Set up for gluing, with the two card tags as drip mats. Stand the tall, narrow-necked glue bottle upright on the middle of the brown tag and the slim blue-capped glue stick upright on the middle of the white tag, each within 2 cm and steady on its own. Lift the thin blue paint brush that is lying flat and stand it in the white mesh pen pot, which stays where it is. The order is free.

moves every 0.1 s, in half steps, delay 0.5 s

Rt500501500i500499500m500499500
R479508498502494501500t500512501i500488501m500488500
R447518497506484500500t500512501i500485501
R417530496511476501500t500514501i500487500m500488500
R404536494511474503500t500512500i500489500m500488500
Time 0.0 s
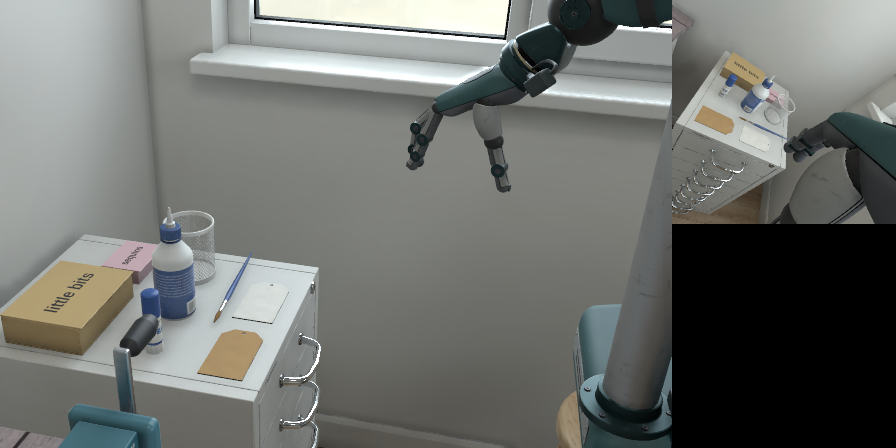C527 R542590459500600499416500555096t515488623i521606624m504606625e640512401

R399538491512474505500t500512500i500488500m500488500
R397538491514474504500t500512500i500488500m500488500
R395538490514474504500t500511500i500494500m500488500
R395538490514476504500t500508500i500495500m500495500
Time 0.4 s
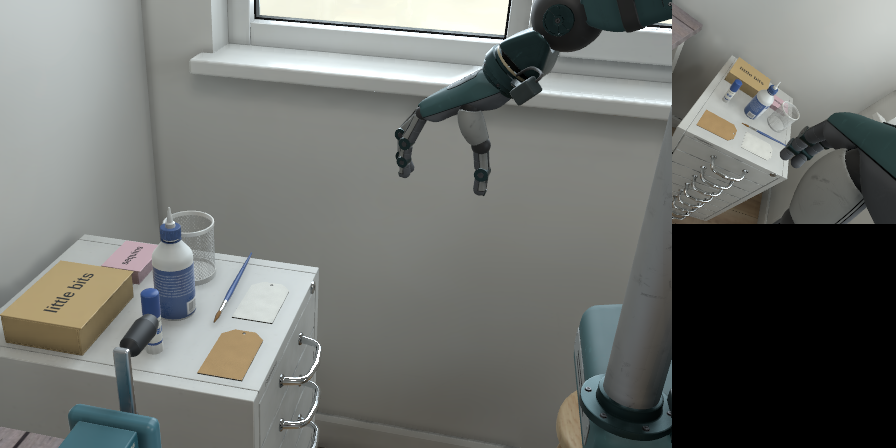C527 R532593459500600503411498546076t515501624i521590625m504594625e632511407

R395538490514478506500t500502500i500496500m500495500
R395538492514478506500t500498500i500499500m500499500
R397538491514478506500t500507499i500495499m500496499
R397538491514480506500t500501500i500499500m500499500
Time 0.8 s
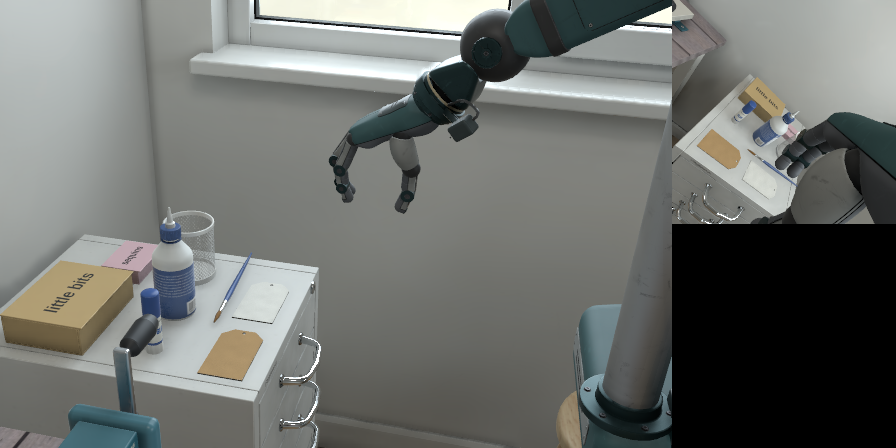C527 R511601459497599512404494529047t515516625i521577625m504578625e614511416

R397540491514480506500t501508498i500494499m500497499
R397540491514482506500t500499500i500502500m500501500
R397540491514482506500m500501500
R398542493514484506500i500503501
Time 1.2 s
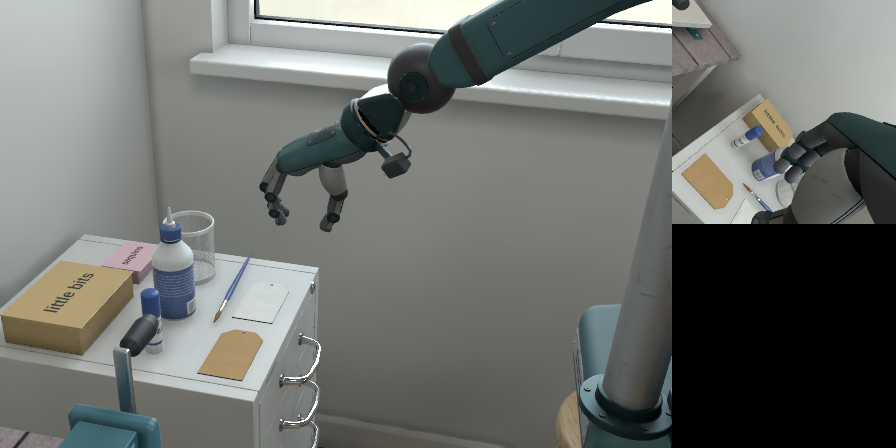C527 R490609458492598521401489512039t515519624i521573625m504574625e595516421

R403544496512484507500
R411544498512486507500
R428544503510490505500t500499500
R446546508507494504500
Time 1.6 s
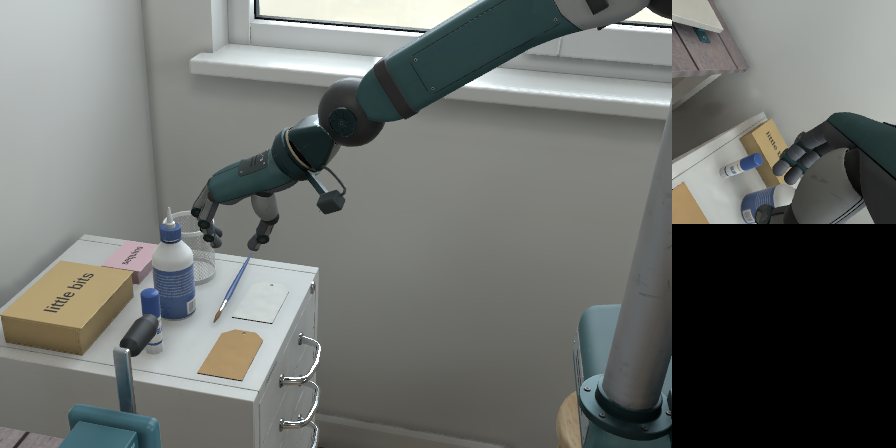C527 R469617458486595528401486498036t515522624i521572625m504573625e578526425

R467536508
hold
R498502501501500504500
hold
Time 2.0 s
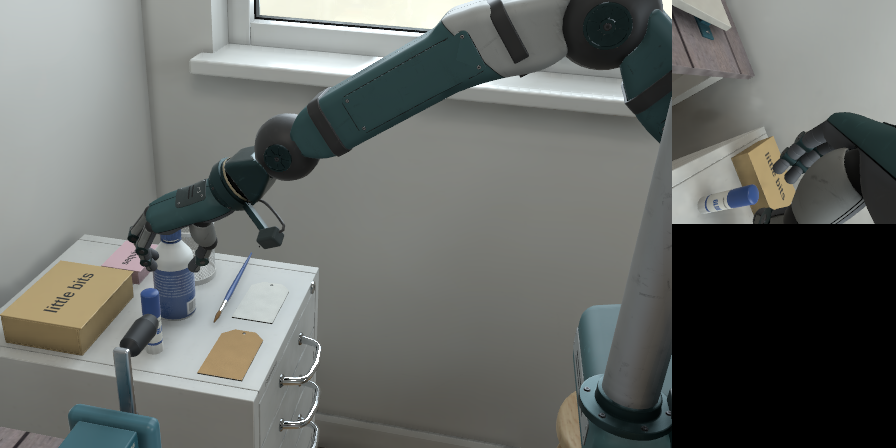C527 R450626458481592535402484487038t515521624i521573626m504574625e563539427

hold
R498502501
R494520508
R489538518500502500500
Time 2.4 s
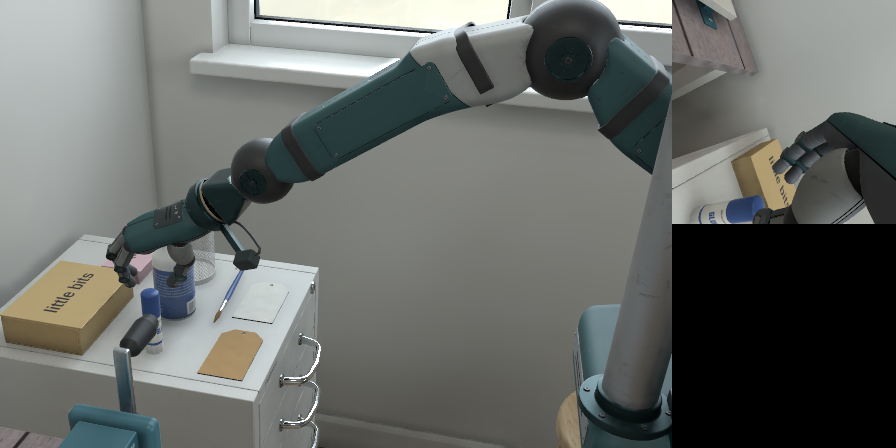C527 R446631459479591536403483486038t515520624i521573626m504574625e560544428

R488548522
R489546520500502500500
R492538515500502500500
R493530512
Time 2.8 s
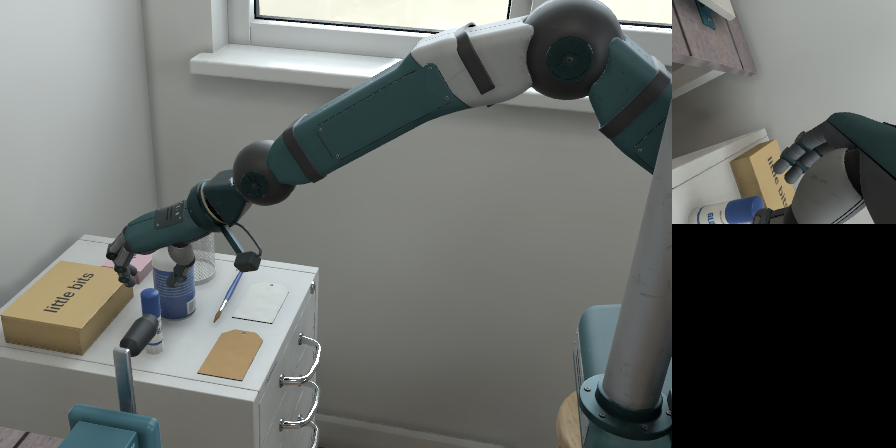C527 R445632460478591536403482486038t515520624i521573626m504574625e559545428

R496518507
hold
hold
hold
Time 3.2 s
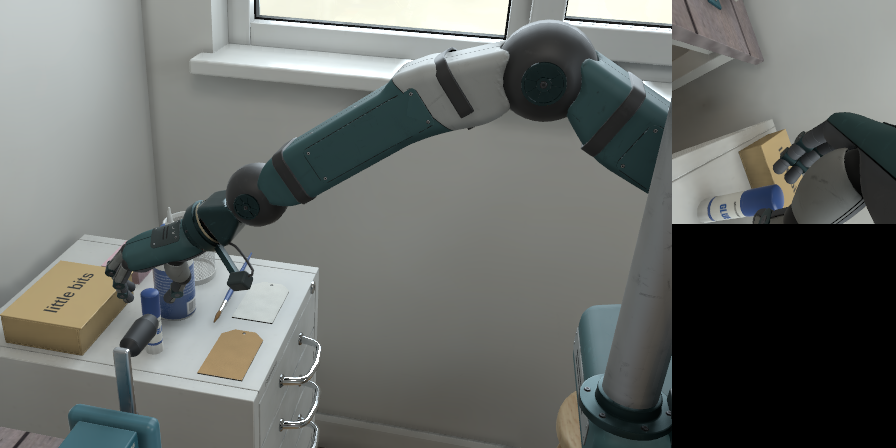C527 R443642464479591537402483488038t515520624i521573626m504574625e555552431

Rt500504500i500494499m500496500
hold
Rt500504500i500495500m500496500
Rt500504500i500497500m500496500
Ri500496500m500496500
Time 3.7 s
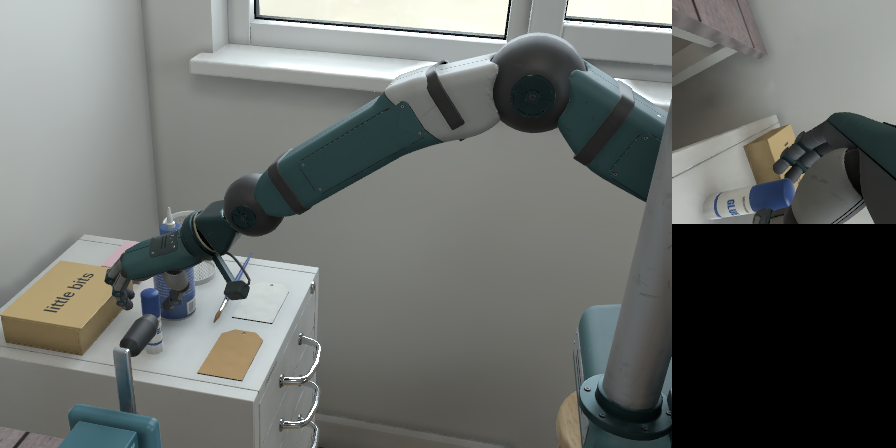C527 R442644465479591537402483488038t515520624i521573626m504574625e554554432

Rt500503500i500496500m500496500
Rt500504500i500496500m500496500
Rt500501500i500496500m500496500
Rt500499500i500501500m500496500
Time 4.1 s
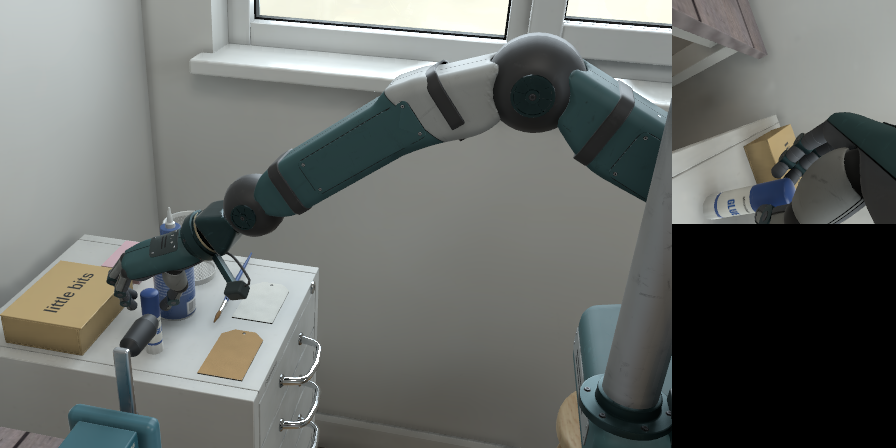C527 R442644465479591537402483488028t515525624i521567625m504569625e554554432

Rt500503500i500499500m500501500
Rt501509498i500496499m500500499
Rt501511497i500494498
Rt500508498m500498499
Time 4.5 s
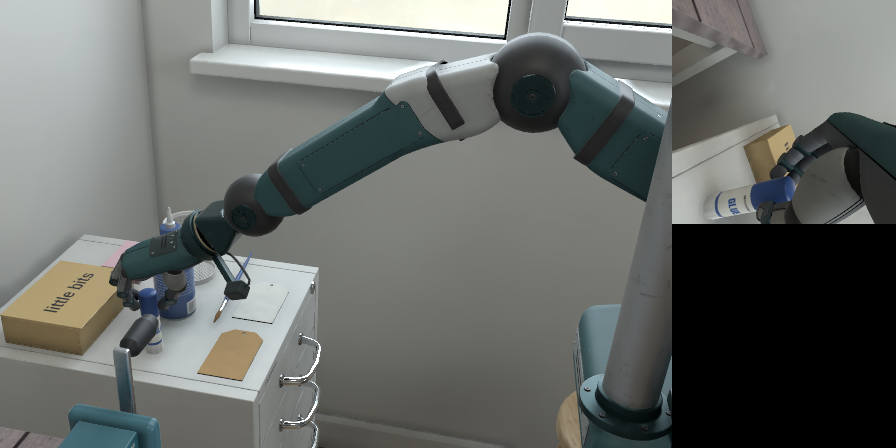C527 R442644465479591537402483488022t515527624i521563625m504564625e554554431

Rt500508498i499494498m500496499
hold
hold
R506478505t500509498
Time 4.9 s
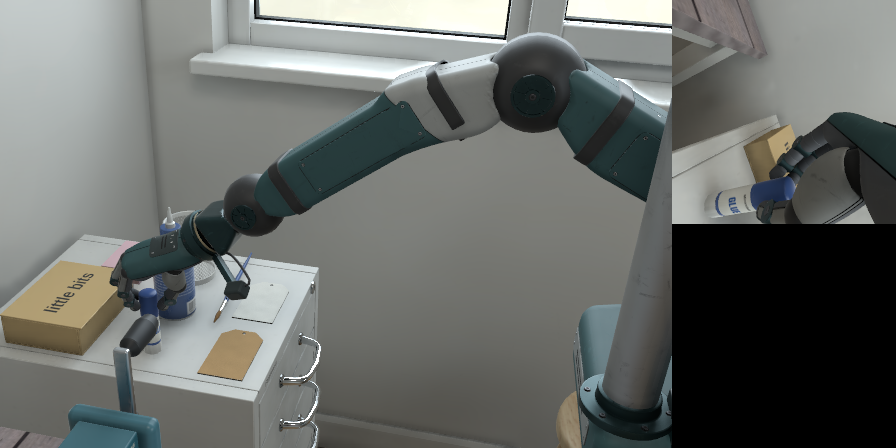C527 R442644465479591537402483488020t516529624i521563625m504564625e554554431

R514456511500502500500i500493498
R533448526500506500500
R555458542500510500500
R567470557500512500500t500510497
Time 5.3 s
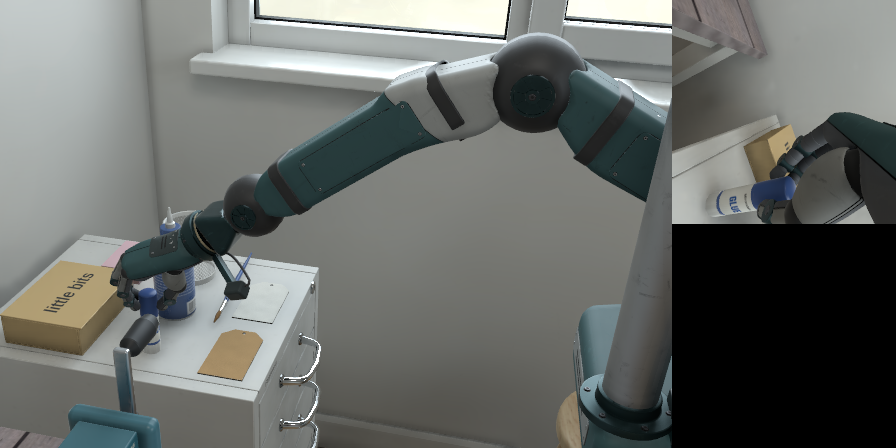C527 R442644465479591537402483488019t515529624i521563625m504563625e554554431

R574482563500514500500t500511497
R575492569499514498500i500493498
R572496572499514498500t500511497i500492498
R568500571499514498500
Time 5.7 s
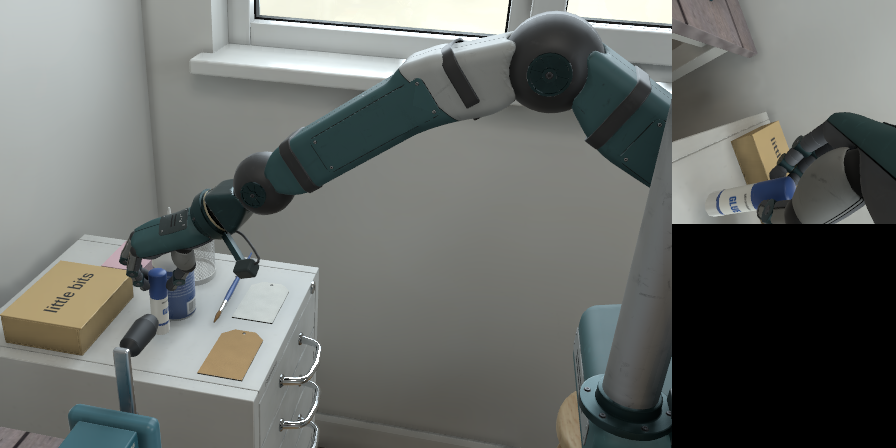C527 R449635470480591538402482491019t515529624i521562625m504563625e559546432

R563504569500514500500
R554508561500512500500
R545516551499510498500
R531524539500508500500
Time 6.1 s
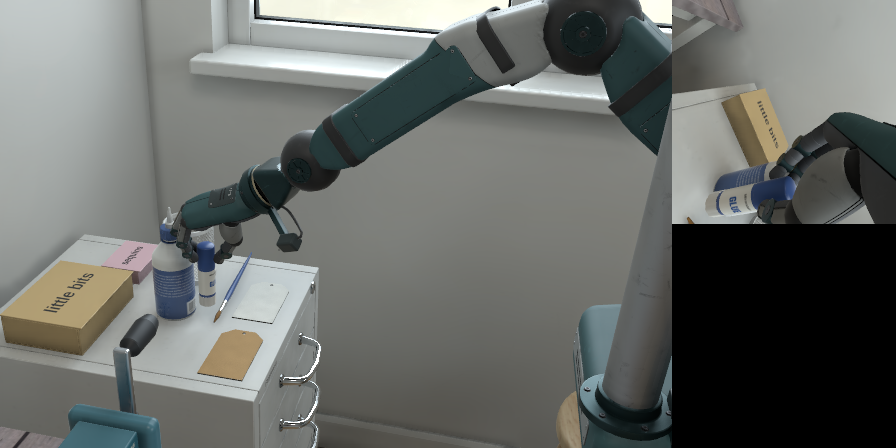C527 R464633483484591539402482501019t515529624i522562625m504563625e567539436

R520530525
R512522513500502500500
hold
hold
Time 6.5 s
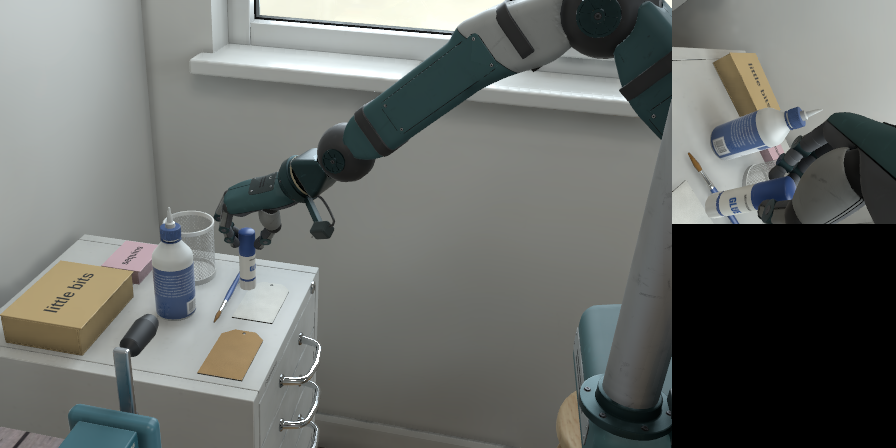C527 R475635495488591540402483510019t515529624i522562625m504563625e571537441

hold
R500510500
R501520502498502501500
R501522502
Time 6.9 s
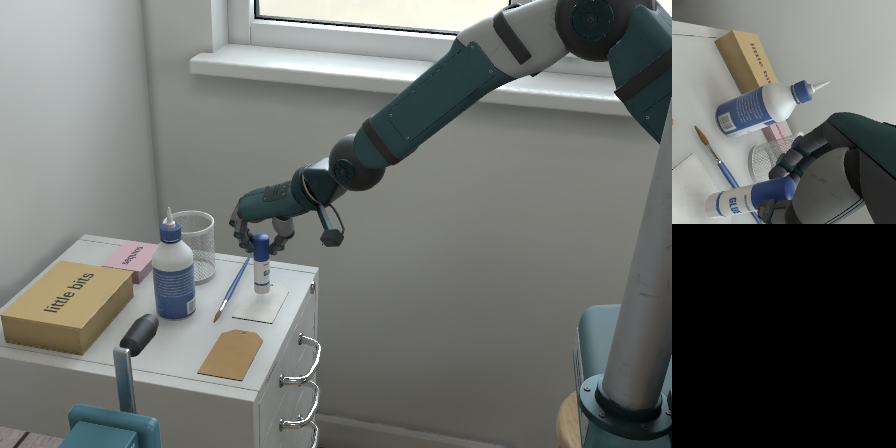C527 R478639498489591541402483512019t515529624i522562625m504563625e571538443

R500518500
Rt502511497i499493498m500496499
R500504500
hold
hold
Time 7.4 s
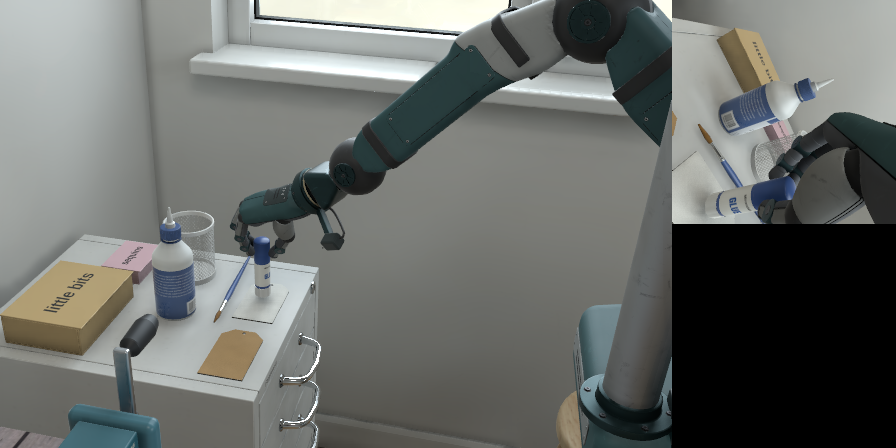C527 R478642499489591540402483513019t515529624i522562625m504563625e570540443

Rt500509498i499494498m500497499
Rt500503500i500498500m500499500
Rt500499500i500501500m500501500
Rt500497500i500503500m500503500
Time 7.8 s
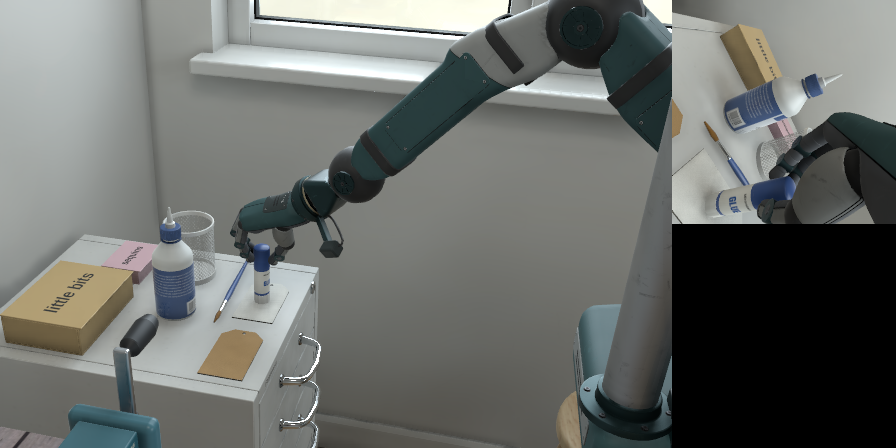C527 R478644499489591540402483513019t516529624i521562625m504563625e569541444

Rt500495500i500505500m500505500
Rt500489500i500513500m500512500
Rt500492500i500510500m500509500
Rt500496500
Ri500501500
hold
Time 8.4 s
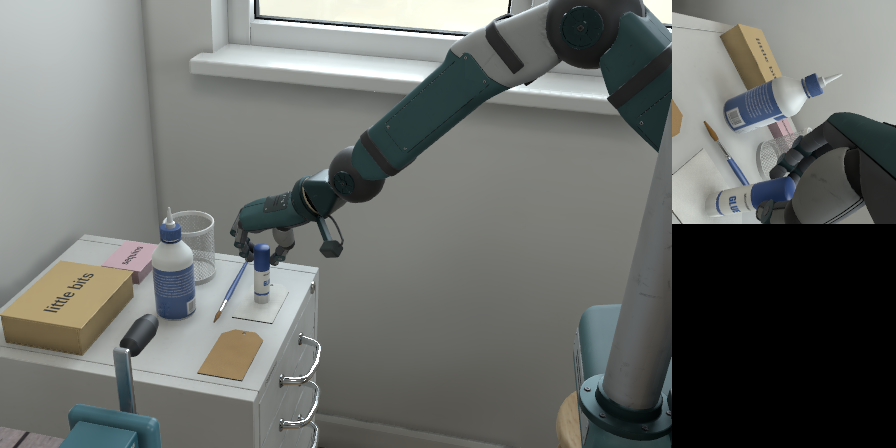C527 R478644499489591540402483513024t516526624i521565625m504565625e569541444

hold
hold
R503476489t500489500i500511500m501512500
R504452478500498500500t500483500i500517500m501517500
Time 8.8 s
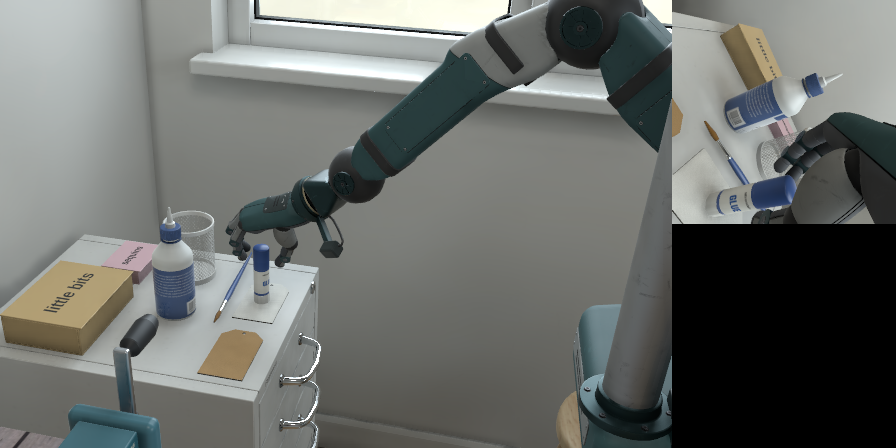C527 R478644499489591540402483513042t515518624i521575626m504575625e569541444

R494432466500494500500
R479428458502490499500m500507500
R459430454502488499500
R443438450502486499500
R433446451504486499500
R427452453504484501500
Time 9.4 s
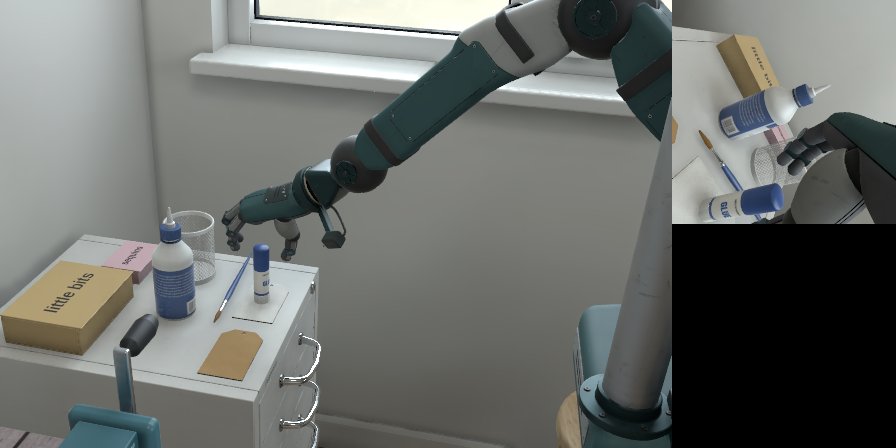C527 R478635494488591540402482511071t515504625i521591626m504590625e572536440

R428458457504486501500
R433470466502488501500
R444494481
R457516496502496501500
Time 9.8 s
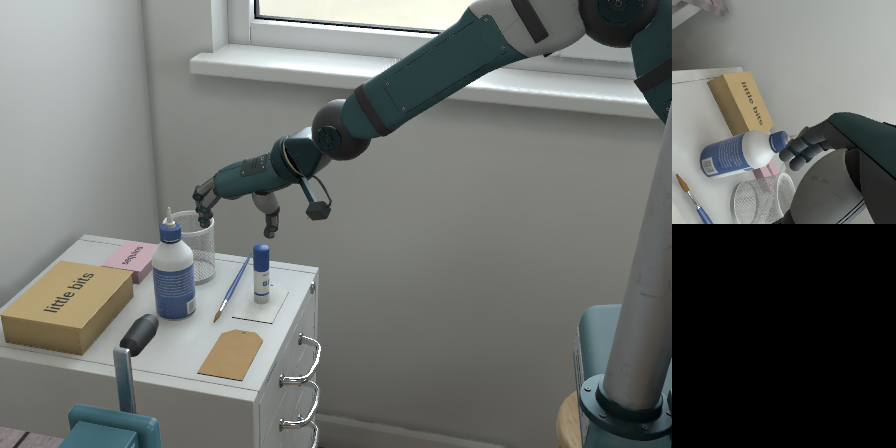C527 R467622485485590540401483502076t515501624i521592626m504592626e573533435

R475518501
hold
hold
R502500499500500500500
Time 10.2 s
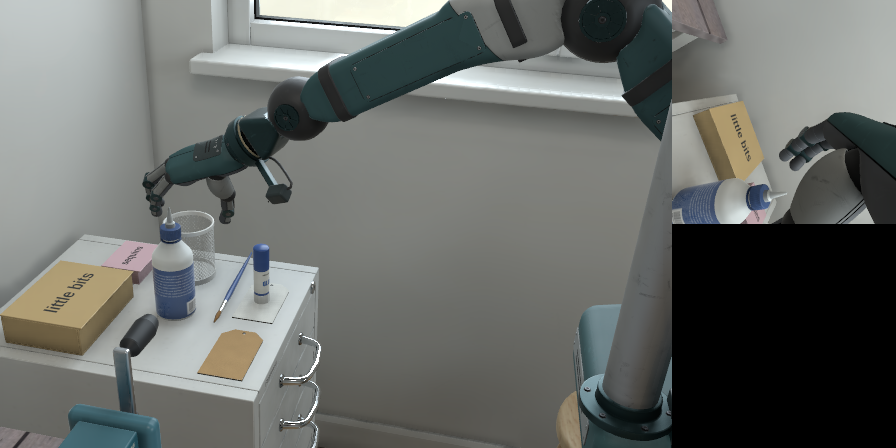C527 R453616479482589541402483493076t515501624i521592626m504592626e567538433

hold
R501504502
R495524512500502500500
R490548524
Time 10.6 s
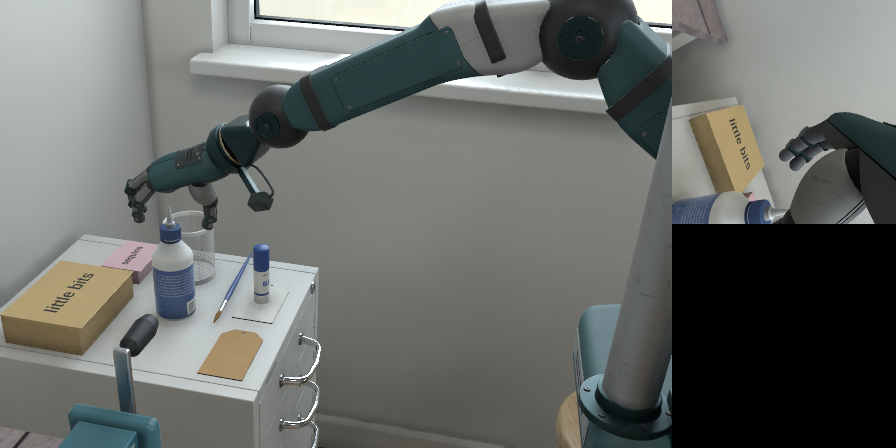C527 R450619479481589542402483492076t515501624i521592626m504592626e564541434

R486566531500504500500
R486568531500504500500
R488560529500504500500
R491552526
R494542521501502502500
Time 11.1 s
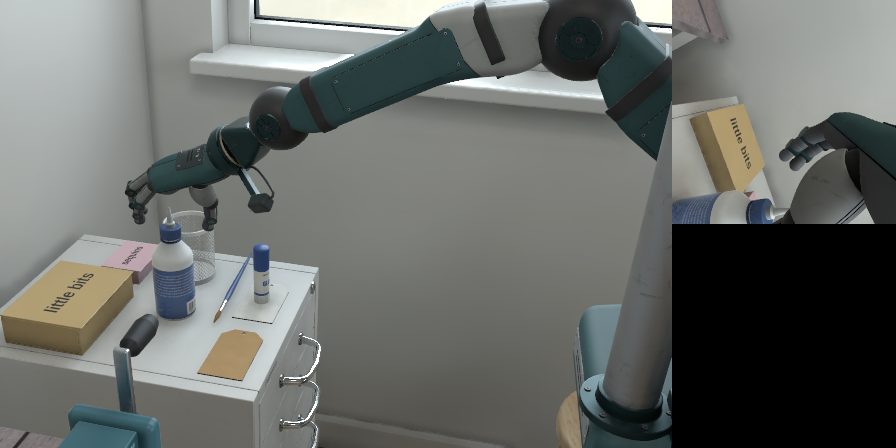C527 R450622481482589542402483493076t515501624i521592626m504592626e562544436

R494534516501502502500
R497520509
R499506502
hold
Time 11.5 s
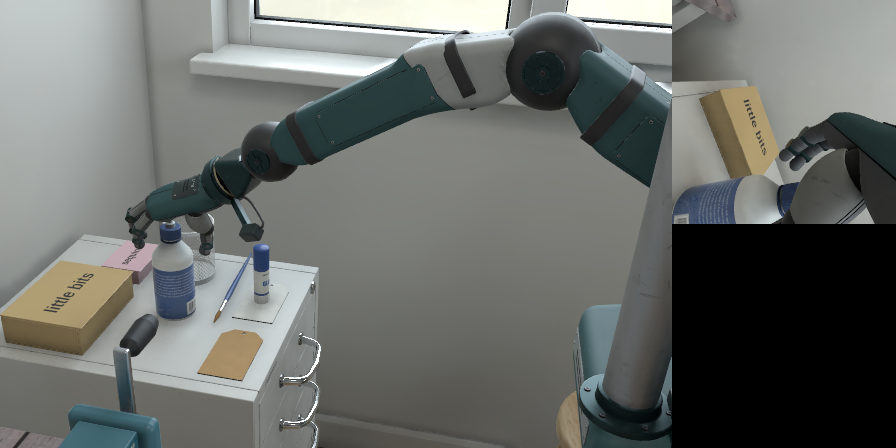C527 R447635487483589542401483496076t515501624i521592626m504592626e557553439

hold
Rt500505500i500496500m500495500
hold
Rt500505500i500496500m500495500
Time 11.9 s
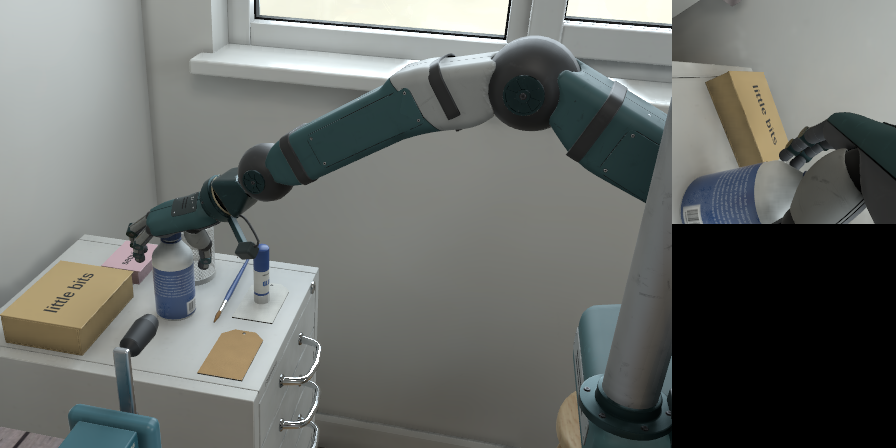C527 R446641490483589542402483497076t515501624i521592626m504592626e555557441

Rt500505500i500496500m500495500
Rt500505500i500496500m500495500
Rt499504500i500496500m500495500
Rt499504500i500496500m500495500
Rt500504500i500496500m500495500
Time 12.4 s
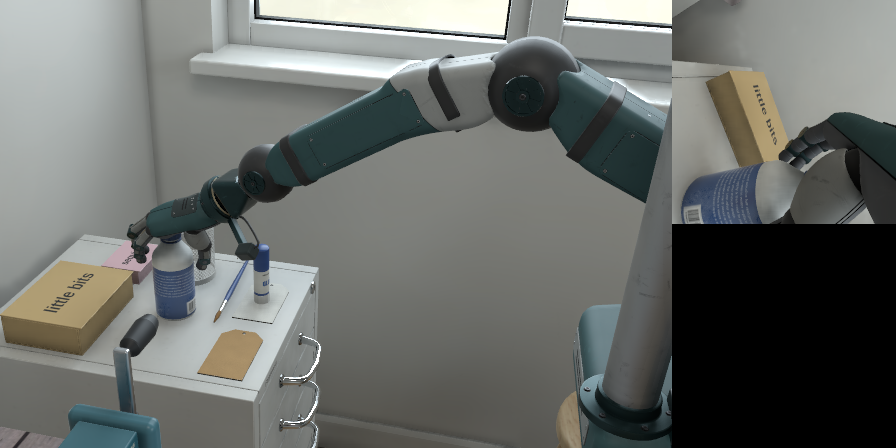C527 R446641490483589542402483497068t516505624i521589626m504588626e555557441

Rt500499500i500495500m500500499
Ri500495500
Rt500503500i500499500m500498500
Rt501512499i500496499m500495499
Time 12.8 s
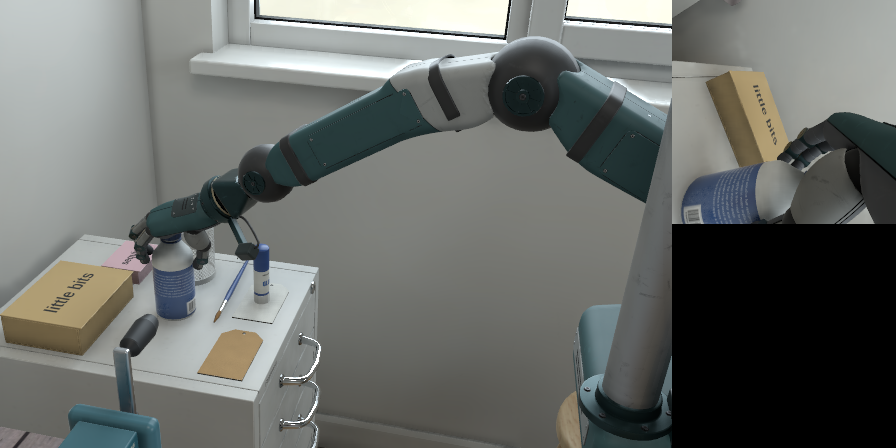C527 R446641490483589542402483497058t515510624i521584626m504582626e555557441

Rt501518498i500492499m500494499
Rt501519498i500490499m500494499
Rt501519498i499489499m500492499
hold
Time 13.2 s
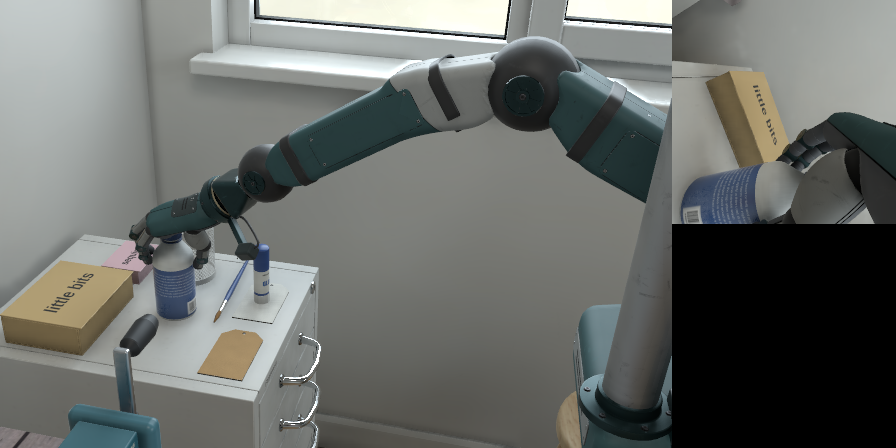C527 R446641490483589542402483497055t515510624i521580625m504580625e555557441

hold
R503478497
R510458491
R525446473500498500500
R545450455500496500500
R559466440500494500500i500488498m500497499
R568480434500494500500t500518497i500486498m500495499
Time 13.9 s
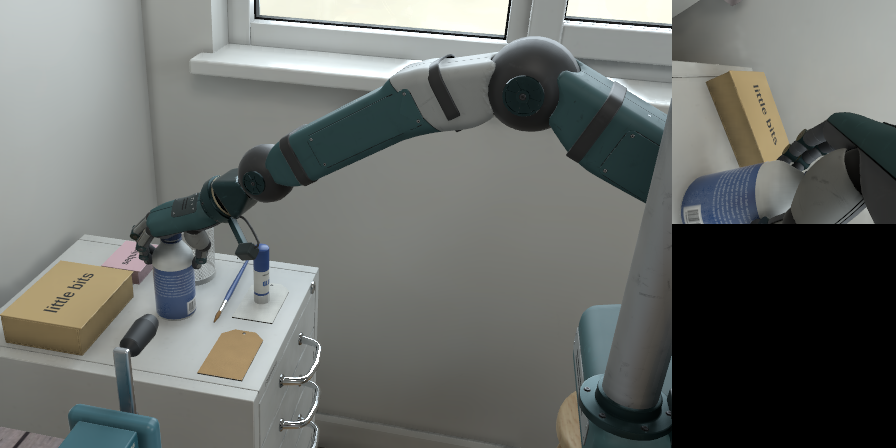C527 R446640490483589542402483497053t515512624i521579625m504580625e556556441

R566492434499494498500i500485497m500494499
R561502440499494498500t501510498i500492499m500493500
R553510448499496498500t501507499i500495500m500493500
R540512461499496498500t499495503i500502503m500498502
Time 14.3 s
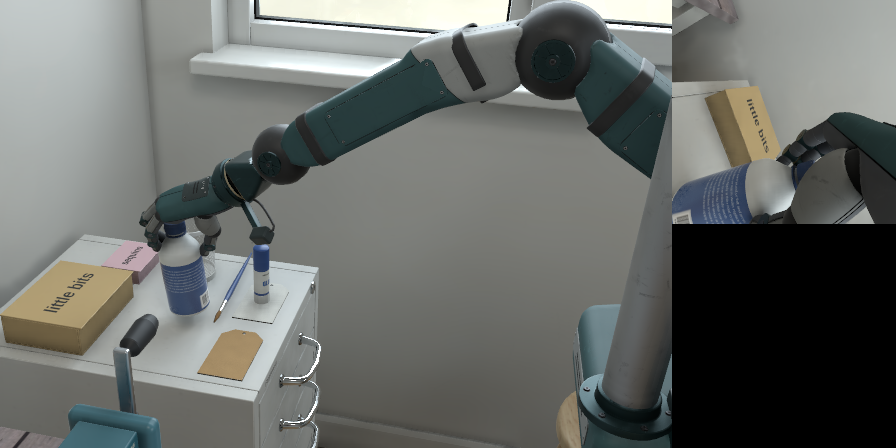C527 R454631481482589542402482494046t516516624i521579625m504575625e563543436

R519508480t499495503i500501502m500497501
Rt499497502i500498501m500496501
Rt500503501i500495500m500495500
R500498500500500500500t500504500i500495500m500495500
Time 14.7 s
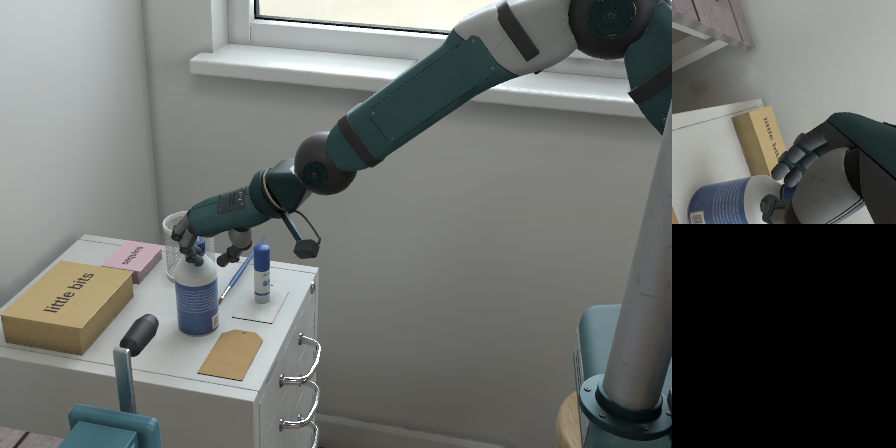C527 R466631469480589541402482490015t516535621i521563623m504567624e571533430

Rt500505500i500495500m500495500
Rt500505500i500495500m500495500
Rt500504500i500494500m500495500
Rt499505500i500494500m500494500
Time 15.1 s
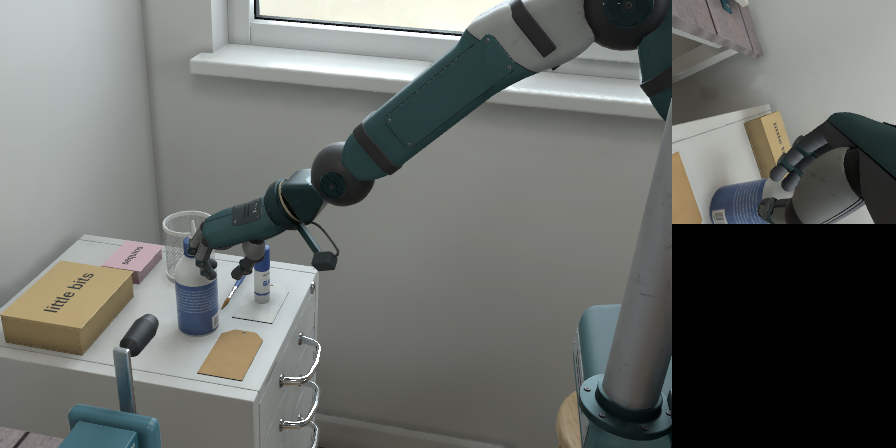C527 R469632466480589541402483489016t515531624i521562625m504563625e572532429

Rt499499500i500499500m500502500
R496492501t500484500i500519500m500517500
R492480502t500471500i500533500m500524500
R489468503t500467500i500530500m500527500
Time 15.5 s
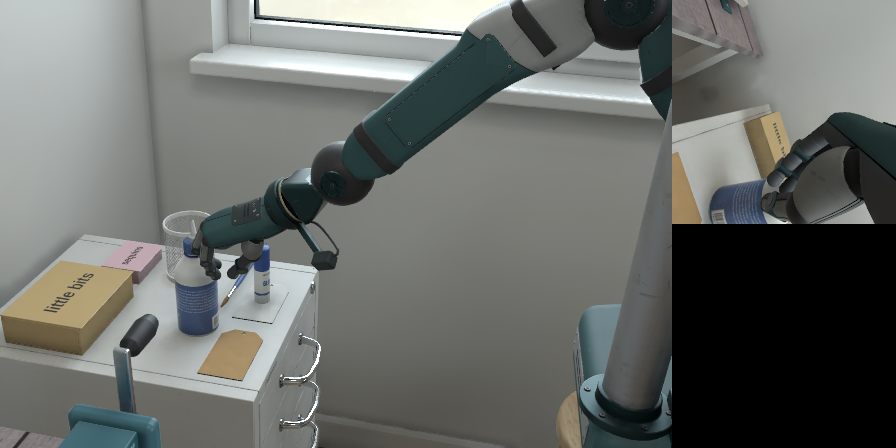C527 R469631466480589541402483489004t516537625i521556626m504556626e572532429

R486464502498500501500i500521499m500520500
R484462503m500514499
R485462505498502501500
R485466505
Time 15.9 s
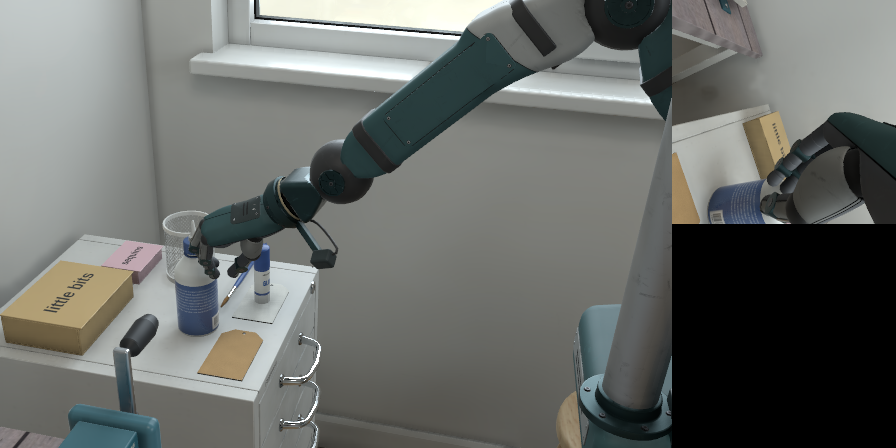C527 R468630466480589541402483489032t515524625i521571626m504570626e572532429

R483470507
R482482510
R483496513500502500500
R488510514
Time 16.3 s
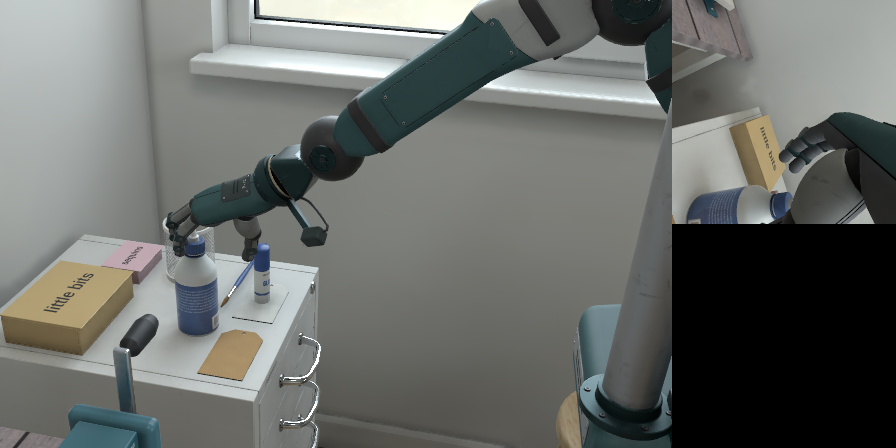C527 R465622467480589540402483489075t515501625i521591626m504591625e573530428

R491518513500502500500
R496514507
hold
R502500499
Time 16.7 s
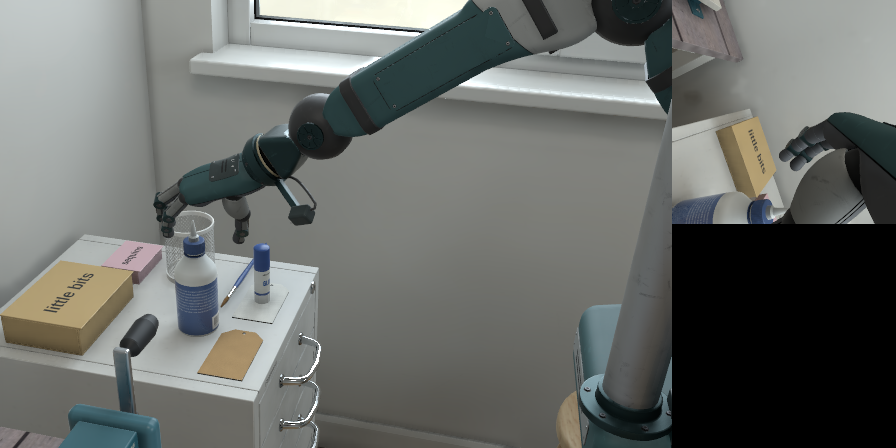C527 R461618469480589540402483490076t515501625i521592626m504592625e572531429

hold
R500502500
R496518507500502500500
R493540517
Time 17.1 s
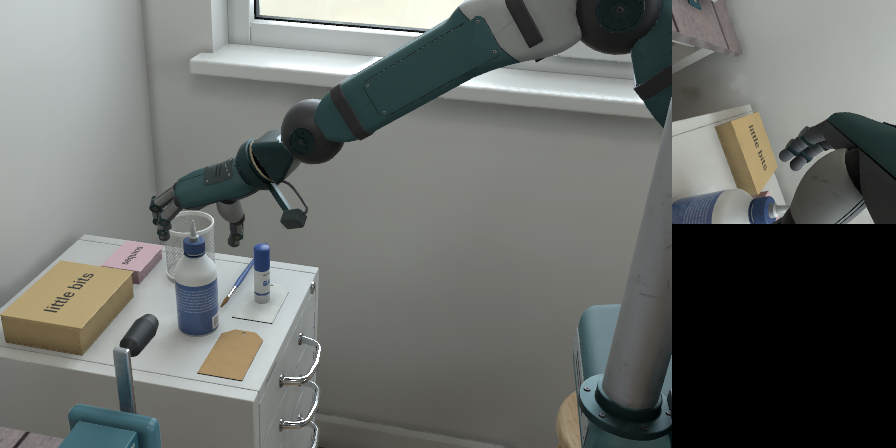C527 R460621471481589540402483491076t515501625i521592626m504592625e571533430

R489558524500504500500
R487562527500504500500
R489556526500504500500
R490548524
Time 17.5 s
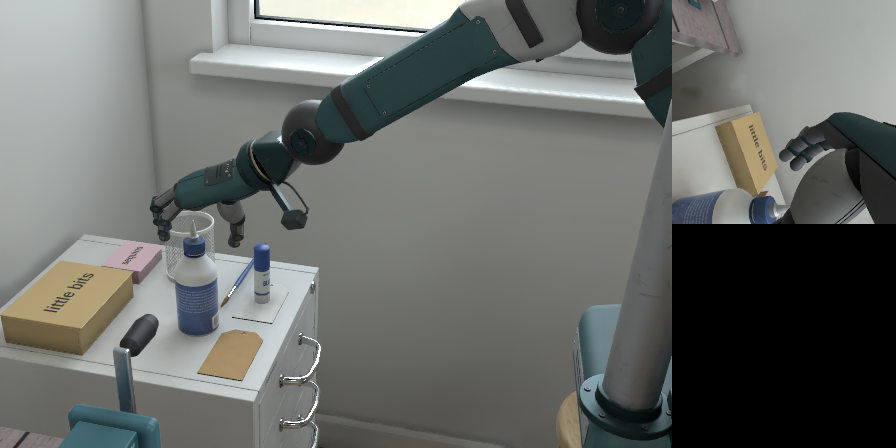C527 R460622471481589540402483491076t515501625i521592625m504592625e570534431

R493540519501502502500
R494532514501502502500
R496518507
hold
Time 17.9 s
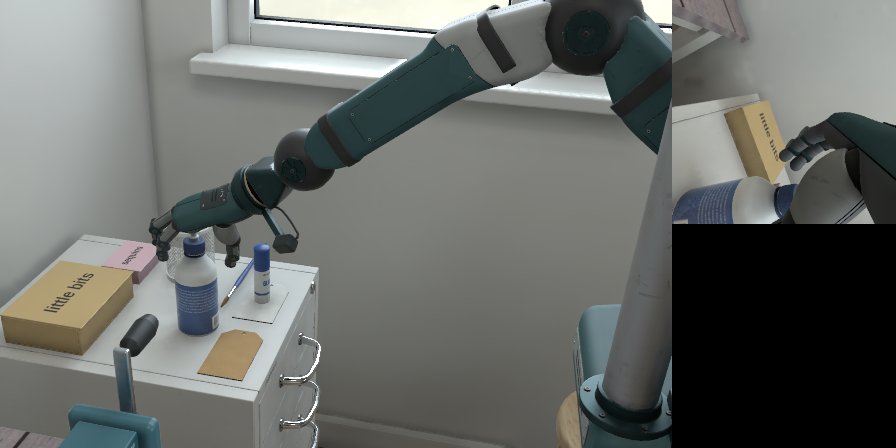C527 R457634477482590540402483494076t515501625i521592625m504592625e564541434

hold
hold
R501500502
hold
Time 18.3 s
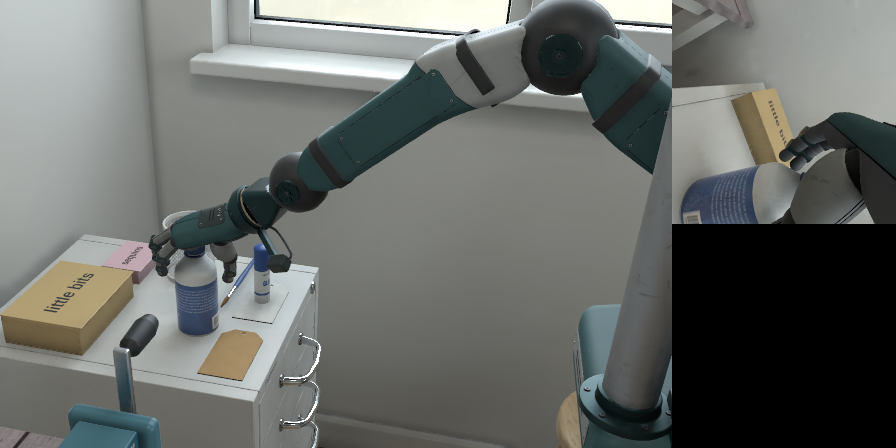C527 R456641480482590541402482495076t515501625i521592625m504592625e561546437

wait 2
Rt500504500i500496500m500495501
hold
Ri500496500m500495500
Rt500503500i500495500m500495500
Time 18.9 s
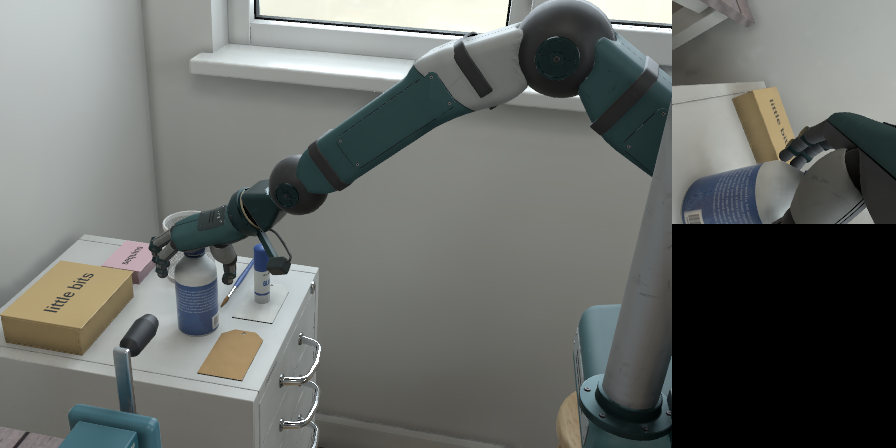C527 R456641480482589541402482495076t515501625i521592625m504592625e561546437

Rt500503500m500495500
Rt500503500i500495500m500495500
Rt500503500i500495500m500495500
Rt500504500i500495500m500495500
Ri500495500m500499500
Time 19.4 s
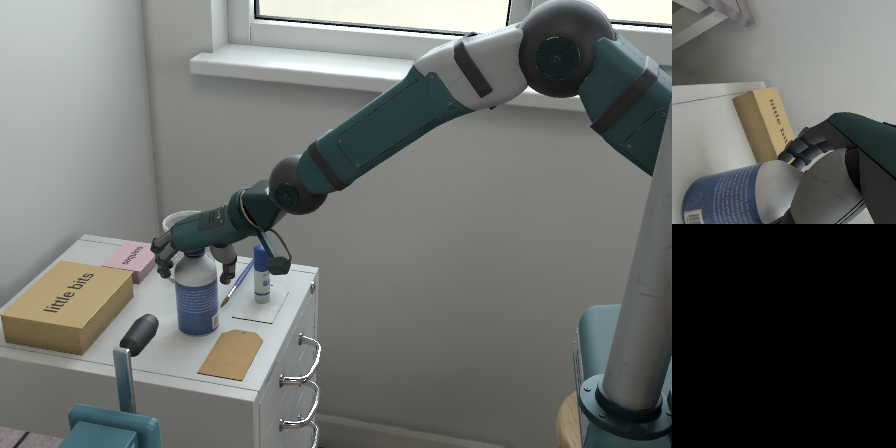C527 R456641480482589541402482495066t515505625i521586625m504586625e561546437

Rt500499500i500495500
Rt500506500m500497499
Rt501517499i500491499m500493499
Rt502526496i500486497m500491498
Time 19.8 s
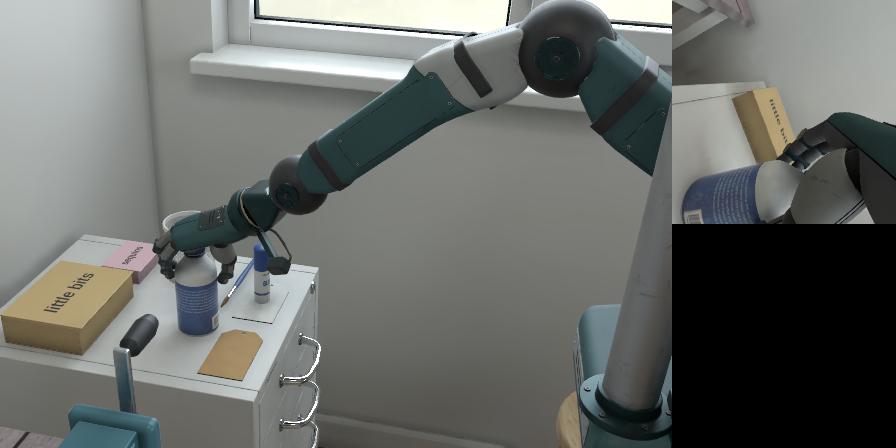C527 R456641480482589541402482495056t515509625i521580626m504580626e561546437

hold
Rt502525496i499484497m501490498
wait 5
R501498498
hold
hold
hold
R501480498
R505460494
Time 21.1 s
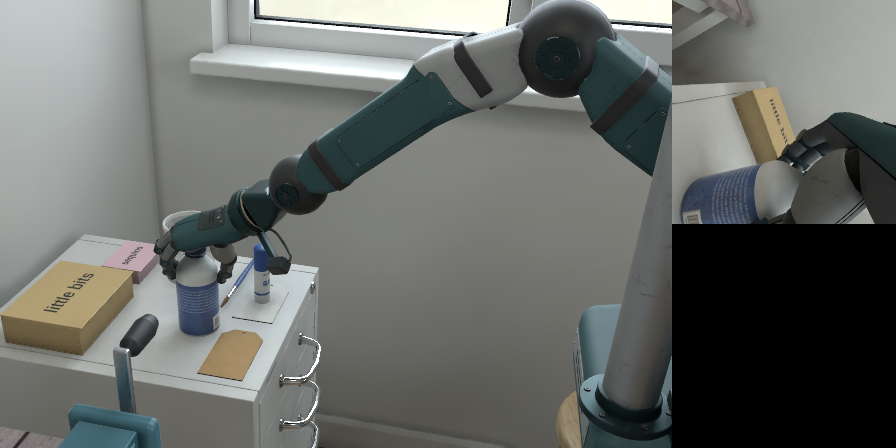C527 R456641480482589541402483495052t515511624i521578625m504578625e561546437

R519446480500498500500
R533446463
R546464451500496500500
R548482446500494500500
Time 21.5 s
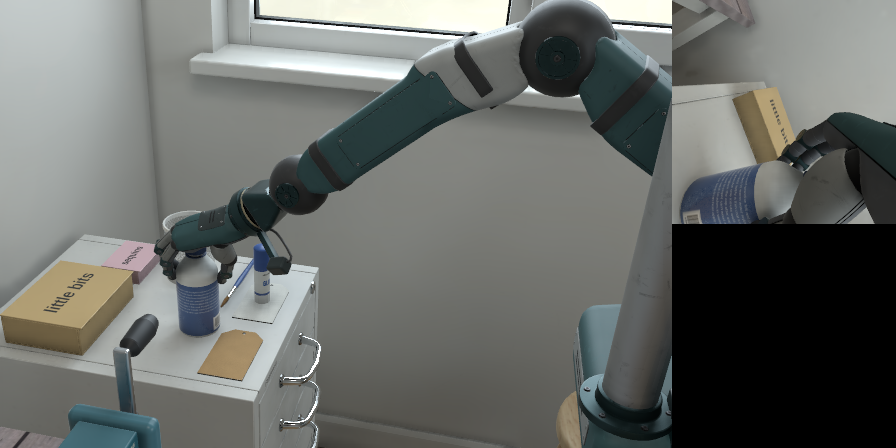C527 R456640480482590541402483495052t516511625i521578625m504578625e561545436

R546502451499494498500
R537512457
R525524472
R514530485500498500500
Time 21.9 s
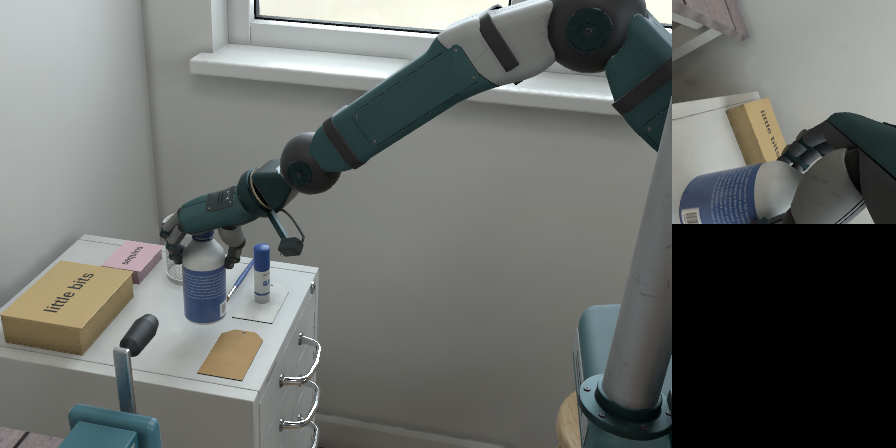C527 R462630473481589540402482493052t516511625i521578625m504578625e568536432

R506522494
hold
hold
R500498500
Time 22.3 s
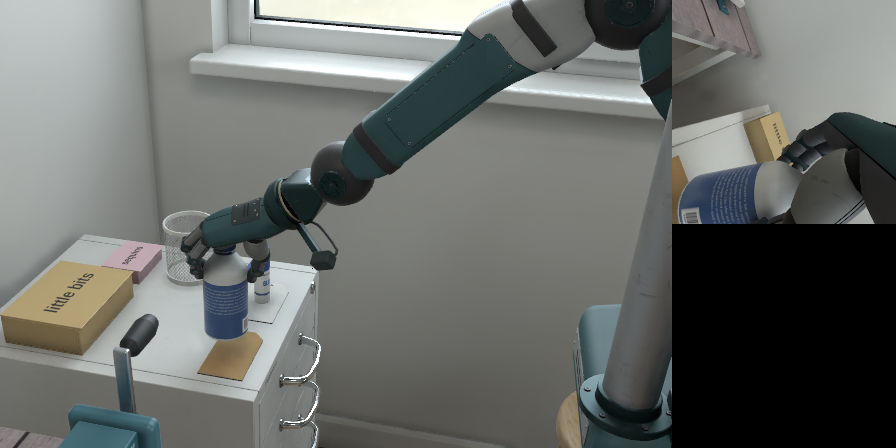C527 R470633464480590539402482490052t516511625i521578625m504578625e572532429

R500500500
R502510501502498501500
R503520503507496502500
R503524503
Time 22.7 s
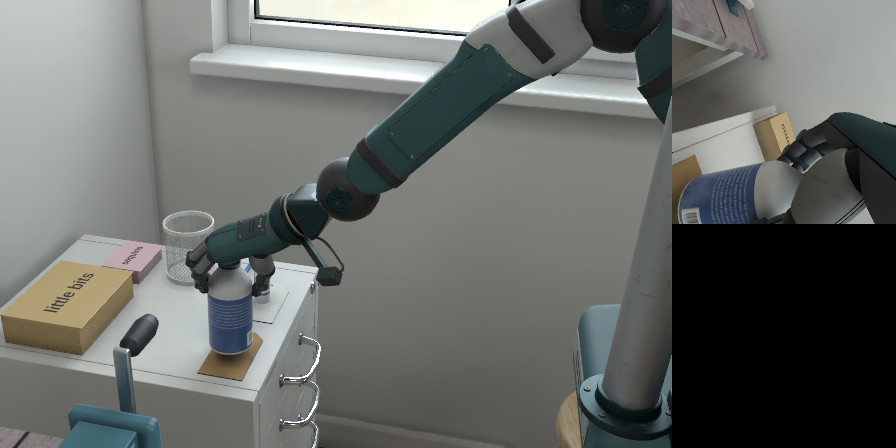C527 R470636464480590540402482489052t516511625i521578625m504578625e571532429

R501520502
hold
hold
R502500499
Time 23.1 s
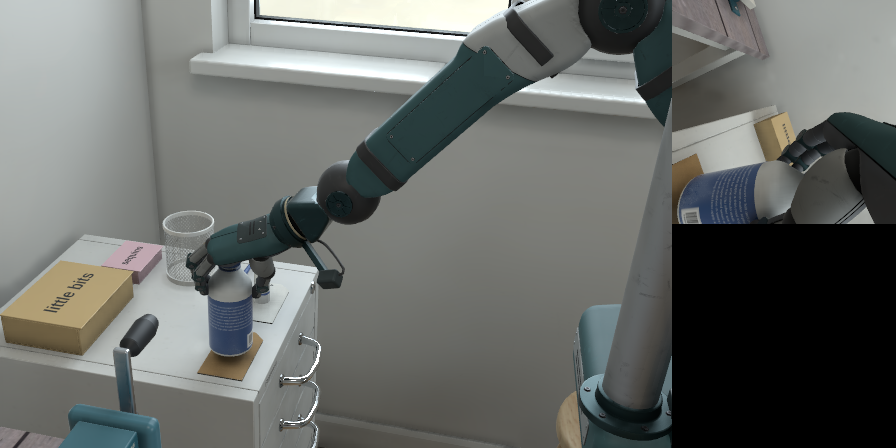C527 R470638464478589541402482488052t516511625i521578625m504578625e570533429

hold
R502502499t500519497i499488498m500493498
R500500500t500506500i500496500m500498500
R502500499502498499500t500499500i500501500m500501500
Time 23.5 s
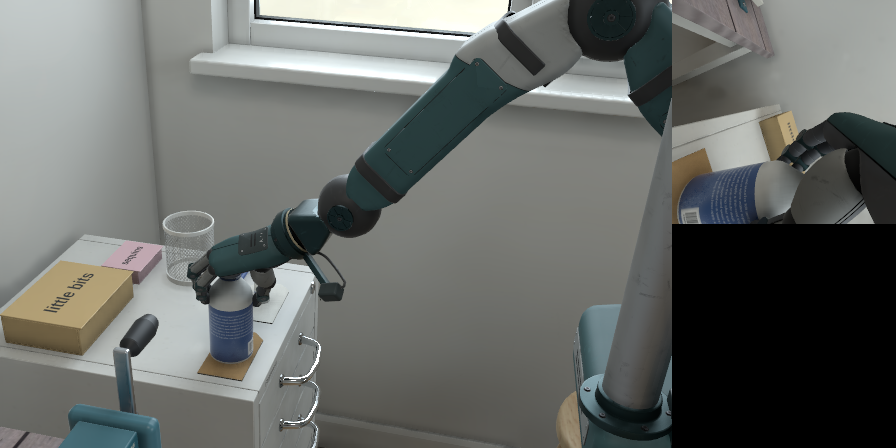C527 R470640464478588542402482487052t516511625i521578625m504578625e569535430

R502498499t500497500i500503500m500503500
R501494498t500496500i500505500m500505500
R504482493t500487500i500516500m500517500
R510464484500498500500t500491500i500517500m500514500
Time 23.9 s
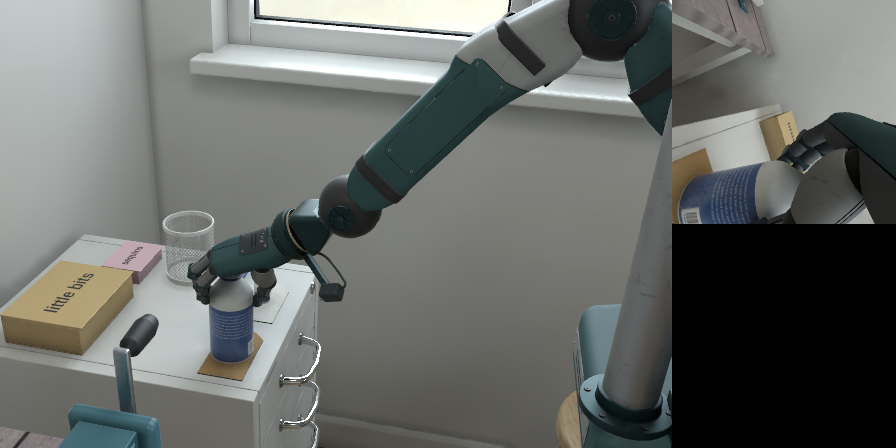C527 R471640464478588542402482487053t516510624i521578625m504578625e569535430

R517438474498498501500i500509499m500508499
R519422473t499500500i500500499
R509430503489508499500i500498500
R500452540483520499500t500501500
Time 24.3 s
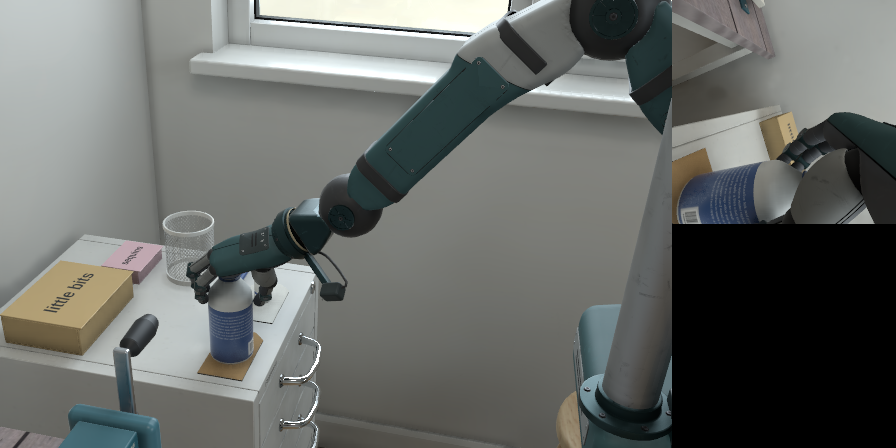C527 R471639464478588542403482486068t516503625i521587626m504586626e570534429

R491476559479524498500
R490488555483522499500
R494494535490514501500
hold
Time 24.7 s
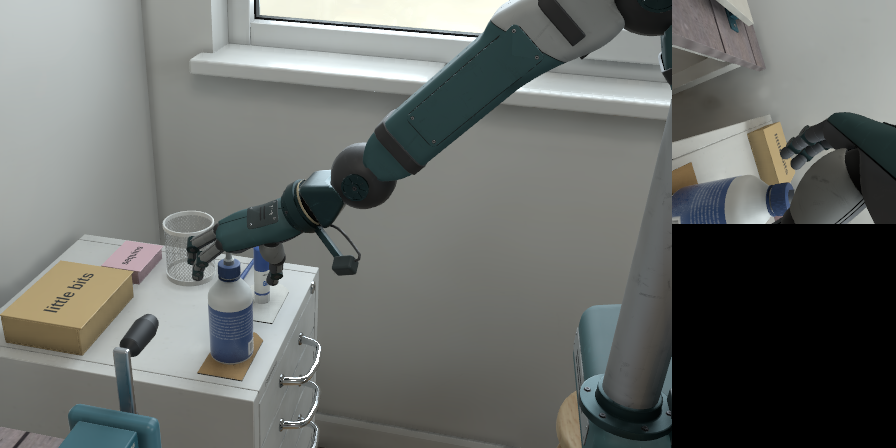C527 R474625460478589540403481488081t515498625i521595625m504594625e578526426

R501498504500500500500
hold
hold
hold
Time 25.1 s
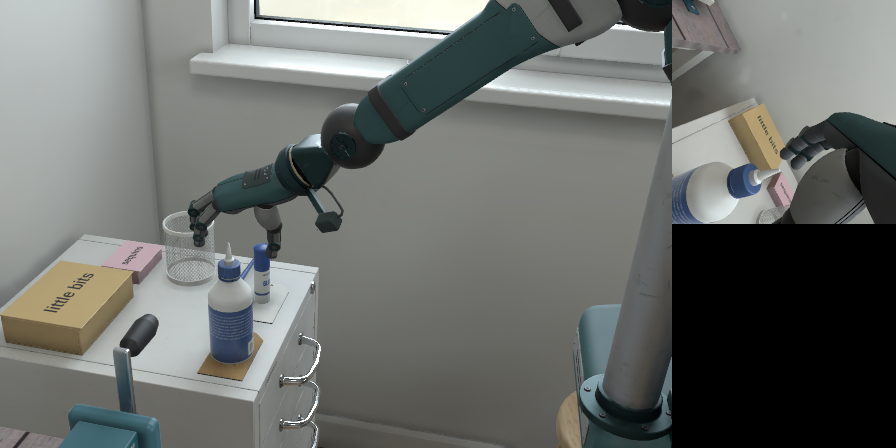C527 R472622470484593532402482504080t515500625i521595625m504594625e578527429

Rt500498500i499501500m500494500
Rt500495500i497505500m500474492
Rt500491499i495509499m501459474
Rt500491498i495509498m502462458
Rm502478461
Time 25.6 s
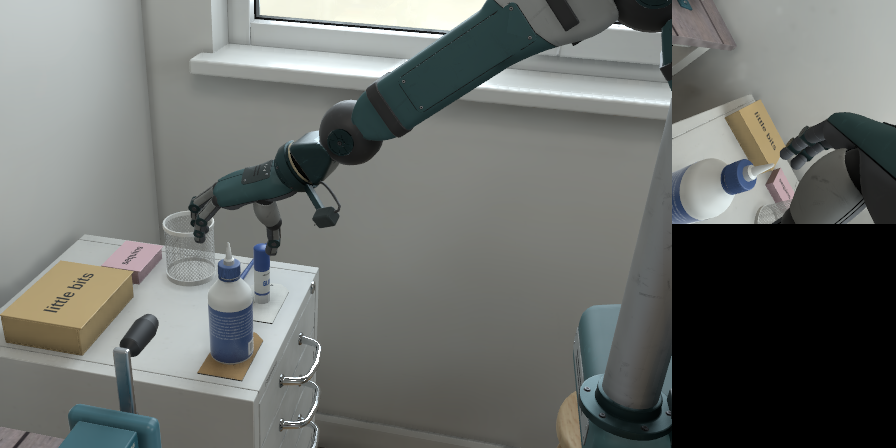C527 R473622470484593532402482505080t515500625i521595625m504594625e578527429

hold
hold
Rt500499500m500499497
hold
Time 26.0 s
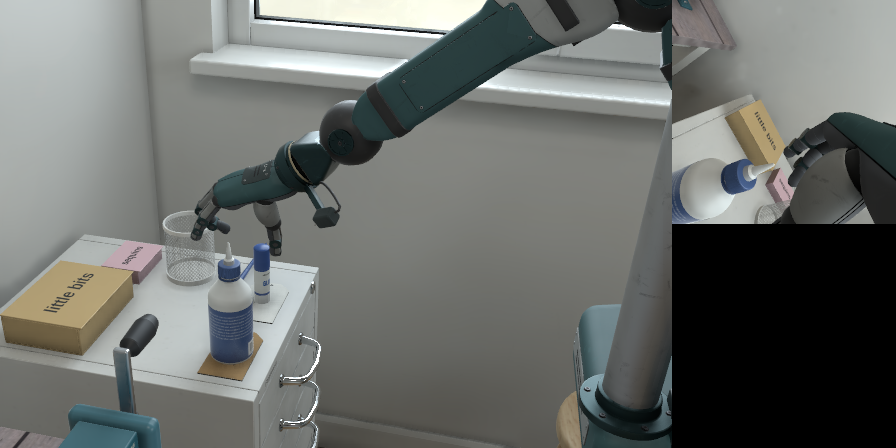C527 R473622470484593532402482505072t515491624i517604624m505552598e578527429

hold
hold
hold
hold
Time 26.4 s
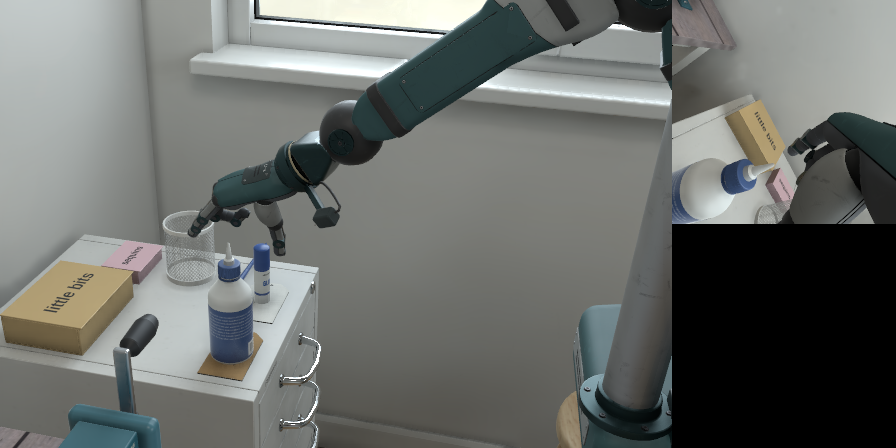C527 R473622470484593532402482505072t515487623i515606624m506544575e578527429

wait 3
R507506529494510500500t500504501i500496501
R512512559487520500500t500516501i500482499
R514516581483528499500t500517499i500483498
R514518588482530501500t500513495i500486490
R515520590482532501500t500511488i501488484
R515522590480532502500t501511485i501489487
R512524586480532502500t501512488i501490493
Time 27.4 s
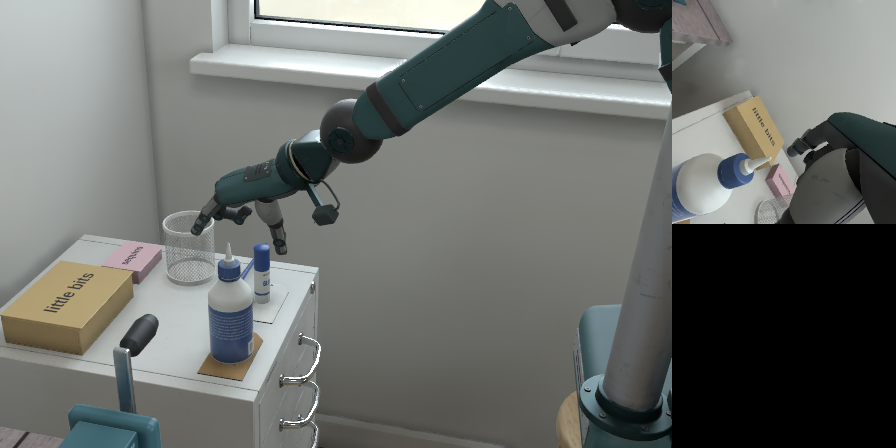C527 R474623476486595529402482512062t515494624i515598625m506544574e577528432

R508528583480532502500t501512494i501491499
R504532576480530504500t501509498i501495500
R498538570480530504500t500503499i500496500
R490544557478530504500i500498500
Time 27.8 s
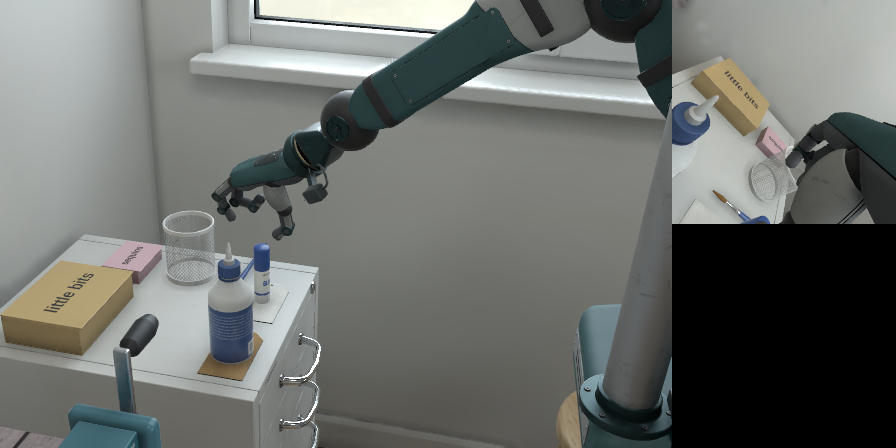C527 R477628493491598518408485536033t516513613i516577609m506544574e575533440

R483550547478528504500t500499500
R477558534481526506500t500499500
R473564523483522507500t501502499i501496498m500500499
R474564512487516506500t501503500i500500499m501500500
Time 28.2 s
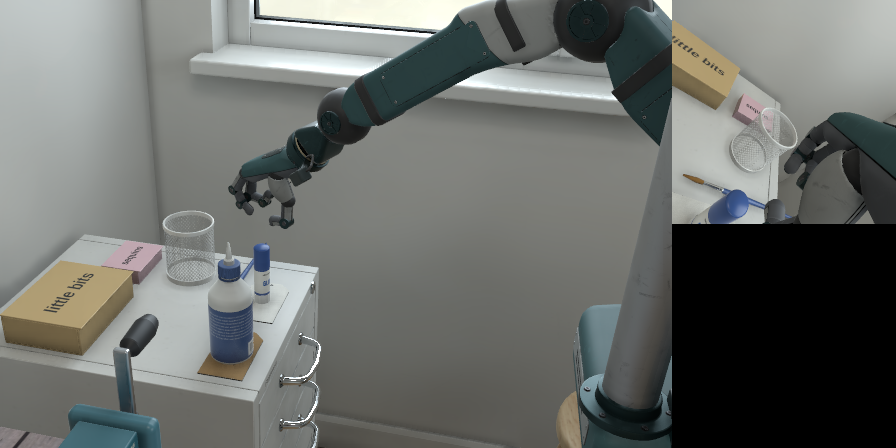C527 R477634508492600505419490558017t517524607i517569608m506544574e571542448

R481558506490510503500t500503499i500498499m500500499
R490538503t500501500i500502501m500500501
Ri500501501
R500500500501500502500
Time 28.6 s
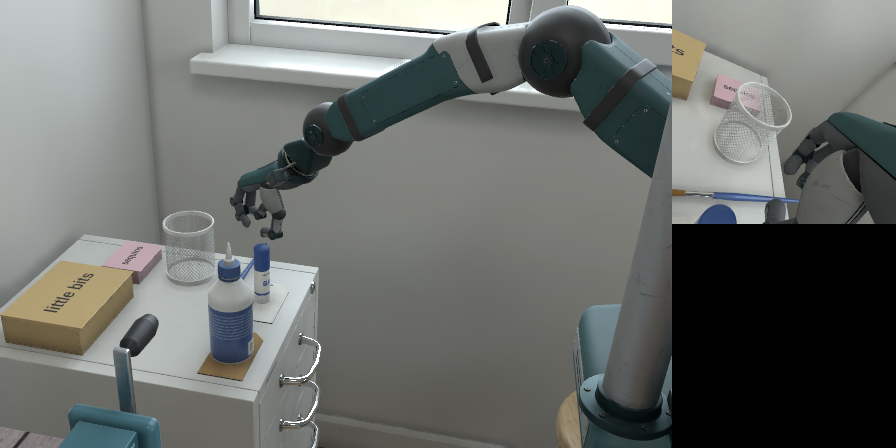C527 R473646515488599492431498573017t517524606i517567607m506543574e565555455

hold
R500504500
R498522501
R496544501
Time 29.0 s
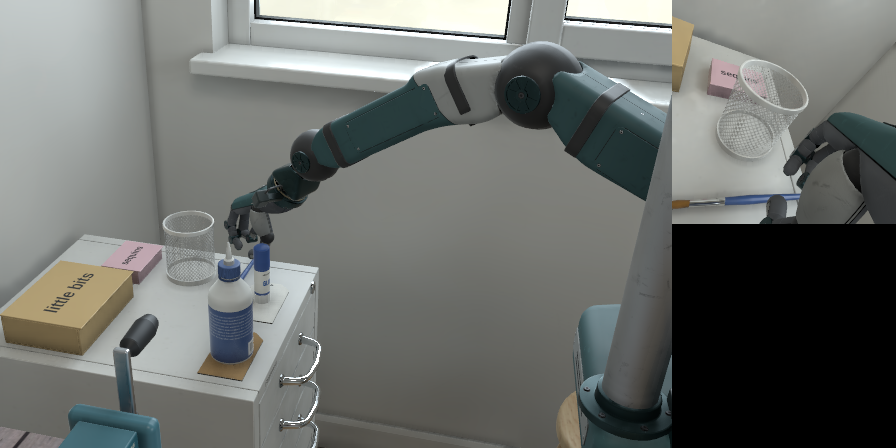C527 R470654516487598488435500576014t517526606i518567607m506543574e562562457

R494550502
R496544501
R498532501
R498522501
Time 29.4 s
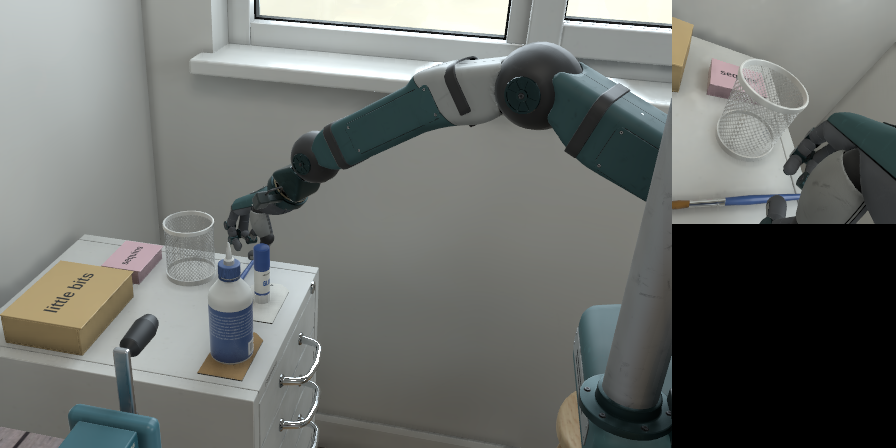C527 R470656516486598488435500576015t517526606i517567608m506543574e561563457

hold
R500502500
Rt500500501
hold
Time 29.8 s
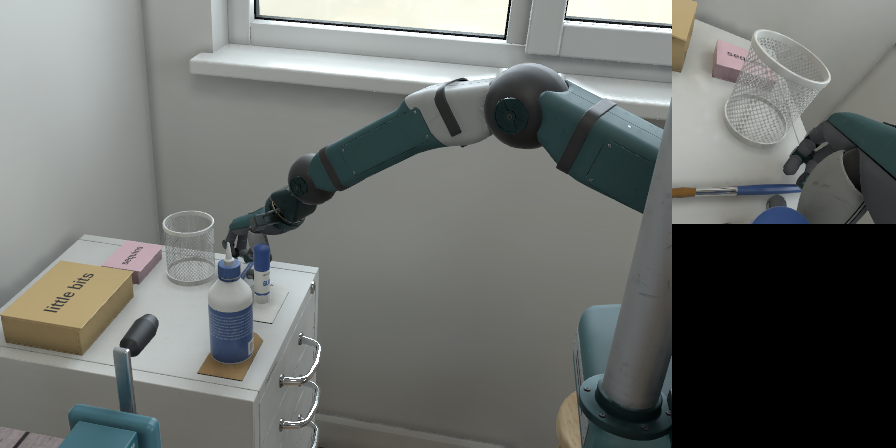C527 R469665516486598488435500576015t517526606i517567608m506543574e559570458

Rt500504501i500495500
Rt500505500
Ri500495500
Ri500495500
Rt500502500i500495500
Rt500502500i500495500
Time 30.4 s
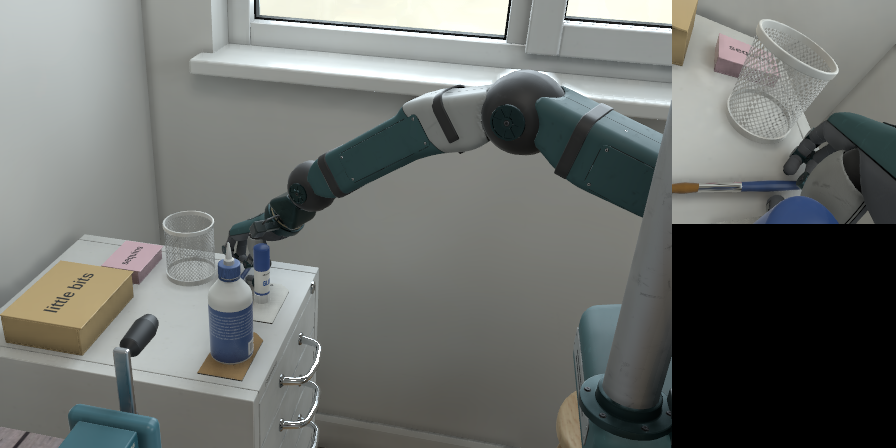C527 R469666516486598488435500576013t517527606i517566608m506543574e559571458

Rt500503500i500495500
Rt500503500i500495500
Rt500504500i500495500
Rt500499500i500499500
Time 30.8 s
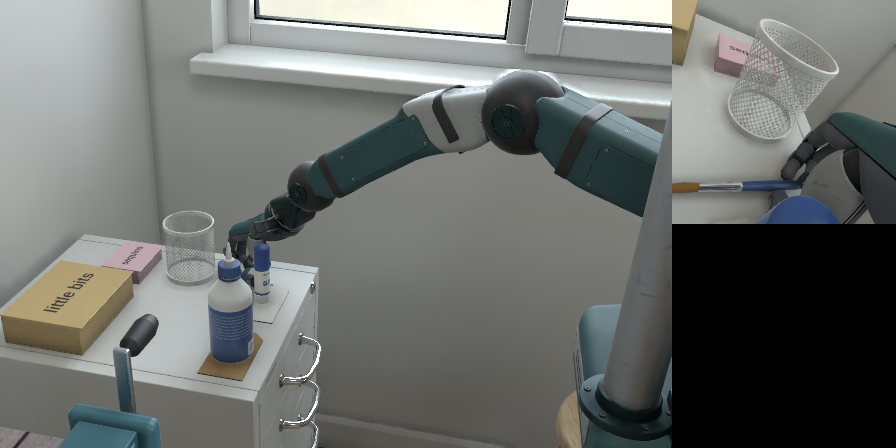C527 R469666516486598488435500576005t517531606i518560608m506543574e559571458

Rt500501499i500498498m500500499
Rt501503498i501496497m500500497
Rt501505498
Rm500500497
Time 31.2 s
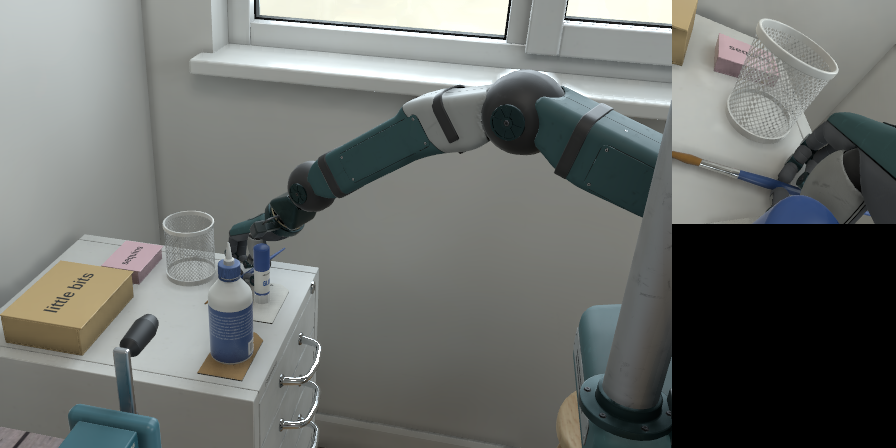C527 R469666516486598488435500576000t517534606i519555608m506543574e559571458

Rt500505498i501495498m500500497
Rm500500497
Rt500505498m500500497
R500498500t500503499i500497499m500500497
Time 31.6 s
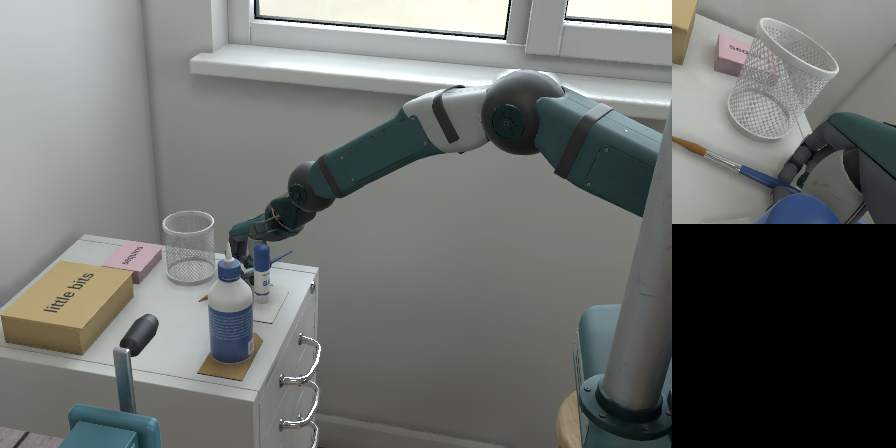C527 R469667516486598488435500576000t518535605i519554607m506543572e559571458

R502480499t500502499i500498499m500500497
R504458501501502502500m500501498
R511430503500506506500t500502499m500501500
R516414506499510511500m500500501
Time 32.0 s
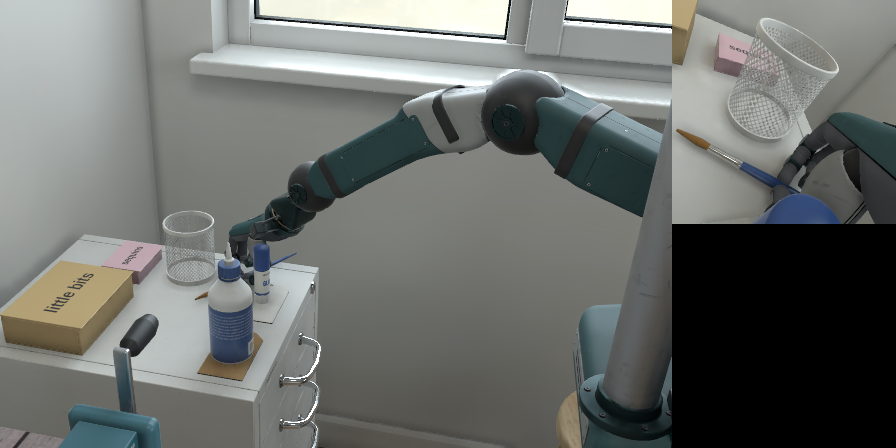C527 R469667516486598488435500576000t518535606i519554607m506544568e559571458

R517402509499516517500
R517400514498520521500
R513408517497522526500
R507418515496522528500
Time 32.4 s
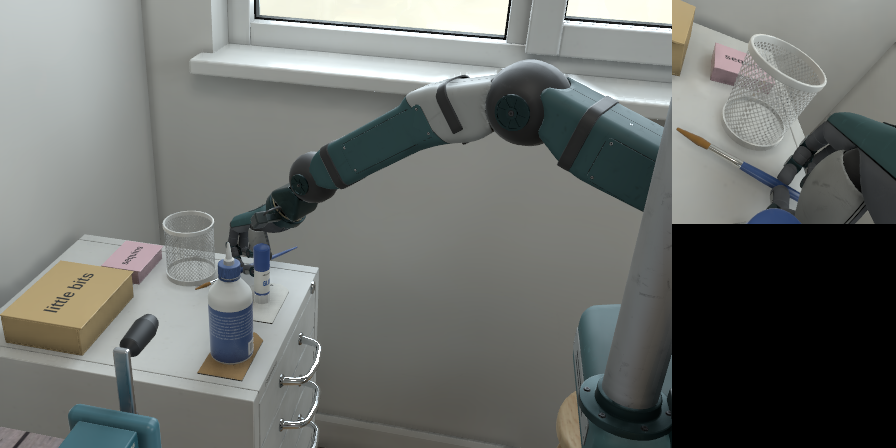C527 R469659516484598489436498577000t518535606i519554608m506544566e561564457

R495428510495520531500
R483436505495518533500
R471444500494516535500
R461450495492514536500
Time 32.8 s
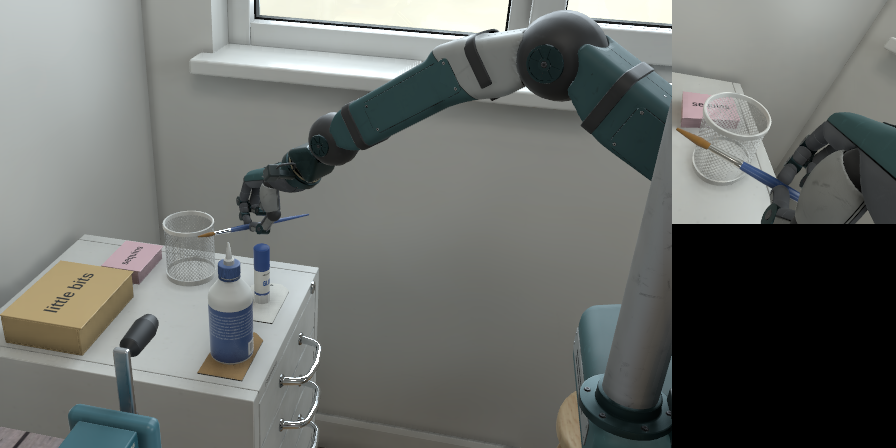C527 R472639519468594491448490585000t518535606i519554608m507544566e568550454

R450454492491512534500
R443460490491510534500
R438464489490508536500t500503499i501497498
R436468488488508537500t500504499i501496498m500500499
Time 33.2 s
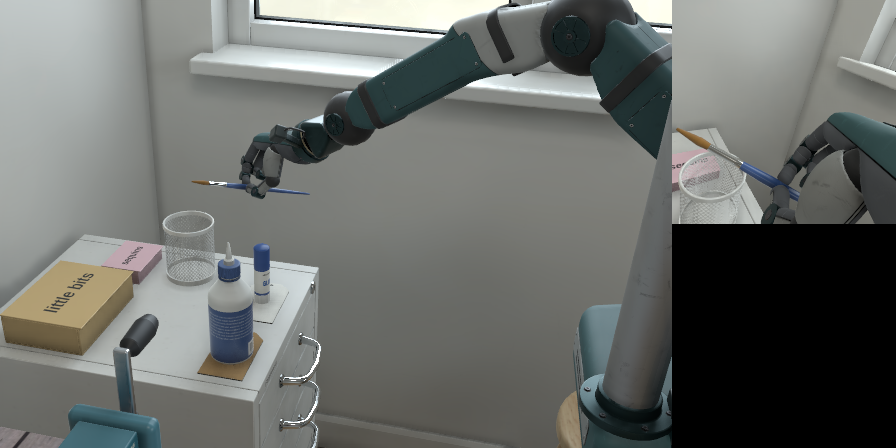C527 R468625521446584494463483591000t518535606i519554608m507544566e571544452

R438470488488506535500t500504498m500501498
R440476487489504533500t500505498i501495498
R445482490490502530500i501495497m500501498
R452490492489502526500m500500498
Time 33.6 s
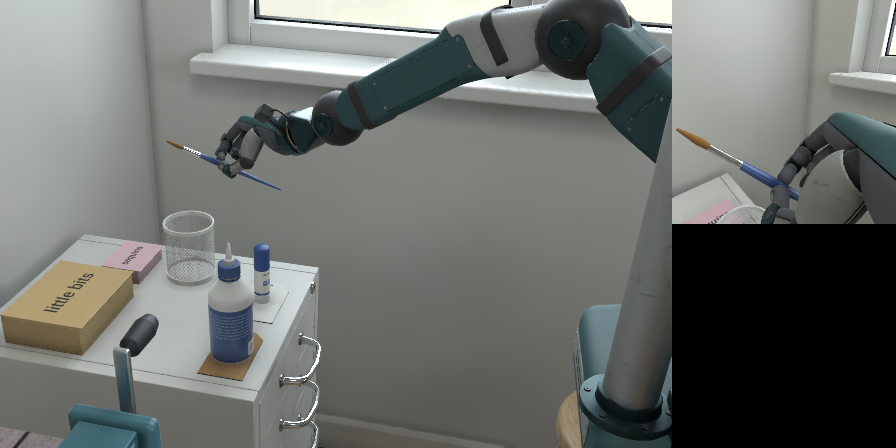C527 R456615519426567494475481595000t518535606i519554608m507544566e568547451

R460502493492502521500t500506497i501494497
R471510494494500516500
R485512498497500509500i500495497
Rt500504498i500497498
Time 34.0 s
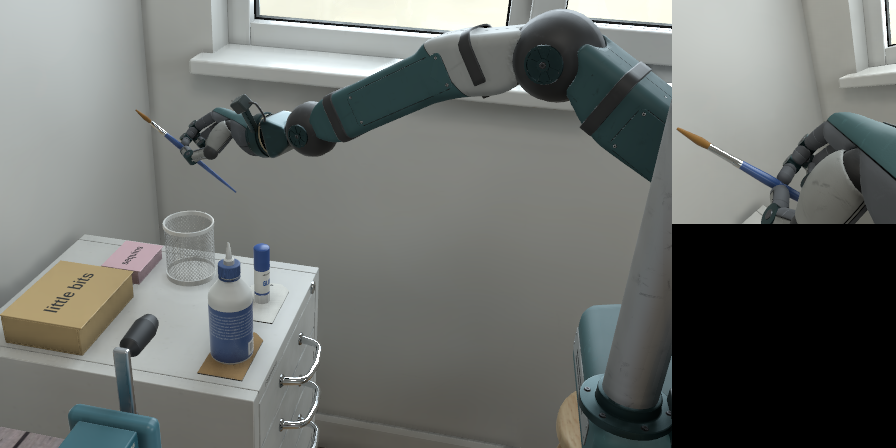C527 R443609517413548492482484597000t518535606i520554608m507545564e563554451

Rt500503499i500497499m500500501
Rm500500502
R502504499m500499503
R503526497498500501500i500497498
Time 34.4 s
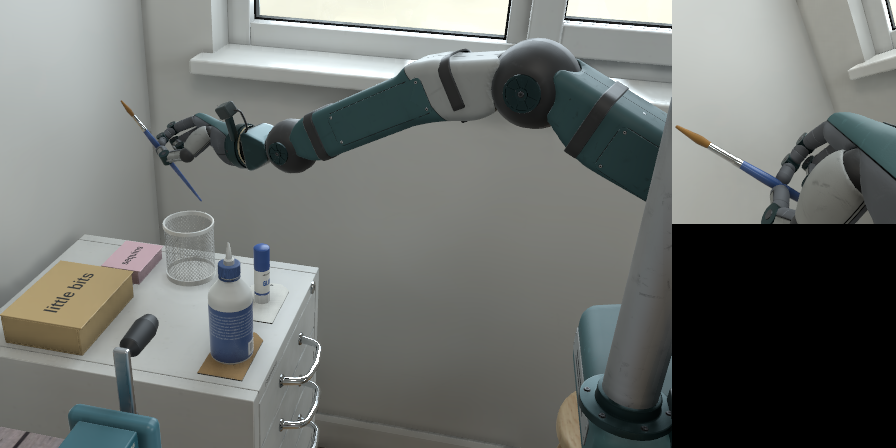C527 R436610515408537490484487598000t518535606i520553608m507545563e559561451

R505552494496500499500
R505570494496500499500
R505574494496500499500
R503570497
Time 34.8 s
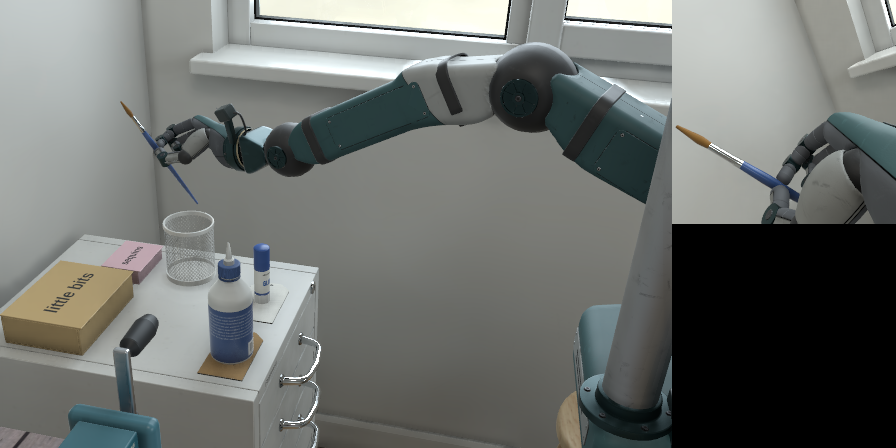C527 R436610515407537490484487598000t518535606i519553609m507544565e559561451

R501562498498500499500
R502552499
R502542499
R502534499
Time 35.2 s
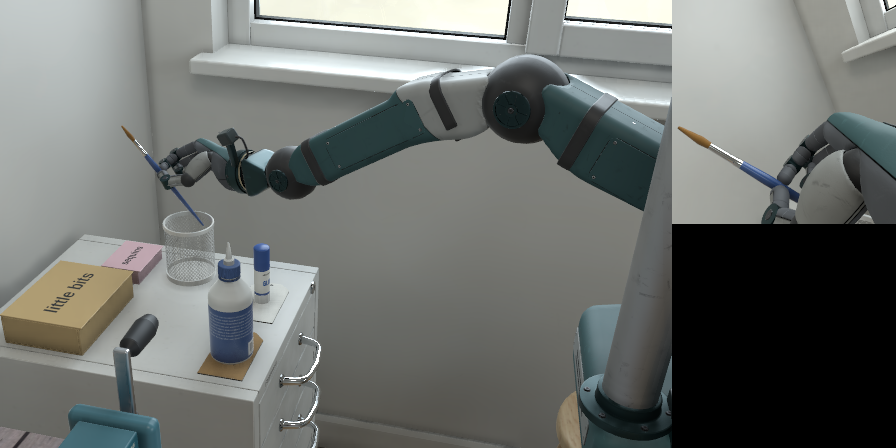C527 R437623514408537489485490598000t518535606i519554608m507544566e557567452

R500522500
R502512499
hold
hold
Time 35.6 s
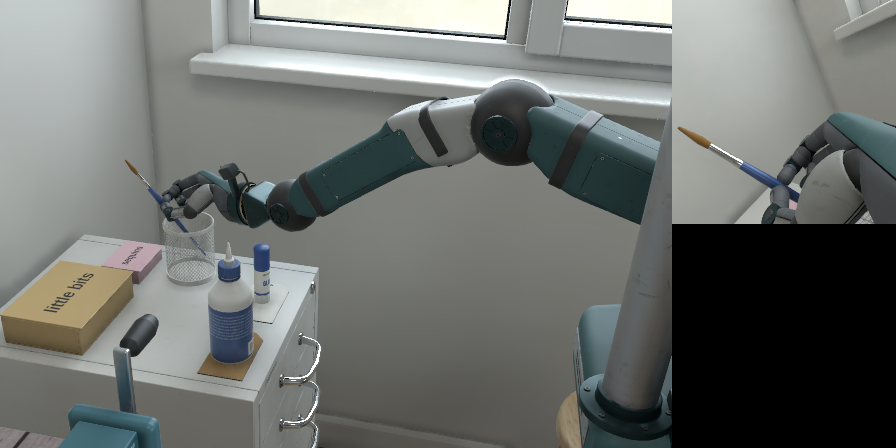C527 R437635514408537489485491598000t518535606i519554608m507544566e555574453

hold
Rt500502499i500498499m500500501
R502498501t500501500i500499500
Rt500499500i500501500m500500499
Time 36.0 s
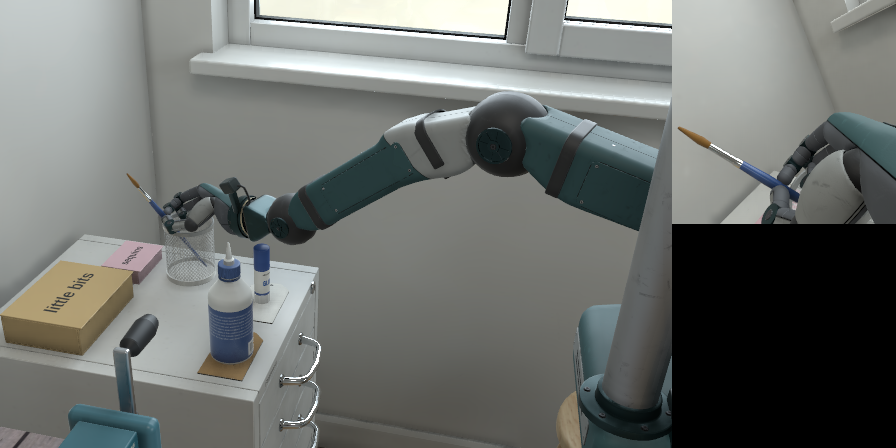C527 R437638514408537489485491598000t518535606i519554608m507544566e554576454

R504498501t500497500i500503500m500500499
R515494502500502500500t500495499i500505499
R530488503t499489500i498515499m500499503
R549476502500504500500t499493501i498512499m500500506
R561466500500504500500t500497500m500500506
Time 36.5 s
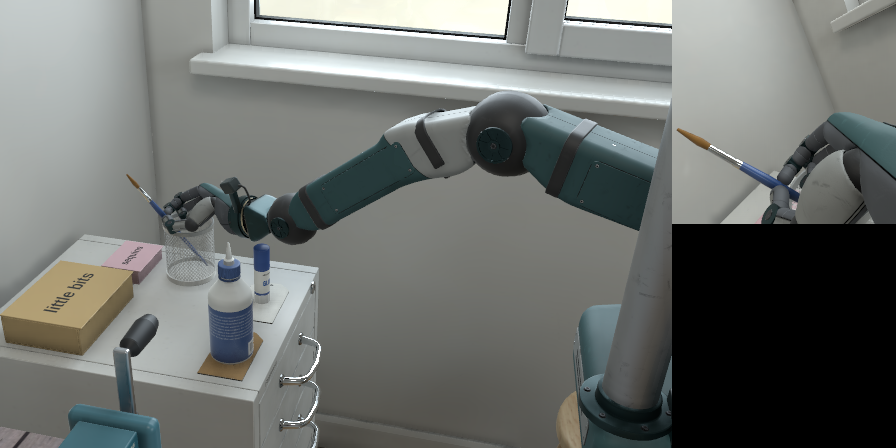C527 R437638514408537489485491598000t518535607i519554609m507544567e555575454

R565452495500504500500m500501505
R564446489500504500500
R554446486
R546454486498502501500
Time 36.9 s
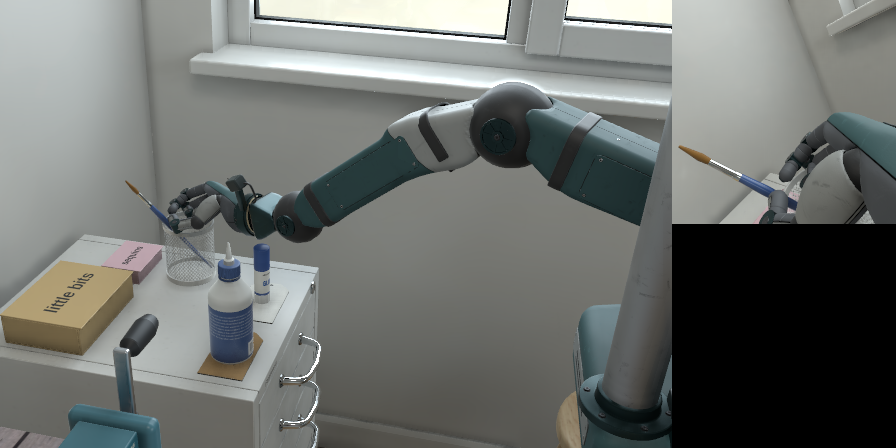C527 R442636515408537490486491599013t517526606i518565608m507543567e557569454

R526472490
R509488495500500500500
hold
hold
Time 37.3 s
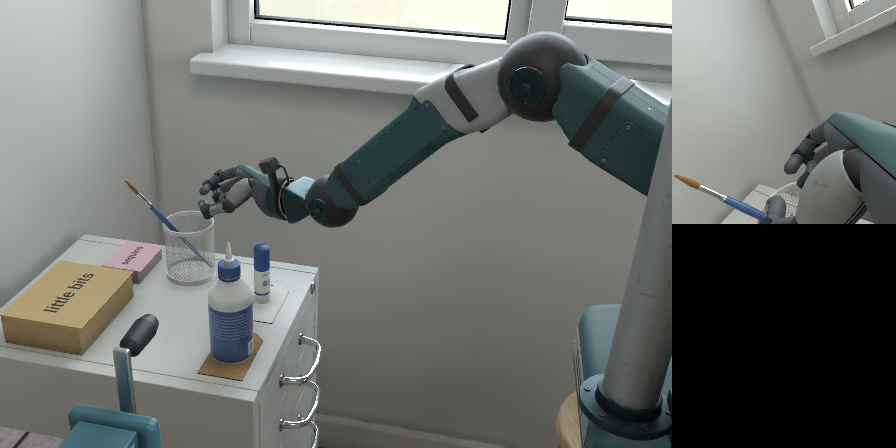C527 R455626513407537493489491599016t518526606i517569607m507544573e564553452

hold
hold
hold
hold
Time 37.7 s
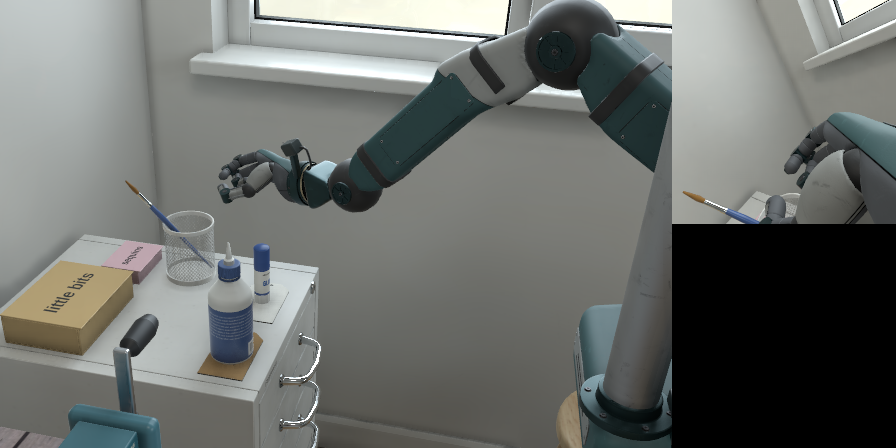C527 R460621512407537494490491599016t518526606i517569607m507544574e567548451

hold
hold
hold
hold
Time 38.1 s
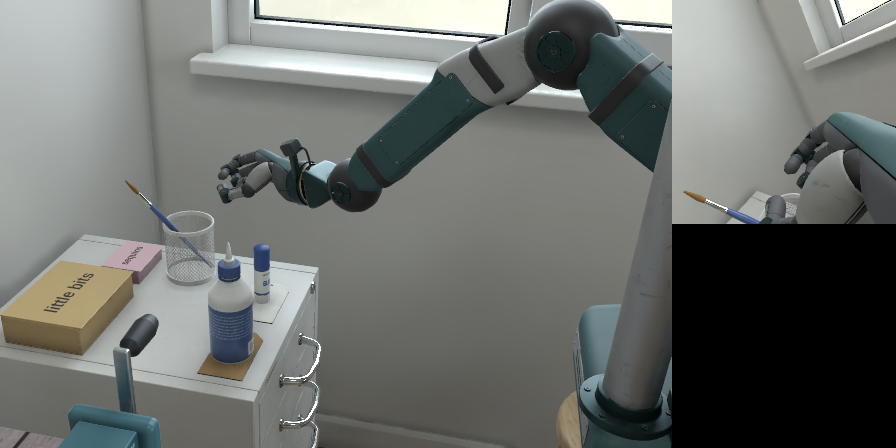C527 R460621512407537494490491599016t518526606i517569607m507544574e567548450

hold
hold
hold
hold
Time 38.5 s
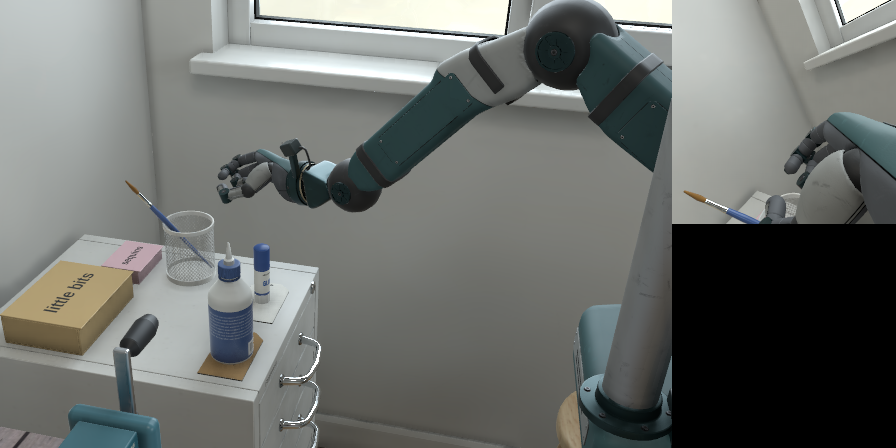C527 R460621512407537494490491599016t518526606i517569607m507544574e567548450

done
